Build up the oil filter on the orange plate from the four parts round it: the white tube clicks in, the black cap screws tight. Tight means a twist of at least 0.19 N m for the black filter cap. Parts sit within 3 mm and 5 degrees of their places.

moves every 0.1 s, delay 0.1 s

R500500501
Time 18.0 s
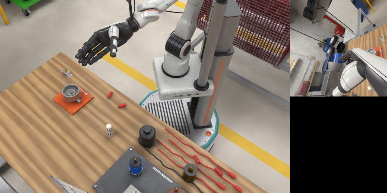C553 R454697447470506405413539530137t521485675i530648677m506649678r482650673l460647646e573695575

hold
Ri501500500m501500500r500485502l500497502
Ri503500500m502500500r501441491l502469509
Rm503500500r502416458l509424494
Ri503501500r503428424l511413455
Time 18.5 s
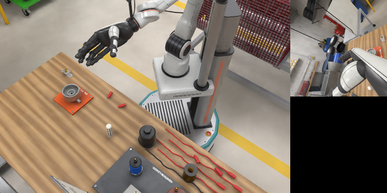C553 R454697447470506405413539530137t521485675i532648677m507649678r483610671l461628653e573695575

Rr501466433l506444432
Rr501493464l502483451
Rr501500491l501500480
Ri500499500r501500497l501501493
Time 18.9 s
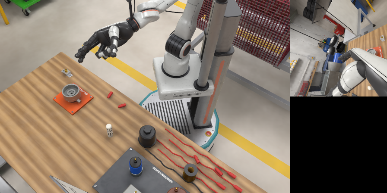C553 R455697447470506405413539530137t521484675i534648677m509649678r485557597l469554592e573695575

R497503504502500500500t500506502i500494501m500494500
R493508510505500499500t500511502i500489501m500488500
R488514517508500497500t500511501i500492499m500488500l500501499
R483520523511500496500t500511500i500496498m500488500
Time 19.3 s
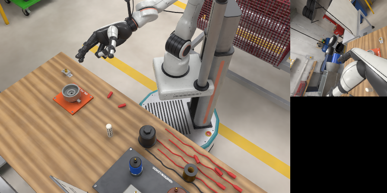C553 R452700450470511405413538532125t522492677i534637680m509641678r486557594l470555585e574695574

R480523526513501496500t500509499i500495498m500488500
R480525527514501496500t500511500i500490500m500488500
R480525527514501496500t500512500i500488500m500488500
R479525527515500496500t500512500i500487500m500488500
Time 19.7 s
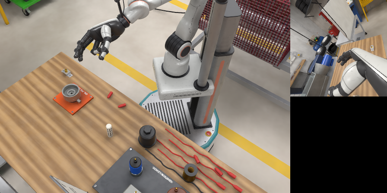C553 R444711461471530409416537540101t522505677i533628678m509626678r486557594l469556585e576694568

R479525526515500496500t500511500i500488500m500488500
R480525526514501496500t500510500i500488500m500488500
R480525526514502496500t500510500i500488500m500488500
R479526526515501496500t500510500i500488500m500488500
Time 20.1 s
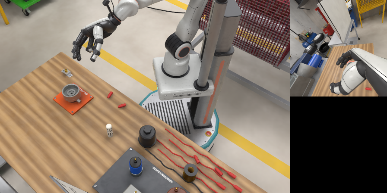C553 R437722471473548417418533546075t522517677i533614678m509613678r486557594l469556585e574692561

R479526526515501496500t500509500i500488500m500490500
R480525525515501496500t500509500i500495500m500495500
R480525525514501497500t500504500i500499500m500499500
R479526526514501497500t500508498i500495499m500494498r500501498l501500498
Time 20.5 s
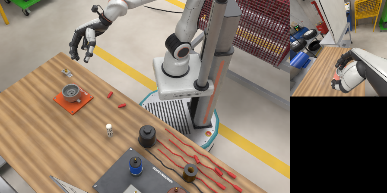C553 R427736484477568431420527554049t522530677i533600678m509600678r486557594l469556585e567689555

R479526525515501496500t500501500i500497500m500498500r500501500l501500500
R479526525515501496500t500502500i500499500m500499500
R480527524515501496500t501512498i499495499m500495499r500500498l500500498
R480526525515501497500t500501500i500501500m500501500r500500501l500500501
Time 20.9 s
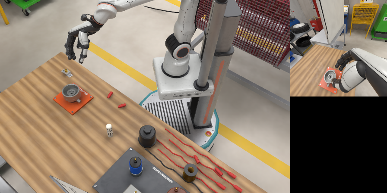C553 R418748496482583447422521559043t522533676i533598678m509597678r486557593l470556585e557687550

R479526524514501497500t500505500i500497500m500498500r500500499l500500499
R480526524514501497500t499494502i501503501m500504501r500500502l500500501
R480527524515501497500
R480527524515500497500
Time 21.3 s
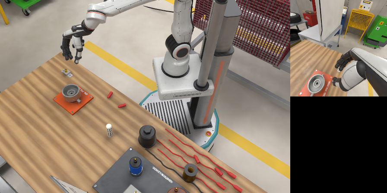C553 R411759506486592463423514562037t522538676i533596678m509596677r486557593l469556584e546687545

R479527524514500497500t500499500
R479526524514501497500
R479527523515501497500
R480529521514501497500
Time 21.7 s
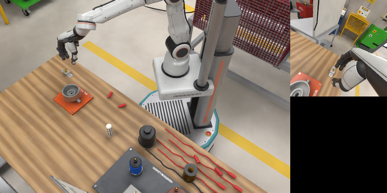C553 R401773519493599486424504565042t521535677i534598678m509598678r486557594l469556584e533688541

R481531517512500498500
R483534512509500499500
R487531506506500500500
R491524501
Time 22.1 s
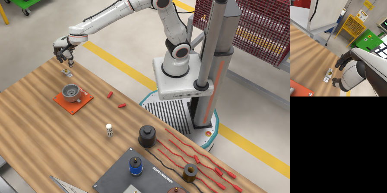C553 R394785526497600500424498565042t521535677i534598678m509598678r486557594l469556584e519692537

R495513499
hold
hold
hold
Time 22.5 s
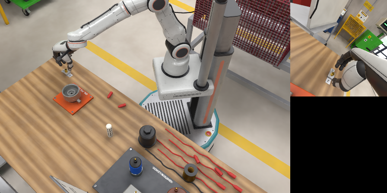C553 R391793526497600502424496565042t521535677i534598678m509598678r486557594l469556584e514694536

hold
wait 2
R501498501
hold
hold
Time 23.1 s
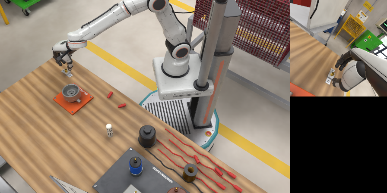C553 R391792526497600502424496565042t521535677i534598678m509598678r486557594l469556584e515694536

hold
R501500500t500504500i500496500m500497500
R501502500t500510500i500491500m500491500
R500503500t500512500i500488500m500488500
R499504500t500503499i500498499m500499499r500500499l501500500
R499504500t500507498i499496499m500498499r500500497l501500498
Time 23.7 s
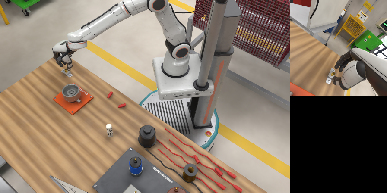C553 R391793526497600502424496565026t521543677i534590678m509590678r486557594l469556584e514694535

R500504499t500499500i500499500m500501500r499500500l501500500
R500503499t500504500i500496500m500496500r500500499
R500504500501500500500t501506499i500496499m500495499r500501497l500501498
R500504500t500501500i500499500m500499500r500500501l500500501
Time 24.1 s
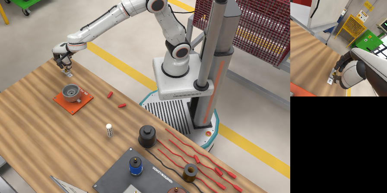C553 R390796525497600503424496565021t521546676i534587678m509589677r486557593l470556584e513695535

R501504500
R501504500t500501500i500499500m501500500r500500501l501499500
R501504501t500499500i500501500m500501500r500500501l501500500
R501504501t500504499i500499500m500498500r500500499l501500499
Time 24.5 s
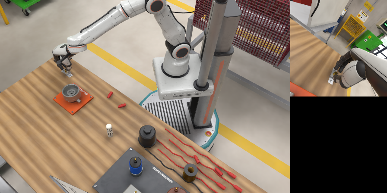C553 R390797525497600503424495565017t522548676i534585678m509587677r486557593l469556584e512695534

R501504501t500507498i499497499m500497499r500500496l500501497
R501504500t500509498i499496499m500496499l501500496
R501504500t500496502i500501501m500500501r500500502l500500502
R501503501t500496501i500501500m500501501r500500503l500499503
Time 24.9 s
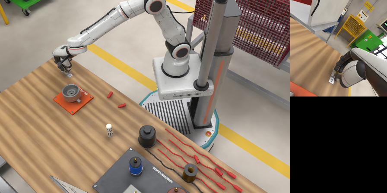C553 R390800525497600503424495565008t522554674i533583677m509584676r486557590l470556581e511696534

R501498501t500499500i500499500r500501499l500501499
Rt500502499i500499499m500498499r500500496l501501496
Rr500500496
Rr500500496l501501497
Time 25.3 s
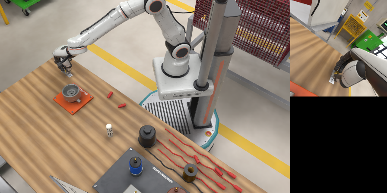C553 R390800525497600503424495565011t522552675i533583677m509585677r486557590l470556581e511696534

Rl500501497
Rr500501497l500501497
Ri500499500r500502498
R501498501t500501500
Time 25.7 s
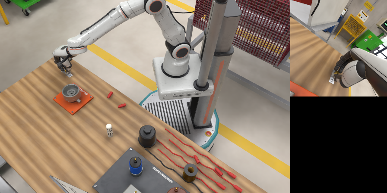C553 R390800525497600503424495565010t522552675i533583677m509584677r486558585l470558577e511696534

Rr499501499
R501498501
hold
Rr500501499
hold
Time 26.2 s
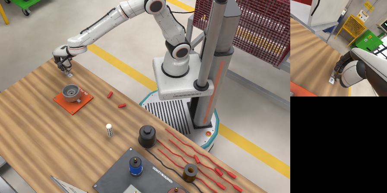C553 R390800525497600503424495565009t522553675i533582677m509584677r486559584l469558577e511696534

hold
R501494501
R501489501
R501484500
R501482499t500502500i500499500r500500499l500500499
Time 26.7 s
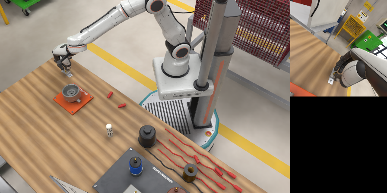C553 R390797526496600503424495565009t522553675i533582677m509584677r486559584l469558576e512695534

R504477490t500500501i500499501m500498501r500498510l501498508
R505483489t499500501
R503492495t499501501i500498501m500497501
Rt500503500i500496500m500496500
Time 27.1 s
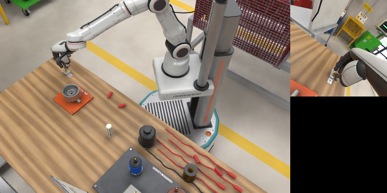C553 R391789522496600503424495565008t521553676i533582678m509582678r486557593l470556584e515694534

Rt500504500i500495500m500496500
Rt500504500i500495500m500495500
Rt500498500i501500500m500502500
R501500501t500490500i500509500m500508500
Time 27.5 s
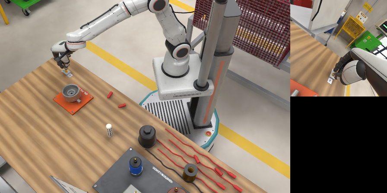C553 R391790522497600503424495565000t521557676i533576678m509577678r486557594l470556584e514694534

R500502502t500489500i500511500m500510500
R500504504
R500504504
R500503503
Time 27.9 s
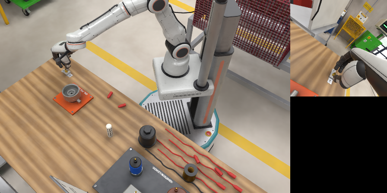C553 R390791523497600503424495565019t521547676i533587678m509587678r486557594l470556584e514694534

R500503503
R500504504
R500504504
R500504503
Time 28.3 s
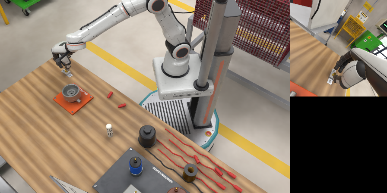C553 R390793524497600503424495565020t521546676i533587678m509587678r486557594l470556584e513695534

R500504502
R500504502
R500504502
R501504501
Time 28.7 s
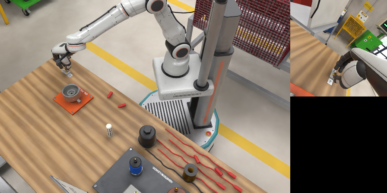C553 R390795525497600503424495565020t521546676i533587678m509587678r486557594l470556584e512695534

R501504501
R501504501
R501505501
R501505500
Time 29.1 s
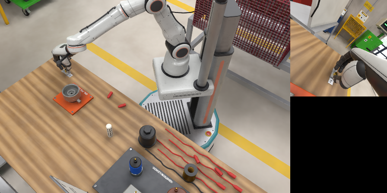C553 R389798525497600503424495565020t521546676i533587678m509587678r486557594l470556584e512695534

R501504500
R501503501
R501502501
R501502501
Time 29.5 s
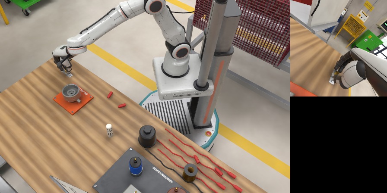C553 R389800525497600503424495565020t521546676i533587678m509587678r486557594l470556584e511696534

R501502501
R501502501
R501502501
R501502500
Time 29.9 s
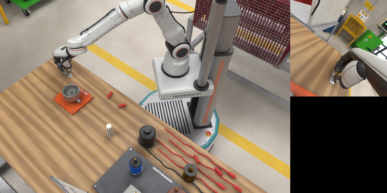C553 R389801525497600503424495565020t521546676i533587678m509587678r486557594l470556584e510696534

R501502500
R501499501
Rm500501501
hold
R501499500
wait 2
R502499500499500500500t500501500i500498500m500499500
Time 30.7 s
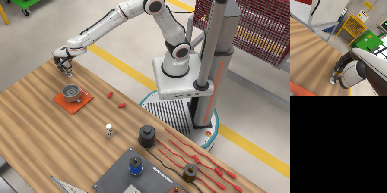C553 R389801525497600504424495565020t521546676i533587678m509587678r486557594l470556584e510696534

Rt500504500i500495500m500495500
Ri500495500
Rt500504500i500499499m500495500
R502499500t500503500i500500499m500495500
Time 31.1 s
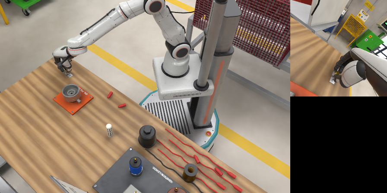C553 R390801525497600503424496565014t522549676i534585679m509583678r486557594l470556584e510696534

Rt500503500m500501500
Rt500499500m500499500
Rt500503499i500498500m500498499r500500499
Rt500506498i499496499m500495498r500500496l500500497
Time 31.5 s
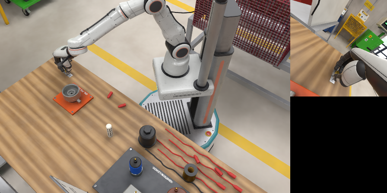C553 R390801525497600503424496565012t522551676i534585678m509582678r486557594l470556584e511696534

Rt501510497i499495499m500494498l501500496
Rm500495498r500500496
Ri499496499m500495498r500500496l501501496
R501498501t500504499i500498499m500497499r500500496
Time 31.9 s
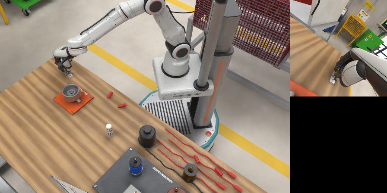C553 R390801525497600503424496565007t522554676i533583678m509580678r486557589l470556581e511696534

R501494501r500501496l501501497
R501489501r500501496l500501497
R500484500r500501496l500501497
R501481499
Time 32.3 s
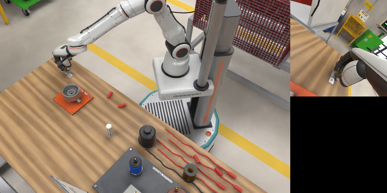C553 R390798525497600503424496565007t522553676i534583677m509580678r486558584l470557576e511695534

R505476489499499500500r499501497l500501497
R509473477
R514475464500498500500
R518482455t500505499m500497499r500502498l500501499
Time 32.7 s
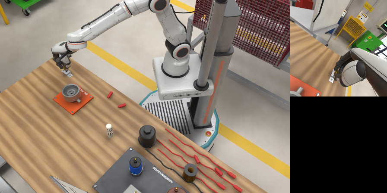C553 R392788518496600502424496564007t522553676i534583677m509580678r486559581l469559573e515694534

R519485450501497500500t500507498i499497499m500496498
R519485449500497500500t500508498i499496499
R519485449499497499500m499495498r499501499
R518487451
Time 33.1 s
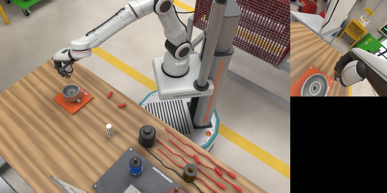C553 R400781496495600503421495561006t522554676i534583677m509580677r486560580l469560572e519693530

R516495459500498499500
R512503468500498499500t500508498i499495499
R507511482
R503515494
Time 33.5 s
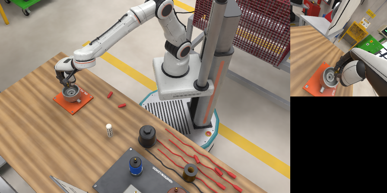C553 R406780479496600503420495559005t522554676i534583678m508578677r485561579l469560572e519695524

R502510500t500509497i499494498
R501503501499499500500t500506499i499496499m500498500
Rt500506498
hold
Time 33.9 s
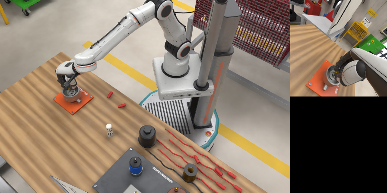C553 R406784478496600502419496559005t521554676i534582678m508578678r485561579l469560572e518695523

R501499501
R501501501
R501503501
R501505501
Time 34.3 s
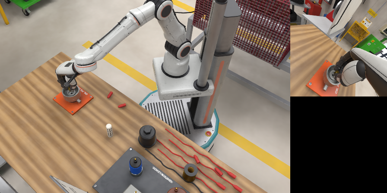C553 R406785478496600502419496559005t521554676i534583678m508578678r485561579l469560572e518695523

R501504501
R501504501
R501504501
R501504501
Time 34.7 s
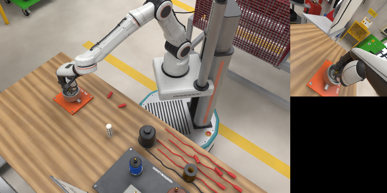C553 R406787478496600502419496559005t521554676i534583678m508578678r485561579l469560572e518695522

R501504501
R501503501
R501502501
R501502501
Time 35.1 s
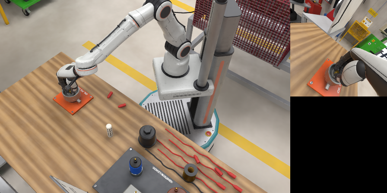C553 R406789478496600502419496559005t521554676i534583678m508578678r485561579l469560572e517696522

R501502501
R501499501
Ri499494498
hold
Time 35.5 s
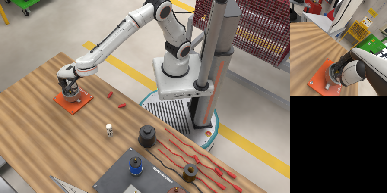C553 R407790478496600502419496559005t521554676i534583678m508578678r485561579l469560572e517696522

hold
hold
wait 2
R500497501
R500494501
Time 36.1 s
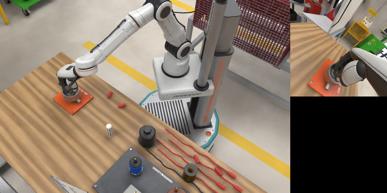C553 R407790478496600502419496559005t521554676i534582678m508578678r485561579l469560572e517696522

R501494502
R500496503
R499499503
R500501502
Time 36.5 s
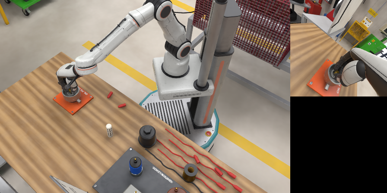C553 R406788478496600502419496559005t521554676i534582678m508578678r485561579l469560572e517696522

R501502501
R501502501
R501502501
R501502501
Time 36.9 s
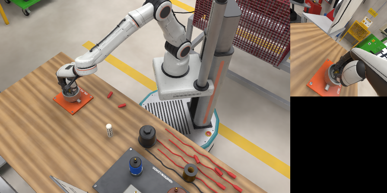C553 R406789479496600502419496559005t521554676i534582678m508578678r485561579l469560572e517696522

R500502501
R500502501
R501498501
hold
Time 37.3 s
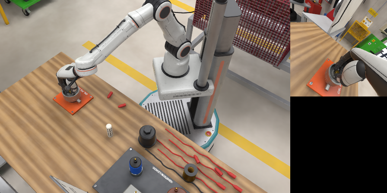C553 R406790479496600502419496559005t521554676i534582678m508578678r485561579l469560572e517696522

hold
hold
hold
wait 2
R501500501
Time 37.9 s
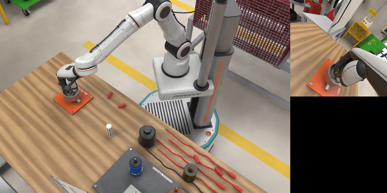C553 R406790479496600502419496559005t521554676i534582678m508578678r485561579l469560572e517696522

R501501501500501500500
R502501501
R502501501
R501499501t502506498m501498499
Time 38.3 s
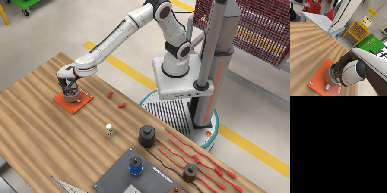C553 R406790479496600502420496559005t521554676i534582678m508578678r485561579l469560572e517696522

Rt502506499
hold
hold
hold
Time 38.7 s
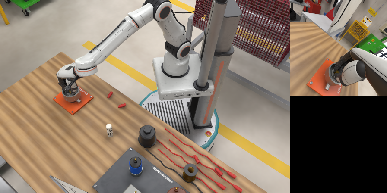C553 R406790479497600502420496559005t522554676i534582678m509578678r485561579l469560572e517696522

hold
R501499501t501504499i499497499m500499500
R501498501t500501500i500499500
Rt500499500i500501500m500501500
Rt500498500i500501500m500502500
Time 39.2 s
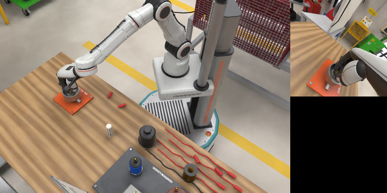C553 R406790479497600502420496559006t522553677i534583678m509579678r485561579l469560572e517696522

Rt500498500i500502500m500503500
Rt500498500i500503500m500503500
R501497501t500497500i500504500m500504500
R501495501t500497500i500502500m500504500r500498503l500499502
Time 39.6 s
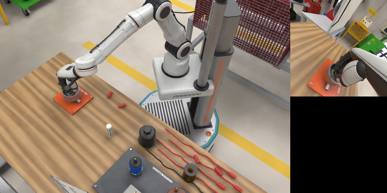C553 R406790479497600502420496559012t521551677i534585678m509582678r485561579l469560572e517696522

R501491501t500497500i500499500r500497509l501497507
R501487502r500499507l501498505
R501483502r500499504l501498507
R501482501r500500503l501499506
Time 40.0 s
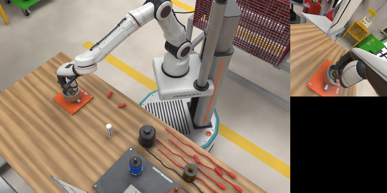C553 R406786479496600502420496559017t521548677i534585678m509585678r485558587l469557578e518695522

R501483501
R500487501r500500503
R501492502r500500503l501500502
Rr500500503
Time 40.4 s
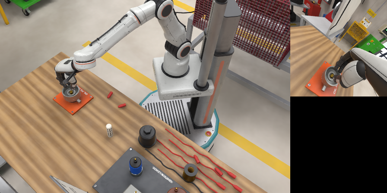C553 R406780479497600502420496559017t521548677i534585678m509585678r486558590l469556584e519695523

Rr500500503
Rr500499502
R500498501t500498500i499502500m500502500
R501491501t500492500i499508500m500508500
R504485499499500501500t500488500i500513500m500513500
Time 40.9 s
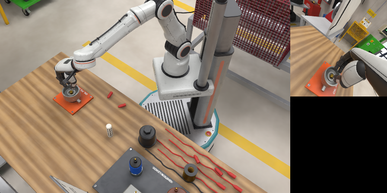C553 R406779479497600502420496559019t521547677i534586678m509586678r486557594l470556585e519695523

R516487492496500503500
R530494484493500505500t500494500
R539498479490501507500
R543500476489501508500
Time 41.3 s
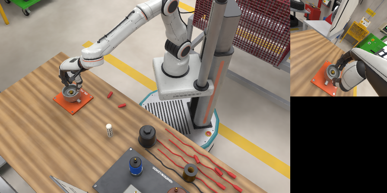C553 R415775473491599495420496560042t521536677i534598678m509598678r486557594l470556585e525692526

R544502476488501508500
R544502476488500507500
R543503476488500506500
R543503476488501506500
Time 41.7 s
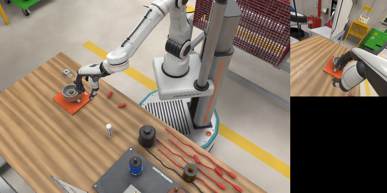C553 R430776462479596480421495561042t521535677i534598678m509599678r486557594l470556585e538688534

R543503476488501507500
R543503475489500507500
R543504475489500506500
R542504475488500506500
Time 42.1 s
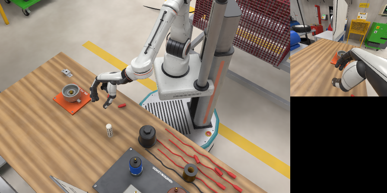C553 R451777449466587463422497563042t521535677i534598678m509599678r486557594l470556585e545687540

R539503477489500506500
R535503480491500505500
R526503484493499504500
R516502490495499502500
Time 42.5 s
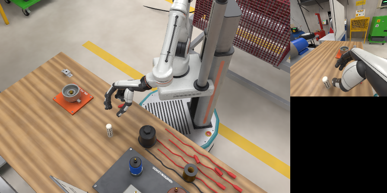C553 R467778438458576451423498564042t521535677i534598678m509598678r486557594l470556585e547687541

R508501495
R502499499499500500500
hold
hold
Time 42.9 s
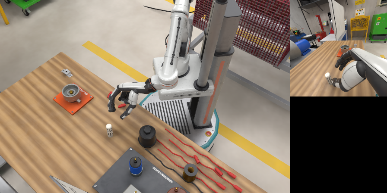C553 R470778436456574448423499564042t521535677i534598678m509599678r486557594l470556585e547687540

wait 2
R496506496
R491513490500499499500
R487520485
R486523484
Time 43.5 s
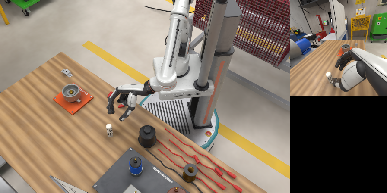C553 R468781433457574448423500563042t521535677i534598678m509599678r486557594l470556585e546687537

R487523484499500500500
R487521486t500505500i500497500m500497500
R489517489t500507500i500494500m500494500
R493513492t500507500
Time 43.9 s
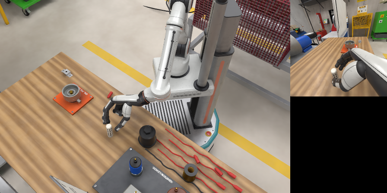C553 R462791426458574448422500563041t521536677i534598678m509598678r486557594l470556585e542690524

R497506496t500505500i500494500m500494500
Rt500504500i500494500m500494500
Rt500504500i500494500m500494500
Rt500505500i500494500m500494500
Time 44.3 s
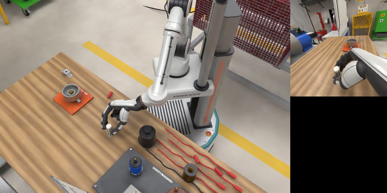C553 R460794424458574448422500563026t521543677i534590678m509590678r486557594l470556585e540691520

Rt500500499i500494500m500499500
Rt500500499i500494499
Rt500504499i499498500m500497499
Rt501510498i499498499m500495498r500500498l500500498
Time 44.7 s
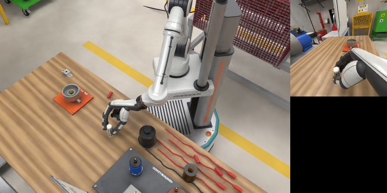C553 R460794424458574448422500563021t521543677i534584679m509588679r486557594l470556585e540691520

Rt501511498i499499499r500500496l501500496
Rt501510498i499497499m499495498r500500496
R500498501t501510498i499496499r500500496l501501496
R499490501r500500496l501501496
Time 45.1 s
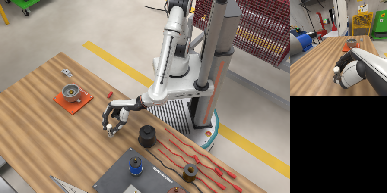C553 R460794424458574448422500563019t522546677i534585678m509587678r486557591l470556582e540691520

R497481504t500509498r500501496
R488475513500502500500r500501496l500501497
R478475523500503499500r500501496l500501497
R470480532501503499500
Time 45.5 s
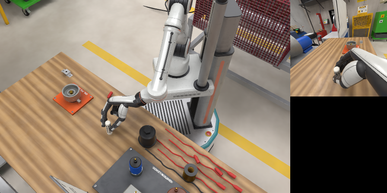C553 R458788426457574448423500564019t521546677i534585678m508587678r486557586l470557578e541690525

R466485537501504500500r500501496l500501497
R465488538500505500500
R464488539500506500500t500511497i499495498m500494497r499502498l500501497
R464488539501506500500t500512497m500493497r499502499
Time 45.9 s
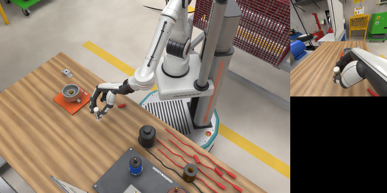C553 R443781441456575451427501568019t521546677i534585678m508587678r486558581l469559574e542688534

R464488539501505500500i499494498r499502499
R464487539501505500500t501513497r500502499
R465488538501506501500
R464488538501506501500
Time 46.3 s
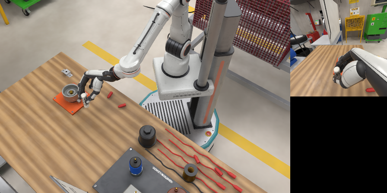C553 R427776458453576455431501573018t521546677i533584678m509587678r486560580l469559572e542687539

R464488539501505500500
R466490537501505500500
R470495533501505501500
R481505521501504501500
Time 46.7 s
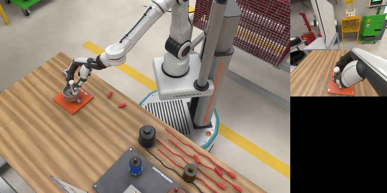C553 R412771474451577459436501577018t521546677i534584678m509587678r486561580l469559572e541687540

R492512509
R499510502
Rt500509497i500497499m500495498
R501499501
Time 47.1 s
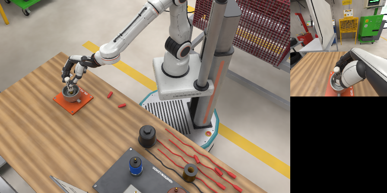C553 R406774480450577461439500579018t521546677i534584678m509587678r486561580l469559572e538688539

hold
Rt500509498
R500501501
R500503501
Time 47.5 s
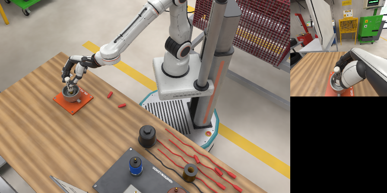C553 R406775480449577461439500579018t521546677i534584678m509587678r486561580l469559572e538688538

R500505502
R501505502
R501504501500502500500
R501504500500505500500
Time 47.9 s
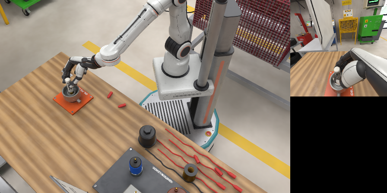C553 R406777480449577461439500579019t521546677i534584678m509587678r486561580l469559572e537688538

R501504500500506500500
R501505500500506500500
R501505500500507500500
R501505499500507500500
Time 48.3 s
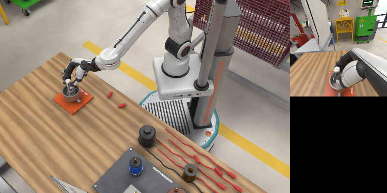C553 R406779480446577465446500584019t521546677i534584678m509587678r486561580l469559572e535688535

R501504499500506500500
R501505500500507500500
R501504500500507500500
R501504500500506500500
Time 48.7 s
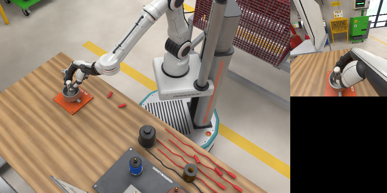C553 R407781480443577470453500589018t521546677i534584678m509587678r486561580l469559572e531689531

hold
R501503501t499510497i499496499m500493498
Rt499512497
Ri499495499
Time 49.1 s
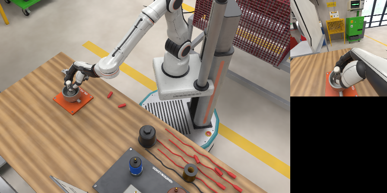C553 R406782480441577474460500592018t522546677i534584678m509587678r486561580l469559572e530690530

Rt500515496i498493498m499490497l500500501
R500503501t501526491i497487496m499485494r500500501l501500502
Rt502537485i496482493m498480491l501500501
R500504500
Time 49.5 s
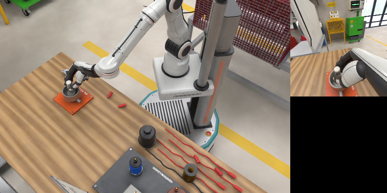C553 R407782480441577474460500592016t522547677i534583678m509587678r486561580l469559573e530690529

R500505500t502537485m499479491r499500499
R500507501l500500499
R500510501
R500511501
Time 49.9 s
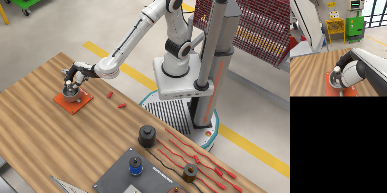C553 R406782480441576475460499592015t523548676i533583678m509586678r485561580l469559573e530690529

R501513501
R501515501t503537484m498480491r500501499
R501517501
R499500500500500500500
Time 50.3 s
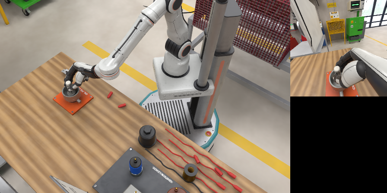C553 R406783480440576474460499591015t524548676i534583678m509586677r485561580l469559572e529690529

R501497501500501499500
hold
R501499502
hold
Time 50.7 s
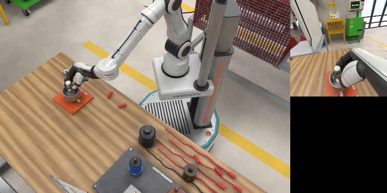C553 R406783479441577475460499592015t524549676i533582678m508587678r485561579l469559572e529691528

hold
R502499502499500500500
R502497502
R502496502
R502495502
R502494502
hold
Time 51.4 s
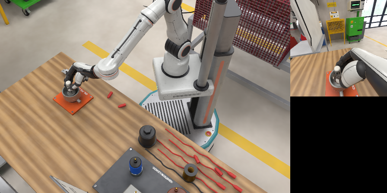C553 R406783479441577475460499592015t524549676i533582678m508587678r485561579l469559572e529690529

hold
Rt501519494i499491497m500490496
R502495502t501500500i500499500m500499500
R502495502499500500500t500499500i500501500m500501500
R502495502t500499500i499502500m500502500
Rt500499499i499502499m500502499
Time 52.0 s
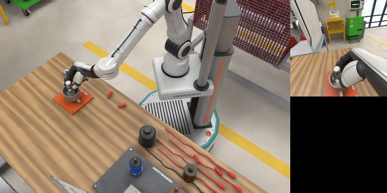C553 R406782480442577475460500592019t524546677i534584678m507588678r485561579l469559572e529690529

R502496502t500499499i500502499m500502499
R506491504t499492500i500509500m500508500r500497504l501498504
R513485506t498495500i500507500m501503500r501496505l500499505
R522476506t497491500i500510500m501507500r500497509l501498508
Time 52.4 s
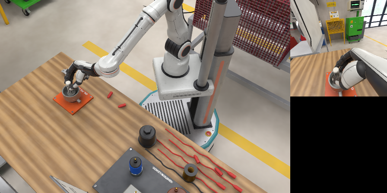C553 R408780481441577475460500592030t524541676i533591678m508594678r486559582l469558574e531690530

R529470504499498500500t498490500i500511500m501510500r500500506l501498506
R536475492499494500500t499486500i501514500m501516500r500500504l501500504
R541484479500492500500t500485500i500514500m500516500r500500503l500500502
R543490472500491500500m500509500r500500503l500500502
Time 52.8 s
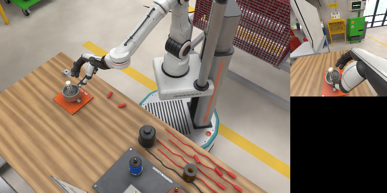C553 R421769479442576471455500589056t521529676i534605678m509607678r486558589l469557581e542687539

R544491471499490500500i500505500r500500503l501499503
R544492471499489500500r500500503
R544494471499489500500
R543497471499489499500
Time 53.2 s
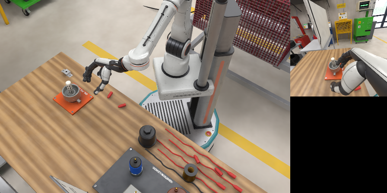C553 R441765465446575463443500582071t522520676i534612678m509613678r486557593l470556584e548687547

R543498470499489499500
R543499470499489499500
R544499469499488499500
R544500470499488499500
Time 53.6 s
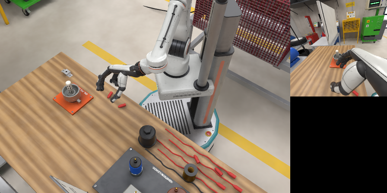C553 R457765454451575456433500574071t522520676i534612678m509613678r486557593l470556584e550687551

R544500471499488500500
R544500470499489500500
R543500470499489499500
R543500470499488499500
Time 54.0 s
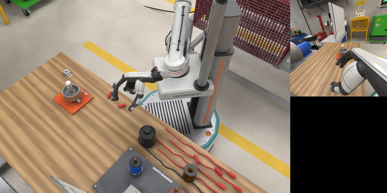C553 R477765440458574448422500563071t522520676i534612678m509613678r486557593l470556584e549687552

R544499470499488499500
R544499470499489499500
R543499469499489499500
R543500469499488500500
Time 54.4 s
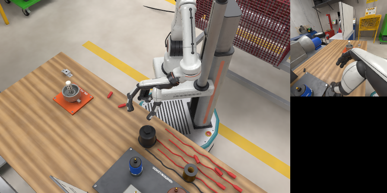C553 R496764427466574442414500550071t522520676i534612678m509613678r486557593l470556584e548687548

R544500469499488500500
R543502470499488499500
R544503470499488499500
R543506470499489500500
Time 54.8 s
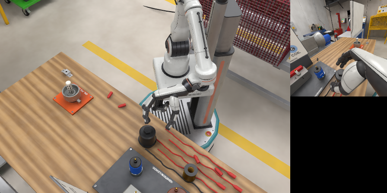C553 R515765413475573437407500536071t522520676i534612678m509613678r486557593l470556584e549687541

R543509470499489500500
R543513470499489499500
R541515471499489499500
R538516472499489500500
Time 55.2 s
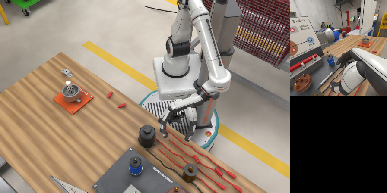C553 R535769400485573433402500522071t522520676i534612678m509613678r486557593l470556584e552688532

R535516475499490500500
R527513482499493499500
R517508488499495499500
R509503494
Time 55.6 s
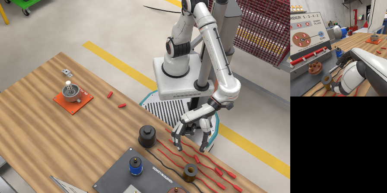C553 R551776388493572431400499509071t522520676i534612678m509613678r486557593l470556584e557690522

hold
hold
hold
R499500501
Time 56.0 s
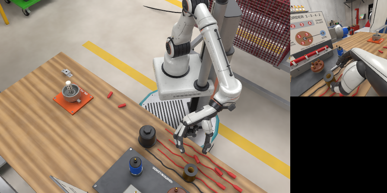C553 R552776387495572431400500508071t522520676i534612678m509613678r486557593l470556584e557691521

hold
R498502498500499500500
R497507494
R497514490
R496519486
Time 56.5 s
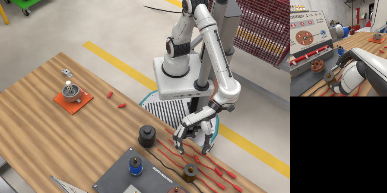C553 R552777386495572431400500507071t522520676i534612678m509613678r486557593l470556584e557691520

R496522483500499500500
R497523481
R498520482
R498517485
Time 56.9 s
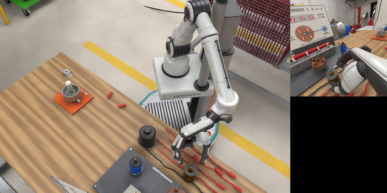C553 R551786379496573431400500506071t522520676i534612678m509613678r486557593l470556584e560695511

R498513487t500505500i500495500m500495500
R499511490
R499507494t500505500i500495500m500495500
R499502498t500504500i500495500m500495500
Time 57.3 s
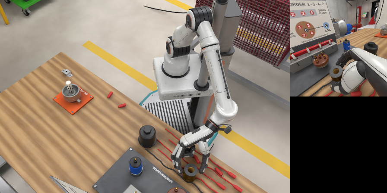C553 R550794372496573431400500506065t522523676i534609678m509609678r486557593l470556584e561699503

Rm500495500
Rt500503500i500496500m500495500
Rt500503500i500496500m500495500
Rt500504500i500496500m500495500
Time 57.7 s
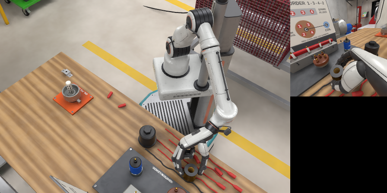C553 R550795371496572431400500506055t522527676i534604678m509604678r486557593l470556584e561699502

Rt499499500i500496500m500501500
Ri500496500
Rt500503500i500499500m500498499
Rt501510499i500498500m500495499r500500498l500500498
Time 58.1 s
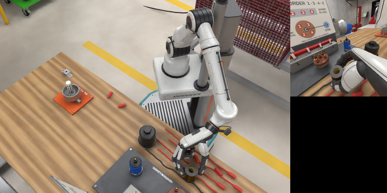C553 R550795371496572431400500506054t521526676i534600678m509603678r486557593l470556584e561699502

Rt501515498i499497499m500492498r500500496l501500496
R498500501i499495499r500500496
Rt501513498i499494499m500492499r500500496l501501496
Rr500500496l501501496
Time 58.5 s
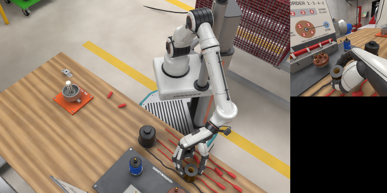C553 R550795371496572431400500506050t522529676i534600678m509601677r486557589l470556581e561699502

Rr500501496
Rm500493498r500501496l500501497
R500498501r500501496l500501497
R499490501
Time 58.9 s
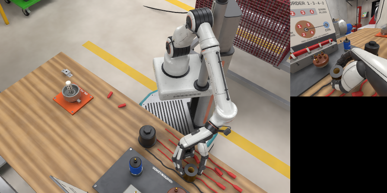C553 R550795371496572431400500506050t522529677i534600678m509601678r486558584l470557576e561699502

R497481503500501499500t500513498r499501496l500501497
R489471509500503499500
R480465516500504500500
R471466522500506500500r500502499l500501499
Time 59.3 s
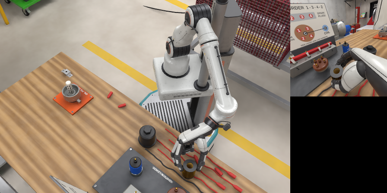C553 R547786373494572431400500508050t522529677i534600678m509601678r486559580l469559573e560697506

R466471526500508500500
R463473529500509500500
R462473530500509500500
R462476530501509500500
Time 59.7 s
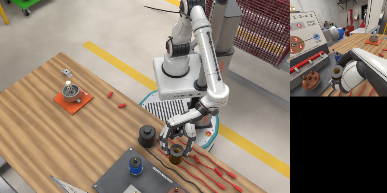C553 R532773385487572432402501519050t522529677i534600678m509601678r486560580l469560572e554691518

R461479530501509500500
R460481530500510501500
R459485532500510501500
R458488532500510500500
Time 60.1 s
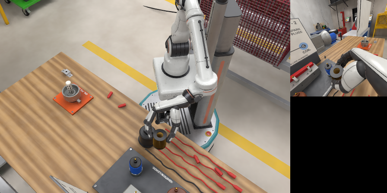C553 R517765396480573434405501530050t522529677i534600678m509601678r486560580l469560572e550688529

R458491533501511500500
R458493533501511501500
R458495533500510501500
R457496533500511501500
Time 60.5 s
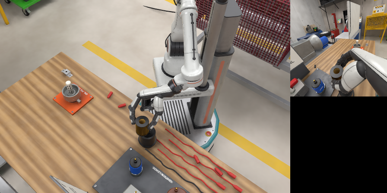C553 R496761412470573438411501545050t522529677i534600678m509601678r486560580l469560572e548687538

R457495533501511500500
R458496533501511500500
R457495533500511501500
R458495533501510501500
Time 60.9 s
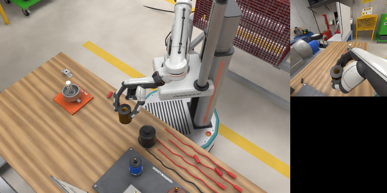C553 R477759426462573444418501557050t522529677i534600678m509601678r486560580l469560572e548687544

R457495533501510501500
R457495533501511501500
R458496532501511501500
R458496532500511501500
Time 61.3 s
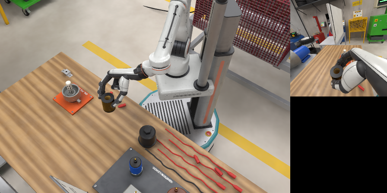C553 R458757441454574450427501568050t522529677i534600678m509601678r486560580l469560572e548687547

R457496533500511501500
R458496533500510501500
R457497533501511501500
R457498533501511501500
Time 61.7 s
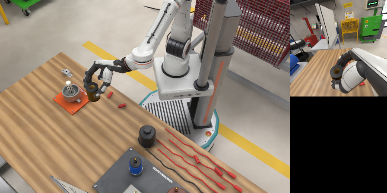C553 R440756455448574457437501578050t522529677i534600678m509601678r486560580l469560572e548687546

R457499532501511501500
R457499533500510501500
R458499533500510501500
R459499532501510501500
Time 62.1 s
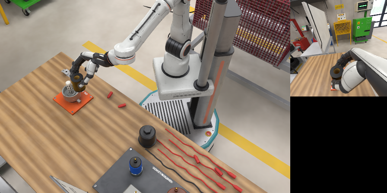C553 R421755469442574465449501586050t522529677i534600678m509601678r486560580l469560572e544687541

R463500528501509501500
R475506519500507501500
R487510511500504501500
R495507504
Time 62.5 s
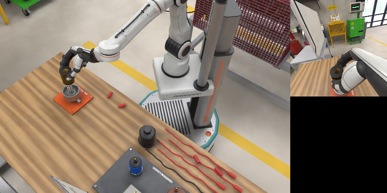C553 R407757480439574472459501591050t522529677i534600678m509601678r486560580l469560572e538688537

R499502502
hold
hold
R501499501500501500500
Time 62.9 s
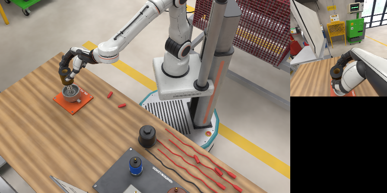C553 R406758480438574473460500591050t522529677i534600678m509601678r486560580l469560572e537688536

hold
R500502501
R499507502
R499512502
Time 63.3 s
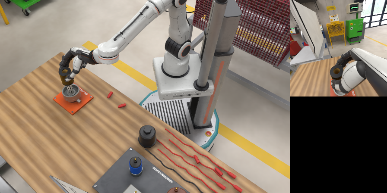C553 R406759480438574473460500592050t522529677i534600678m509601678r486560580l469560572e537688536

R500515502
R501519502
R501524501
R501526501
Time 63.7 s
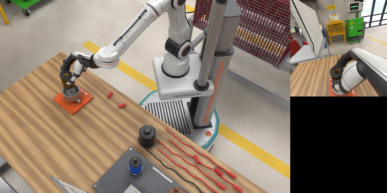C553 R406766480438574473460500592050t522529677i534600678m509601678r486560580l469560572e535688534

R501527501
R501523502
R501516501
R501510501
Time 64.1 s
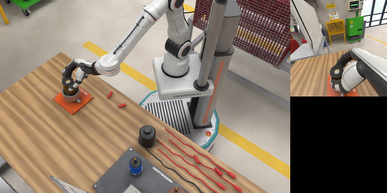C553 R406777480438574473460500592050t522529677i534600678m509601678r486560580l469560572e532689531

R501508501
R501504502
R501502502
hold
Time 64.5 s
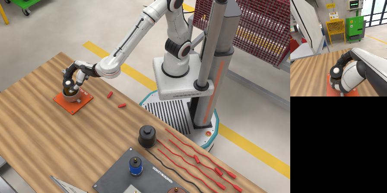C553 R406781480438574473460500592050t522529677i534599678m509601678r486560580l469560572e531690530

hold
R500502501t500510498i500496499m499495498
Rt500503500i500499500m500498500
Rt500499500i500501500m500501500
Rt500499500i500502500
Rt500499500i500502500m500502500
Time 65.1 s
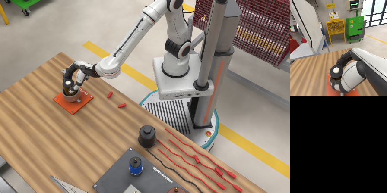C553 R406781480438574473460500592053t523527677i534600678m509601678r486560580l469560572e531690530

R502498502t500498500i500503500m500503500
R507492504t500495500i500507500m500507500r500499502l500499502
R513484506t499498500i500504500m500503500r500497504
R521475509500499500500t499494500i500508500m500507500r500496505l501496504
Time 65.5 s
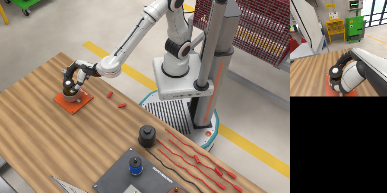C553 R408779481438574473460500592061t522524677i534605678m509607678r486560581l469559573e532689531

R529471508500498500500t499490500i500511500m500510500r500499507l501498504
R538481496500495500500t499488500i500514500m500514500r500500505l502497505
R544493483500492499500t500492500r500499505l501498504
R547500475500490499500r500500503l501498504
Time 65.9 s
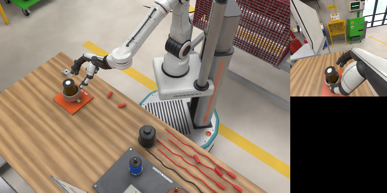C553 R422770481439574470455500590084t521513677i534619678m509619678r486557588l470556579e543687541

R547501474500489499500r500500503
R546502474500489499500r500500503l500500502
R546501474500489499500r500500503l500501502
R546501474501489499500
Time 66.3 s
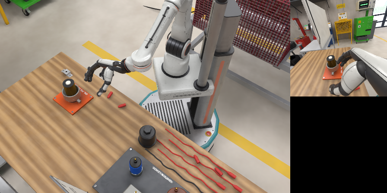C553 R442771469444574462442499582089t521511677i534621678m509621678r486557592l470554582e550687549

R545502474500488498500l500501502
R546502473500488498500
R546501474500488498500
R546501474500488498500
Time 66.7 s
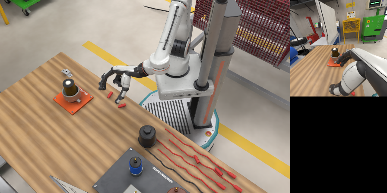C553 R460771458450574455432499573089t522511677i534621678m509621678r486557594l470555584e551687555

R546501473500488498500
R545502473500489499500
R546502473500488499500
R545501474500488498500
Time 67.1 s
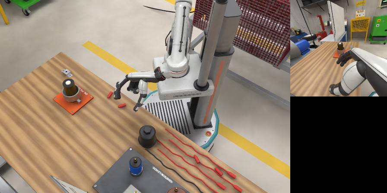C553 R481772446458575448421498562089t522511677i534621678m509621678r486557594l469555584e549687556

R545501474500488498500
R543501474500489498500
R541501476500489498500
R531501482500491498500
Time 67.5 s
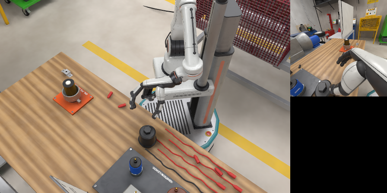C553 R503772433468576443412499547089t522511677i534621678m509621678r486557594l469555584e548687553

R520500489500494499500
R509500495
hold
R500500500499499499500
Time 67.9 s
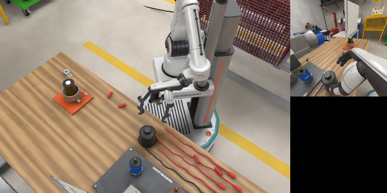C553 R511773429473576441409499541089t522511677i534621678m509621678r486557594l469555584e547687550

hold
R500499501
R499500500
R497506496
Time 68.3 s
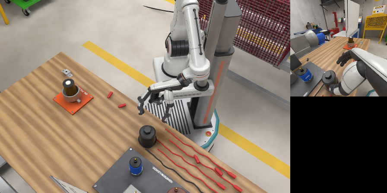C553 R511773429473576440409500541089t522511677i534621678m509621678r486557594l469555584e547687551

R495514491
R494520486500499500500
R493523482
R492523483
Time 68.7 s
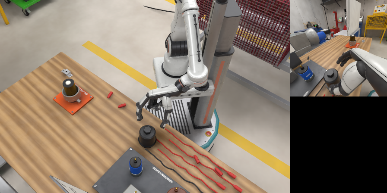C553 R509778424474576440408500540089t522511677i534621678m509621678r486557594l469555584e548687545

R492521484t500502500i500497500m500497500
R494517488t500505500i500495500m500495500
R495513491m500495500
R498505495t500504500i500495500m500495500
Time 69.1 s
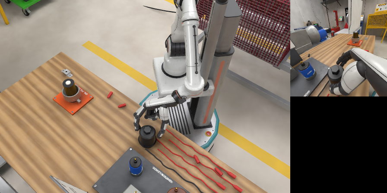C553 R506788417474576440408500540085t522513677i534618678m509619678r486557594l470555584e549688533

R499501499t500504500i500495500m500495500
Rt500504500i500495500m500495500
Rt500504500i500495500m500501500
Rt500504500i500495500
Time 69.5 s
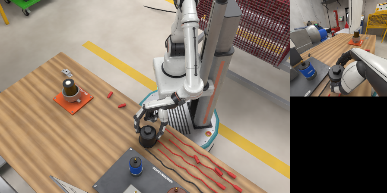C553 R505790416474576440408500540073t522519677i534612678m509613678r486557594l470555584e549688531

Rt500502500i499499500m500498500
Rt500509499i499496499m500493499r499501497l501501498
Rt501516498i499492499m500489498r500500496l501501496
R500498501t501519498i499490499r500500496
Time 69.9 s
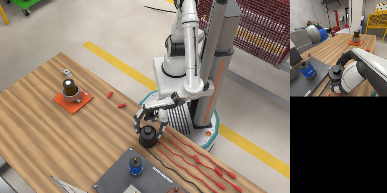C553 R505790415474576440408500540070t522520677i534611678m509612678r486557592l470556583e549688531

R499490502t501520497i499489499m500490498r500500496l501501496
R497481503m499489498r500500496l501501497
R488473508500501499500r500500496l501501497
R478471515500502499500r500501496l500501497
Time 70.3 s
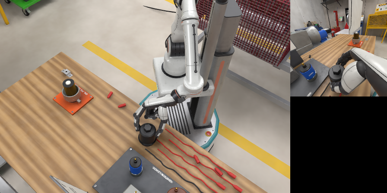C553 R505786416474576440408500540069t521521677i534610678m509611678r486557588l470557579e549688534

R468473522500503500500
R462478526500503501500m500490498r499501496l500501497
R459481527500503500500
R459482527500504500500r499501497l500501497
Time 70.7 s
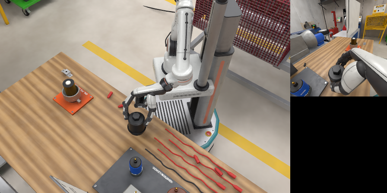C553 R490774426473576441410501543069t521520676i533610678m508611678r486558583l470558575e548687546

R459482528501504501500
R459483528501504501500r500502498l500501498
R458484528500504501500
R458484528500505501500
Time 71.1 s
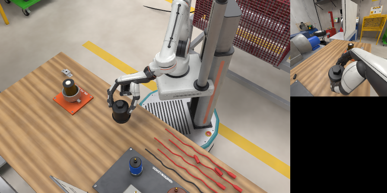C553 R474767436471577443411501546069t521520676i533610678m509611678r486559581l469559573e550687555

R458484529500505501500r500502499
R458485529500504501500
R458485529501504501500
R458485528501505501500
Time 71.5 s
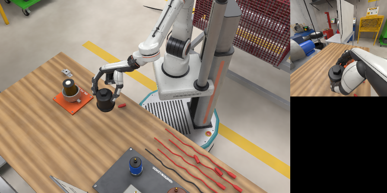C553 R453760450468577444414501551069t521520676i533610678m509611678r486561579l469560572e554688558

R458486528500505501500
R457488529500505501500
R457488529500504501500
R457489529501504501500
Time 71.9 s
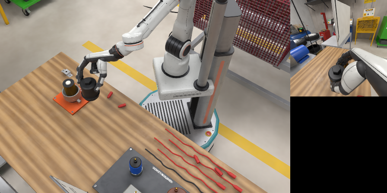C553 R434755462466577446417501555069t521521676i533610678m509611678r486561579l469560572e556687555

R457491529501505501500
R457492528500505501500
R459493527500504501500
R463494525501504501500
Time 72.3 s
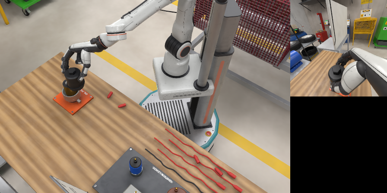C553 R415751474463577448419501559069t521521676i533610678m509611678r486561579l469560572e553687550

R474501518
R487507509500502501500
R496507504
hold
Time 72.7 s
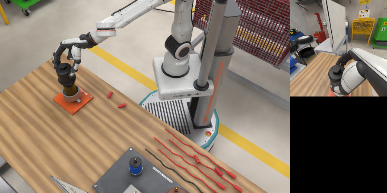C553 R406752480462577449421501561069t521521676i533610678m509611678r486561579l469560572e548687546

hold
R501499500500501500500
hold
R500499501
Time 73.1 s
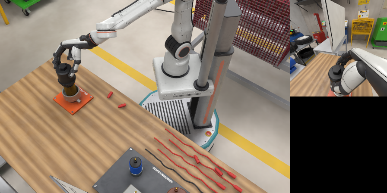C553 R406753480461577450422501562069t521521676i533610678m509611678r486561579l469560572e547687546

R500500501
R500504501
R500509500
R499514501
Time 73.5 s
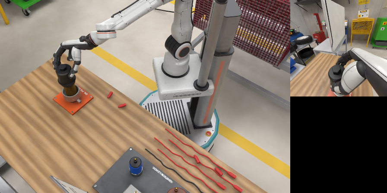C553 R406754480461577450422501562069t521521676i533610678m509611678r486561579l469560572e547687546

R500516501
R501521501
R501524501
R501522501
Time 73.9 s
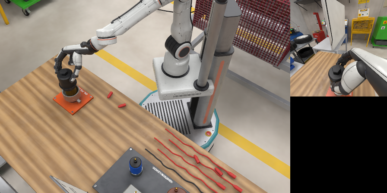C553 R405763480461577450422501562069t521521676i533610678m509611678r486561579l469560572e545687544

R501518501
R502514501500504500500
R502510500500508500500
R502506499500512500500
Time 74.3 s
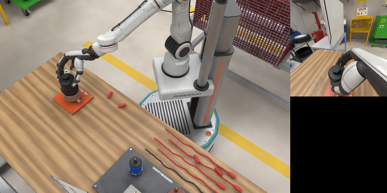C553 R405771480459577452424501565069t521521676i533610678m509611678r486561579l469560572e542687543

R502505499500516500500
R503504499500519500500
R503503498500519500500
R502501498500519500500
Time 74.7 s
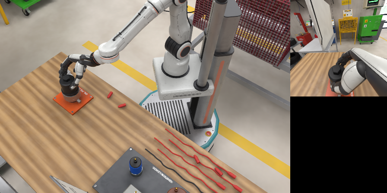C553 R406773480448577463442501582069t520520676i533609678m509611678r486561579l469560572e538687539

R501501498500520500500
R501501497500520500500
R501501497500519499500
R501501497500519499500
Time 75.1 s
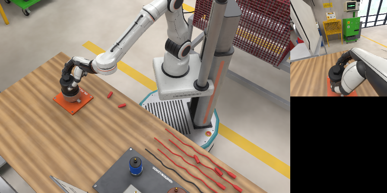C553 R406773480439577480469500595069t520521676i533609678m509611678r486561579l469560572e531690530

R501501497500520500500
R501501497500520500500
R500501497500519500500
R500501498500516499500
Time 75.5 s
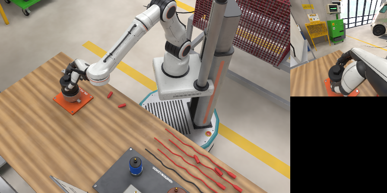C553 R406773480436577498498500600069t520521676i534610678m509611678r486561579l469560572e522695519

R500501499500512499500
R500501499499507500500t503519498
hold
hold
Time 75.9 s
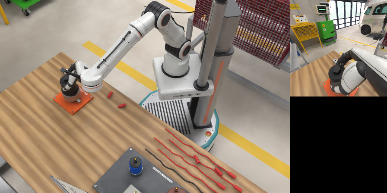C553 R406773479437577508513500599069t521521676i534610678m509611678r486561579l469560572e516700512

R501500501t502514499i499492499m500492499
Rt501505500i500497500m500497500
Rt499500500i500501500m500501500
Rt500499500i500501500m500501500
Rt500498500i500502500m500502500
R501499502500499499500t500498500i500502500m500502500
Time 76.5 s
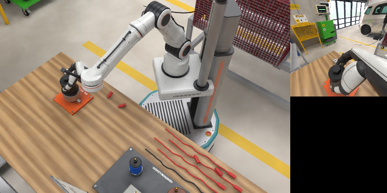C553 R406773479437577508513501599072t521519677i534612678m509613678r486561579l469560572e516700512

R500499503498493496500t500494500i500507500m500506500r500499502l500499502
R499498504496486492500t500490500i500512500m500511500
R497497506495479485500t500490500i500512500m500511500r500497508l501497507
R496497506494473479500m500507500r500498505l502496506
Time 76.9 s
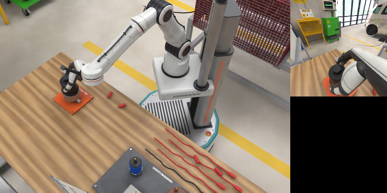C553 R406774480444583497499503600089t521511677i534621678m509621678r486560581l468559574e518697516

R495497505494471478500i500502500r500496506l501498507
R495498504496472479500r500499507l500500504
R494498503498471479500l500501504
R493498502500470481500r500501505
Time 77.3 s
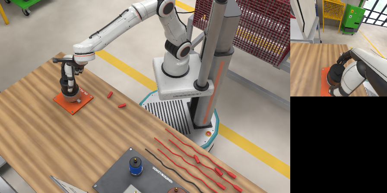C553 R406774480480595475461516591098t521507677i534625678m509626678r486556590l469556582e521693526

R493499500501469483500l501500502
R495500499502466485500l501499501
R496500498504462488500
R497499498504458492500l500499501
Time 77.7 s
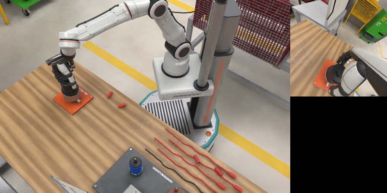C553 R405774479513596475432527568098t521507677i534625678m509626678r486557594l470556584e513696526

R498499497502456496500
R499499498500455499500
R501499498499456501500
R501499498499459501500
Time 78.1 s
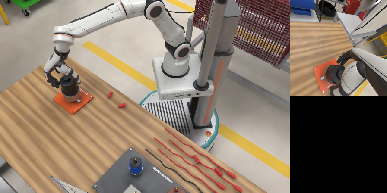C553 R404775479532595497406532513098t521507677i534625678m509626678r486557594l470555585e509698527

R502499498499460500500
R502499498498460500500
R502499499498460500500
R503499499499460500500
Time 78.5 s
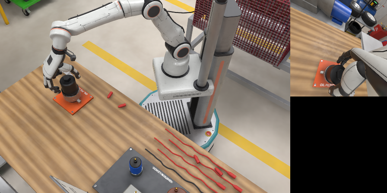C553 R404775478528595515416532456098t521507677i534625678m509626678r486557594l470555585e507698528

R504500499499461500500
R504499500499461500500t500505500i500496500m500495500
R504499500499459499500
R504499500499460498500t500505500i500496500m500495500
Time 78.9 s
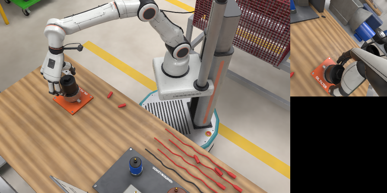C553 R405774478511595529463531412094t521509677i534623678m509624678r486557594l470555585e503701528

R504499501500462499500t500505500i500496500m500495500
R504499501500466499500i500496500m500495500
R504500501500471498500t500504500i500496500m500495500
R503500501500476498500t500499500i500496500m500495500
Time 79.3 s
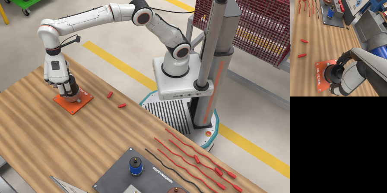C553 R405774478494595530515531406083t521514677i534618678m509617678r486557594l470555585e496706526

R503500501500482499500t500499500i500495500m500495500
R502499501501489499500t500499500i500495500m500495500
R502500501501495499500i500495500m500494500
Ri500495500m500499500
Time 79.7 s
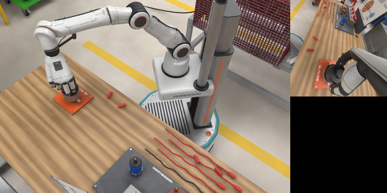C553 R405774478487595528537531412078t521513677i534613678m509612678r486557594l470555585e493709524

Rt500505500i499498499m500498499l500500499
R501499502500504499500t501511500i499497500m500496499r499500496l501501497
R500499502500512500500t501517499i499494499m500493498l501501496
R499499501500521500500r500500496l501501496
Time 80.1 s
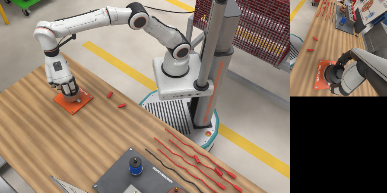C553 R405774478489595529534531411075t521515677i533612678m509611678r486557592l470556583e492710524

R499499501500531500500t502516499i500491499m500491498r500500496l501501496
R498499501500538501500r500500496
R498499501500542501500r500501496l501501497
R499499502500542501500i499492499r500501496l500501497
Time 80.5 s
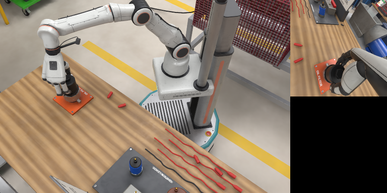C553 R405775478505595531488531406074t520516677i534611678m509610678r486557587l470557578e496706526

R499499502500542501500
R500499502500541502500r500501496l500501497
R500499502501541502500
R500499502501541501500t504516499r499501497l500501497
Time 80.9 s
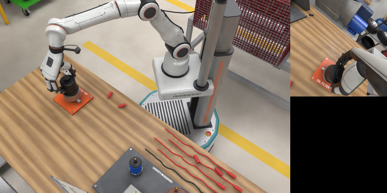C553 R404775479520595523440531426074t520516677i534611678m509610677r486558583l469558575e504700529

R501499502501541501500
R501499502501541501500r499502498
R502499501501541500500
R502499501500543500500
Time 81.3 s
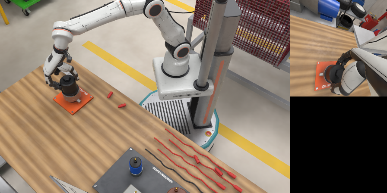C553 R404775480530595508408531475074t520516677i534611678m509610678r486559580l469559573e509697529

R502499501501545500500
R503499501501546500500
R503499501501547500500t506516499r500501499
R503499500501548499500
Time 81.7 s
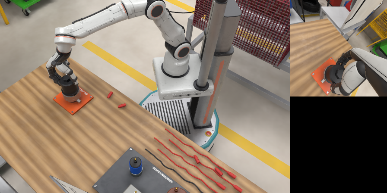C553 R404775480528595487413531538073t518516677i534611678m509610678r485560580l469559572e510697527

R503499499501547499500
R503499499500547499500
R503499499500547499500t504516499
R503499498500544499500
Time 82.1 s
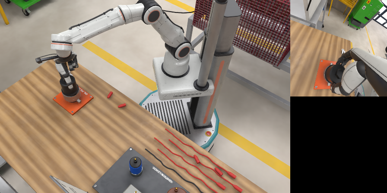C553 R405775480509595471467531589073t519517677i534611678m508611678r486561579l469559572e506701522

R502499498500540499500
R501500498499532499500
R501500498499523499500
R500500498499513499500
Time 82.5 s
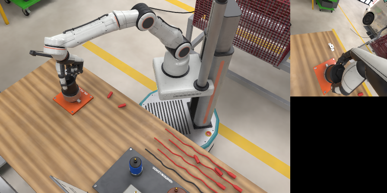C553 R406775480494595470515530594073t517518676i534613678m508613678r486561579l469559572e499707518

hold
hold
R501500500t503509500i499492500m500491499
R502500501t501503500i500497500m500497500
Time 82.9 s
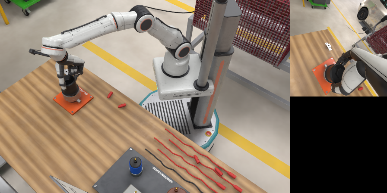C553 R406775480492595471526530592073t518519676i534613678m509613678r486561579l469559572e497708517

R502500501t499500500i500501500m500501500
R501500501499498500500t499500500i500502500m500502500
R500500501499490500500t499499500i500503500m500503500
R499500501499480500500t499498500i500503500m500503500
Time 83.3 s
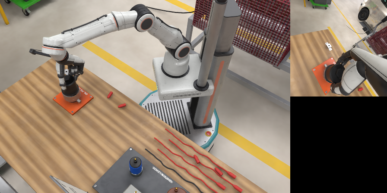C553 R406775480493595470523531592077t519516677i534615678m509614678r486561579l469559572e498708518

R497498501499468500500t500495500i500505500m500506500r500499502l500499502
R495498500500459501500t502496500r500496504
R495498500500453501500t502498500r500497509l501497507
R496497499500450501500t502500500r500499506l501499505
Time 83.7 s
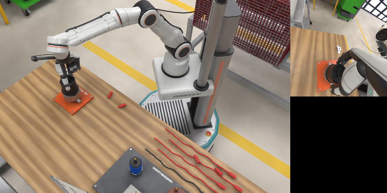C553 R405775480506595470483531593086t519513677i534619678m509619678r486559581l469558574e502704520

R497497499499448501500r500500504l502497505
R498498498499448501500t501500500r500500503l501498504
R499498498499450501500l501498504
R500498498499452502500r500500503
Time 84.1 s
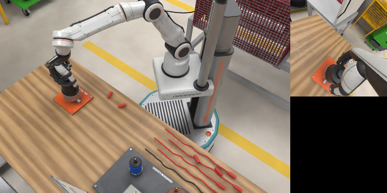C553 R404775479527595483422532554087t520512677i534620678m509620678r486557588l470555580e508699525

R500498498499455502500r500500503l500500502
R501497498499458501500r500500503l500501502
R501498498498459501500
R502499498498460501500
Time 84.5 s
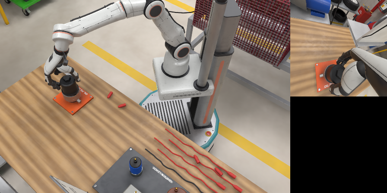C553 R404775479531595507407532483087t521512677i534620678m509620678r486557593l470555584e509698528

R502499499499460500500r500500501
R503499498499460500500
R503499498498461500500
R504499499499461499500
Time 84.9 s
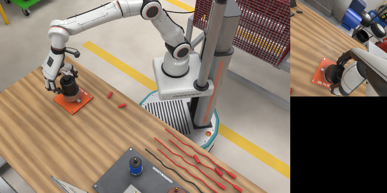C553 R404775479523595522429531437087t521512677i534620678m509620678r486557594l470555585e506699529

R503498500499459499500
R503499500499459499500
R504499501499459499500
R505499501500459499500
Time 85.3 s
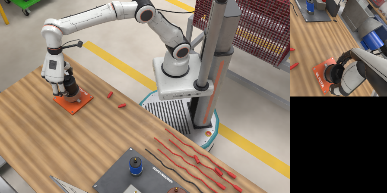C553 R405775479504595531486531406087t521512677i534620678m509620678r486557594l470555585e500703528

R504499501500462499500t501505500i500495500m500495500
R503499501500470498500
R502499502500480498500i500495500m500495500
Rt500504500i500495500m500495500
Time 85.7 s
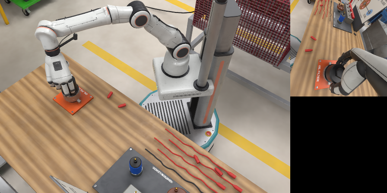C553 R405775479489595529531531410080t521516677i534616678m509617678r486557594l470555585e494708525

R502500501501504499500t500504500i500499500m500495500
R500500501501514499500t500499500m500495500
R499499501500524500500t501503500i499498500m500499500r500500499
R498499501500533500500t502510499i499495499m500497499r500500496l501501497
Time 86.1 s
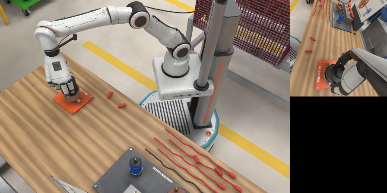C553 R405775479490595530529531410076t521517677i534615678m509613678r486557594l470555585e493709525

R498499502500539501500t502516499i499493500m500495499l501501496
R498499502499541501500t502516499m500493499r500500496
R499499502499542501500t501517499i500492500m500492499r500500496l501501496
R499499502500542501500r500500496
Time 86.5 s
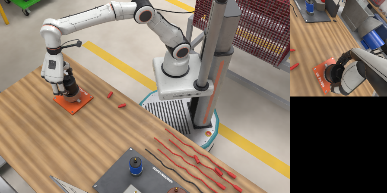C553 R405775479508595530478531408074t521518677i534614678m509613678r486557590l470556581e499704527

R499499502501541501500r500501496l501501497
R499499502501541501500t503516498i499492499r500501496l500501497
R499499502501541502500
R500499502501541502500r500501496l500501497
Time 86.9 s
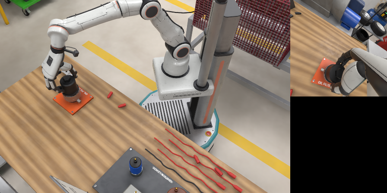C553 R404775479526595518423531444074t520517677i534613678m509612678r486558584l470558576e505699529

R500499502501541501500
R500499502501542500500m500494499r499501497l500501497
R501499502501543500500
R501499502501545500500r499502498
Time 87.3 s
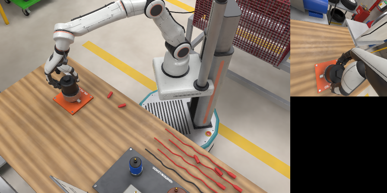C553 R404775480531595499405531501074t520517676i534612678m508611678r486559581l469559573e510697529

R502499502501546500500
R502499502501547500500
R502499502501548499500t506517499r500501499
R502499502501547499500
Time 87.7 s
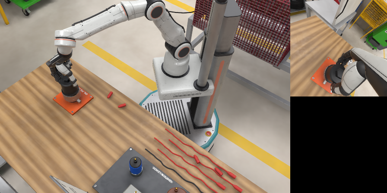C553 R405775480524595481423531556074t519517676i533612678m508612678r486560580l469559572e510698526

R502499501501547499500
R502499500500547499500
R502499500500544499500
R502499500500539499500
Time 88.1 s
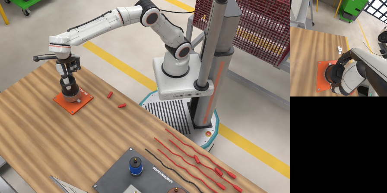C553 R405775480506595470478531593074t519518676i533613678m508613678r486561579l469559572e504703521

R501499500500531499500t507516499m500491498
R500500501499522499500
R499499501499511499500
hold
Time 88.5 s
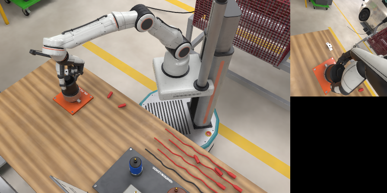C553 R406775480491595471525531592073t521519677i533614678m508613678r486561579l469559572e498708517

hold
R500500502t504513499m501492498
R502500502t502506500i500496500m500496500
R502500501t499500500i500501500m500501500
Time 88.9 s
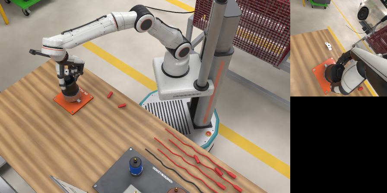C553 R406775480492595471526530592073t522519677i534614678m508613678r486561579l469559572e498708517

R501500501499498500500t499500500i500502500
R499500501500490500500t499499500i500502500m500502500
R498499502500480500500t500498500i500502500m500503500
R497498501499469500500t500497500i500504500m500505500
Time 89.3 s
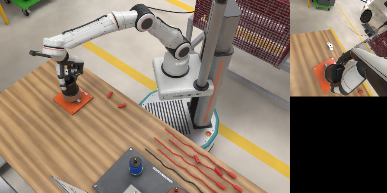C553 R406776480495595470516530594077t521517677i534616678m508615678r486561579l469559572e499707518

R496497501499459501500t500495500i500504500m500506500r500500504l501498505
R495498501500452501500t500497500m501503500r500498505l500498504
R496498500500449501500r500497510l501497508
R497498499499449501500r500499506
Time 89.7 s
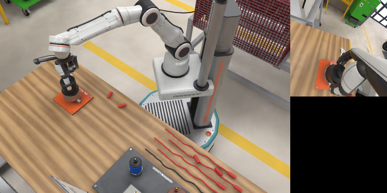C553 R405776480515595473457531585086t521513677i534620678m508620678r486559584l469557576e504703521

R498497498499448501500r500500505l500500505
R499497497499450501500r500500503l500500502
R499498497499452501500r500500503l500500503
R500499498499455502500r500500503
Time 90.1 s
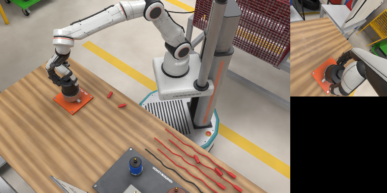C553 R404776479531595491410532530086t521513677i534620678m509620678r486558591l469556582e508699526

R501498498498458502500r500499502l501500502
R502497498498459501500r500499502
R502498498498460500500
R502499499499461500500
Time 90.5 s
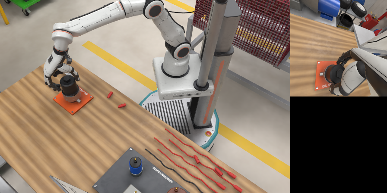C553 R404775479529595511410531469086t521513677i534620678m509620678r486557594l470556584e509698528

R503499499499461500500
R503498498498460500500
R504499499498460499500
R504499500499460499500
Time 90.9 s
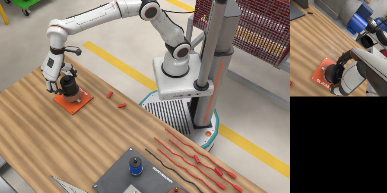C553 R404775479517595526445531423086t521513677i534620678m509620678r486557594l470556584e505700529

R504499500499459499500
R504499500499458499500
R504499501500458499500
R504499501500463499500t500505500i500495500m500495500
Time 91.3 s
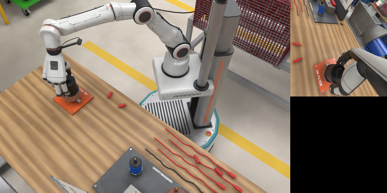C553 R405775479498595531501531405086t521513677i534620678m509620678r486557594l470556584e498705527

R504499501500470498500
R503499502500481498500i500495500m500495500
R502499501501492499500t500504500i500495500m500495500
R501499501501503499500t500499500i500499500m500495500
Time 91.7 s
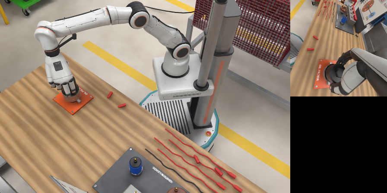C553 R405775479487595528537531412078t521517677i534616678m509615678r486557594l470556584e493709525

R500499501500514499500t500501500m500499500
R499499501500524499500t501508499i500497500m500498499r500500497l500500498
R498499501500534500500t501515499i499494500m500495499r500500496l501500496
R498499501500540501500t501516498i499493499m500493498r500500496
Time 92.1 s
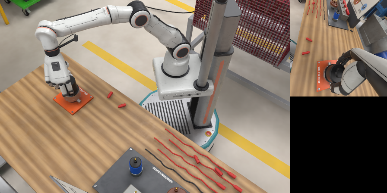C553 R405775479494595530521531407077t521517677i534615678m509614678r486557593l470556584e494708525

R498499502500541501500t501517498i499492499m500492498r500500496l501501496
R498499502500541501500m500492499r500500496l501501496
R498499502500541502500t502516499r500500496
R499499502500541502500r500501496l500501497
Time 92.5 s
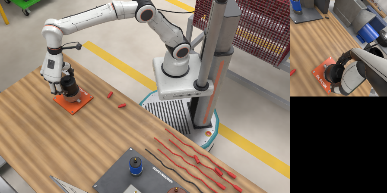C553 R404776479514595529463532413074t521518676i534614678m509613677r486557588l470557579e500703528

R499499502500541502500r500501496l500501497
R499499502501541501500
R499499502501541501500r499501496l500501497
R500499502501541501500
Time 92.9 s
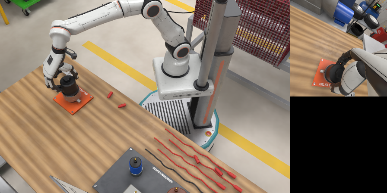C553 R404776480528595513415531457074t521517677i533613678m509612678r486558583l470558575e507699529

R500498503501542501500
R500499502501543501500m500494499r500502499l500501499
R501499503501545500500
R501499503501546500500
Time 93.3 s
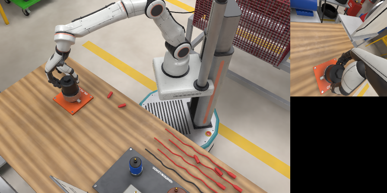C553 R404776480530595493406531517074t519517677i533612678m509612678r486559580l469559573e510697528

R501499502501547500500t505517499i500495500r499502499
R502499502501547500500
R502499502501547499500
R502499501501547499500t507518499
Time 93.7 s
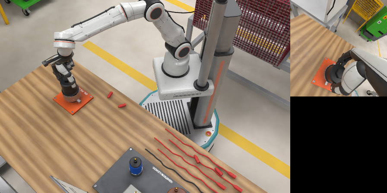C553 R405776480520595477434531569074t518517677i533613678m509612678r485561580l469560572e509699525

R502499501501547499500
R502499501500544499500
R501500501500539499500
R500500501500530499500
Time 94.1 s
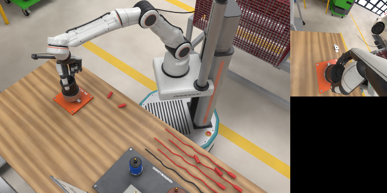C553 R406776480498595469501531595074t519519677i534614678m509613678r485561580l469560572e502704520

R499500501499521499500t508516498i499492499m500491498
R499500501499511499500
R498499502
hold
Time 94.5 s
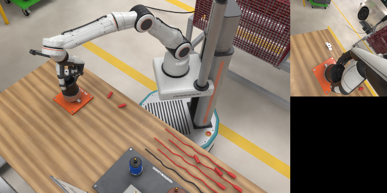C553 R406776480491595471526530592073t521520676i533615678m508614678r485561580l469560572e498708517

hold
R500500502t503509500i500494500m500494499
R502500501t501502500i500499500m500499500
Rt499500500i500501500m500501500
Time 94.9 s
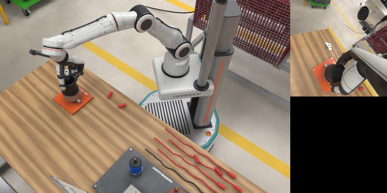C553 R406776480492595471526530592074t521519676i533614678m508613678r485561580l469560572e498708517

R501500501499498500500t499499500i500502500m500502500
R500500501500490500500t500499500i500502500m500502500
R498499502500480500500t500498500i500503500m500503500
R496498502499469500500t500495500i500505500m500505500r500499502l500499502
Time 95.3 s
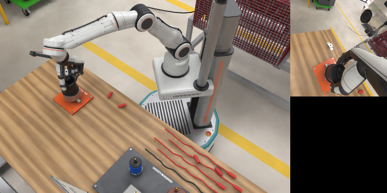C553 R406776480495595470516530594078t521517677i533617678m508616678r485561580l469560572e499707518

R495498502499459500500i500504500r500500505l501497507
R496497501500453501500t500497500i500501500r500498505l500498505
R497497500500449501500m501501500r500497509l501498507
R497498499499448501500l501499506
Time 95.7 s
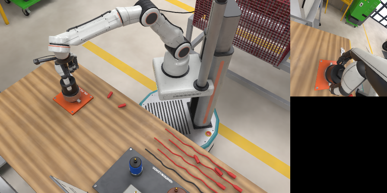C553 R405776480515595473457531585087t521513677i533621678m508620678r485560585l469557578e504703521

R498499498499449501500r500501505
R499498497499451501500r500500503l501499503
R500497497499453502500r500500503
R500498498498455502500r500499502
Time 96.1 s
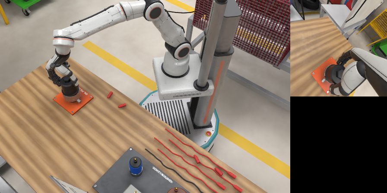C553 R404776480530595489413532538087t521513677i533620678m509620678r486559591l469556583e508699526

R501498498498457501500
R501498498499459501500
R502498498499459501500
R503498498498460500500
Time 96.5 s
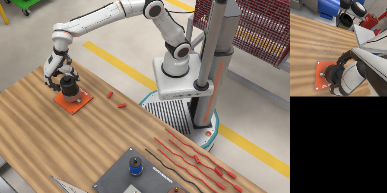C553 R404776479530595509408532476087t521513677i533620678m509620678r486558593l470555584e509698528

R503499499498461499500r500500501
R503499499499460500500
R503499499499460500500
R504499499499460499500
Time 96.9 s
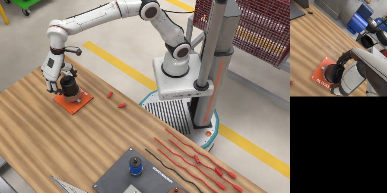C553 R404776479519595525439531427087t521513677i533620678m509620678r486557594l470555584e505700529

R504499500499459498500
R504499500499458499500
R505499501500458499500
R505499501500462498500t500505500i500495500m500495500
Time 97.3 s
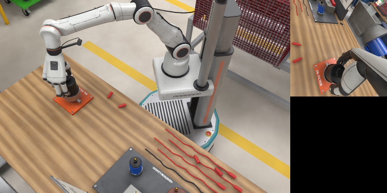C553 R405776479498595531501531405087t521513677i533620678m509620678r486557594l470555584e498704527

R504499501500470498500
R502500501500481498500t500505500i500495500m500495500
R502499501t500504500i501500500m500495500
R501500501501504499500t500504500m500495500
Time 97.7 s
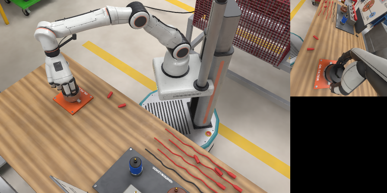C553 R405776479487595528538531413078t521517677i533616678m509615678r486558594l470555584e493709525

R500499501500514500500t500499500m500499500
R499499501500524500500t501504500i499496500m500498499r500500499
R499499501500533500500t501511499i499494500m500495499r500500496l501501497
R498499501500539500500t502516499i499492500m499492499l501501496
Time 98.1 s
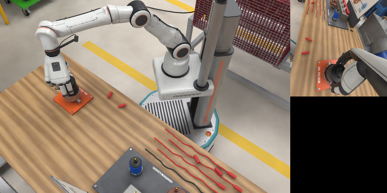C553 R405776479496595531514531406076t521517677i534616678m509614678r486557593l470555584e494708525

R498499502499541501500r500500496
R498499502499542502500t502516499i500492500m500492499r500500496l501501496
R498499502500542502500i500493499r500500496
R498499502500541501500t501516498r500501496l501501497
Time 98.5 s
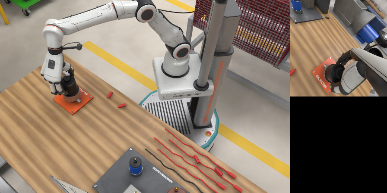C553 R404776479513595528463531412074t521518677i534614678m509612678r486557589l470556580e501702528

R499499502500540501500r500501496l500501497
R499499502501540501500
R500498502501540501500r500501496l500501497
R500498503501540501500
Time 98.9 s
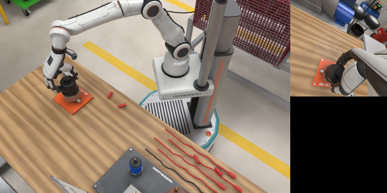C553 R404776480528595513416531456074t520517676i534613678m509612678r486558584l470558575e507699529

R500498503501541501500t503517499r499501497l500501497
R500498503501542501500
R501498503501543500500r499502498
R501499502501545500500
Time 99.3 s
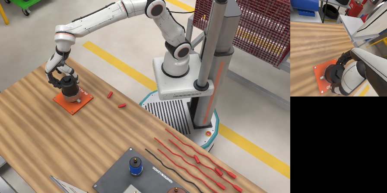C553 R404776480531595497405531507074t520517677i534613678m509612678r486559581l469559573e510697528

R501499502501546500500
R501499502501546499500
R502499502501548499500t506517499i499495500
R502499502501548499500
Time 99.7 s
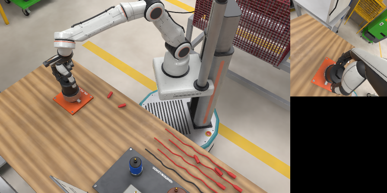C553 R405776480521595477431531566074t518518677i534612678m509612678r485560580l469559572e509699525

R502499501501547499500
R502499501501544499500
R501499501500541499500
R500499501499532499500
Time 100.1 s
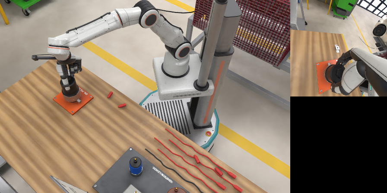C553 R405776480502595470491530595073t519519677i534613678m509613678r485560580l469559572e503704520

R500499501499523499500
R499499501500513499500t507515498i499493499m500491498
hold
hold
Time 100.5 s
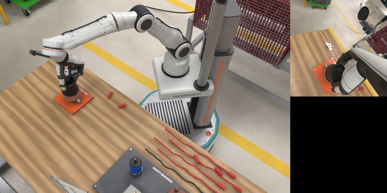C553 R406776480491595471526530592073t520520676i533614678m508614678r485560580l469559572e498708517

hold
R500499502t503507500i500496500m500495499
R502500502t499500500i500500501m500500501
Rt499499500i500501500m500501500
R501500501499499500500t499499500i500502500m500502500
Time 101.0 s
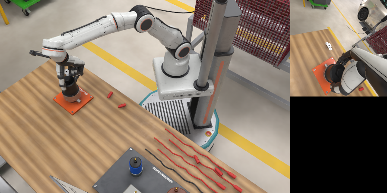C553 R406776480492595471526530592074t521519676i533615678m508613678r485560580l469559572e498708517

R500500501499490500500t500499500i500503500m500503500
R499499502499480500500t500498500i500503500m500503500
R497497502499469500500t501495500i500505500m501505500r500500504l501498504
R496497502500459500500i500502500r500498505l500498505
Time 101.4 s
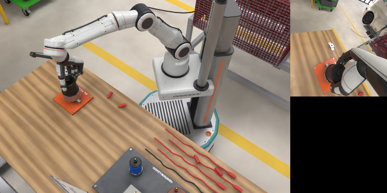C553 R406777480496595469512531594080t520517676i533618678m508617679r485560580l469559572e500706518

R495497501500453501500t501497500r500497510l501498509
R496498499499449501500l501498506
R497498499499448501500r500500505l500500504
R498498498500449501500r500500503l500500502
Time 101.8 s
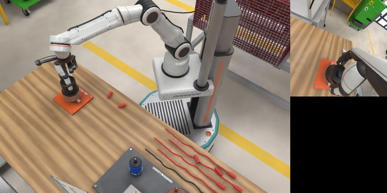C553 R404777480518595474449532580087t521513676i533620678m509620678r486557589l469556581e505701522

R499498498499450501500r500500503l501500503
R500498498499452502500l501500502
R500498498499455502500r500499502l501500502
R501498497498458501500l501500501
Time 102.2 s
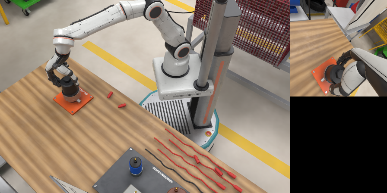C553 R404777480531595494408532522087t521512676i533620678m509620678r486558593l470556584e509698527

R501498498498458500500r500500501
R502498498499460501500
R502498498499461501500
R503499498498460500500
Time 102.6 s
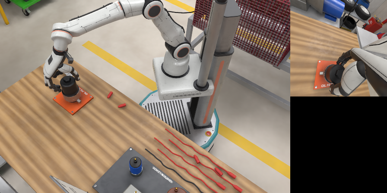C553 R404776479528595514413532462087t521512676i533620678m509620678r486557594l470556585e508698529

R503499499498460499500
R504499500499461499500
R504499499499460499500
R504499499499459499500
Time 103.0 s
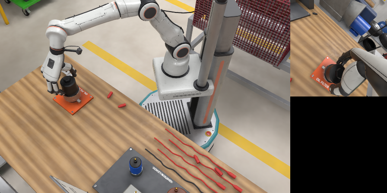C553 R404776479515595527451531419087t521512676i533620678m509620678r486557594l470556585e503701528

R504499500499458499500
R505499501500458499500
R504499502500462499500t500506500i500496500m500495500
R503499501500470498500
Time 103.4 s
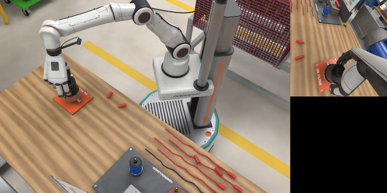C553 R405776479495595531509531405087t521512676i533620678m509620678r486557594l470556585e496706526

R503499501500481498500i500496500m500495500
R502500501t500504500i500501500m500494500
R501500501501504499500t500499500i500501500m500494500
R500500501501514499500t500499500i500499500m500499499
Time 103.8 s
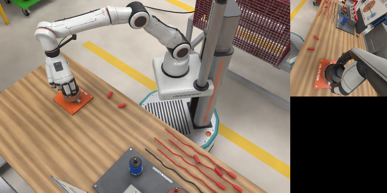C553 R405776479487595528538531413077t521517676i533617678m509615678r486557594l470556585e493709525

R499499501500524500500t501509500i500494500m500496499r500500498l500500498
R498499502500534500500t502521498i500490499m500492498r500500496l500500496
R498499502500540501500t502527497i499488499m500488498r500500496l501500496
R498499502499542501500r500500496l501501496
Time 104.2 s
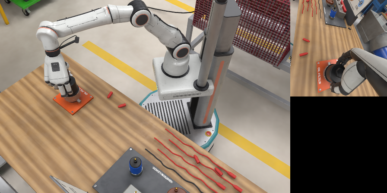C553 R405776479499595531507532405075t521519677i534615678m509614678r486557592l470556583e495707526

R498499502499542501500t502526496i499487498m499486497r500500496l501501496
R498499502500542501500r500501496
R498499502501541502500i499487499r500501496l500501497
R499498502501540502500m500488498r500501496l500501497
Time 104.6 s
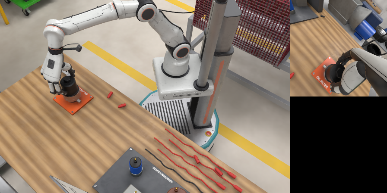C553 R404777479518595526449531420073t521519677i534614678m509612678r486557587l470557578e502701529

R499498502501540501500
R499498502501540501500r500501496l500501497
R499498502501540501500
R500498503501540501500
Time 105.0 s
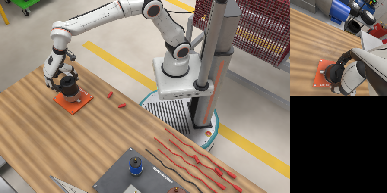C553 R404777480529595511412531464073t521518677i534613678m509612678r486558583l470558575e508698529

R500498503501541501500i499489499r499502498l500501499
R500498503501540500500
R500498502501533500500
R499498501501524500500
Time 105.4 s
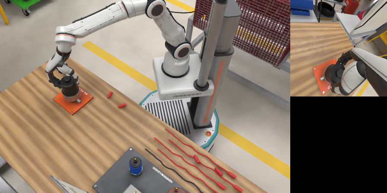C553 R405777480530595494406531514073t520518676i534613678m509612678r486559580l469559573e511697528

R499498500501512500500t506527497r500501499
hold
R499498500501500499500
Rt507528496i499490499
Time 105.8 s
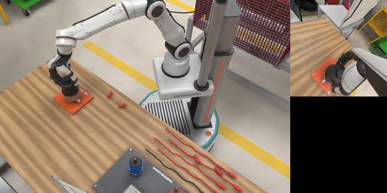C553 R405777480527595486414530541073t519518676i534613678m508612678r486560580l469560573e510698527

hold
R499498500500501500500
R499498500500506500500
R499498500499511500500
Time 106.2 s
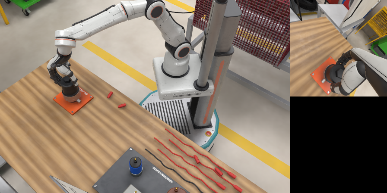C553 R405777480528595487415531542073t520518677i534613678m508611678r486561579l469560573e510698526

R499498501499515500500
R499498501500518500500
R499498501500519500500
R500498501500519500500
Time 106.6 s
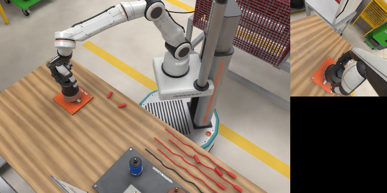C553 R405777480525595482423531556073t519518676i533613678m508612678r486561579l469560573e509698525

R500498501500520499500t509528496
R499498501500520499500
R500498501500519500500
R500498501500520500500
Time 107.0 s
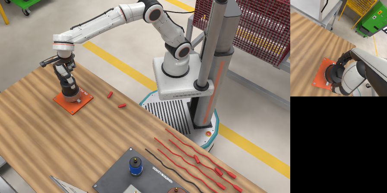C553 R405777480517595475445531577073t517519676i534613678m509612678r486561579l469560573e507700523

R500499502500520499500t511528496i498489498
R500499502500520499500t515527496m499486497
R500499501500494500500t519527497
hold
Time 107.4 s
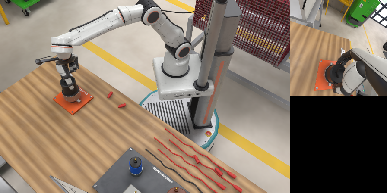C553 R405777480510595472464530588071t512520676i534612678m509613678r486561579l469560573e505702521

hold
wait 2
R497500500t507515499i499494500m500494499
Rt501501500i500499500m500499500
Rt500499500i500501500m500501500
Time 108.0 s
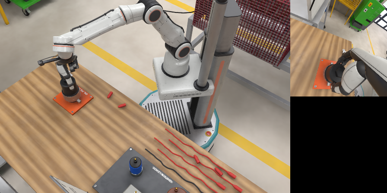C553 R406777480513596473456529585072t519519676i533613678m508611678r486561579l469560573e507700522

R498499500t501499500i500502500m500502500
Rt502499500i500503500m500502500
R500497501t502499500i500503500m500502500
R501490501t502493500i500507500m501508500r500498503l500499502
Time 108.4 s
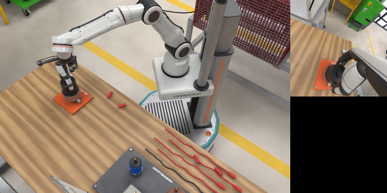C553 R405777480513596473457530585077t518516676i533615678m507614678r486561579l469560573e506701522

R501480501t502487500i500512500m501515499r500497509l501497507
R501468501t502489500i501509500m501512500r500499507l500498505
R501461502499500501500t501495500m501506500r500499504l501498507
R505458503499499503500r500500503l500500504
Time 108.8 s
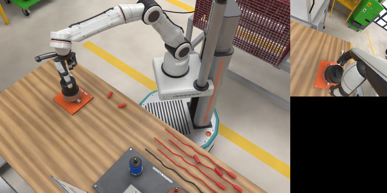C553 R405771480512595473457530585096t520507677i533625678m508625678r486558585l469558577e506701522

R508459504498498507500t500501500m500499500l501500502
R512470506497498512500r500500503l501500502
R516481508496497515500r500500503
R518488507495497517500r500500503
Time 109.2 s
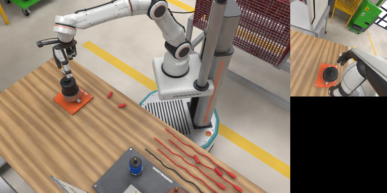C553 R407753481502595470452527583101t521505676i534627678m509628678r486558589l469557582e515695527

R518489507495497517500r500500503l500499502
R517490508496497517500r500499502
R517490508496497517500
R517491507495497517500
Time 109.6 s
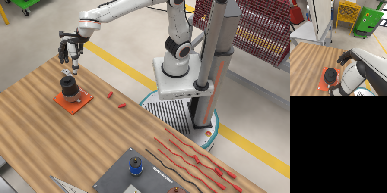C553 R413748484480591463442519579101t521505676i534627678m509627678r486557593l469556584e536688539

R517491508495498517500l501500500
R516492508496498516500
R515493506496498515500
R511495505497498511500
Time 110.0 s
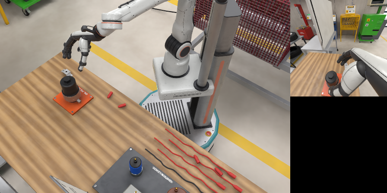C553 R418744486462582457436510576101t521505676i534627678m509627678r486557593l470556584e554687551

R507496504498499507500
R504498502499499503500
hold
hold
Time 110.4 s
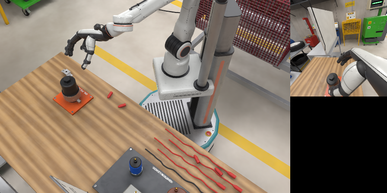C553 R422742487451574453433503574101t521505676i534627678m509627678r486557593l470556584e562688556

hold
hold
hold
hold
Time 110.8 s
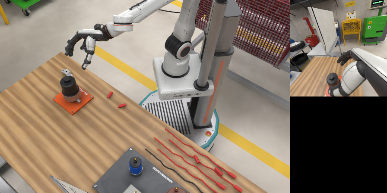C553 R422742487452574453432503574101t521505676i534627678m509627678r486557593l470556584e561688556

hold
hold
hold
hold
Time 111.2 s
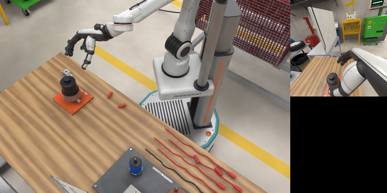C553 R422742487452574453432503574101t521505676i534627678m509627678r486557593l470556584e561688556

hold
hold
hold
hold
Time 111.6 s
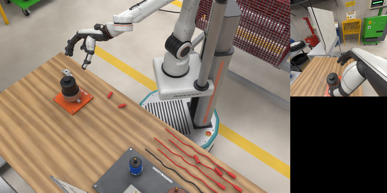C553 R422742487452574453432503574101t521505676i534627678m509627678r486557593l470556584e561688556

done
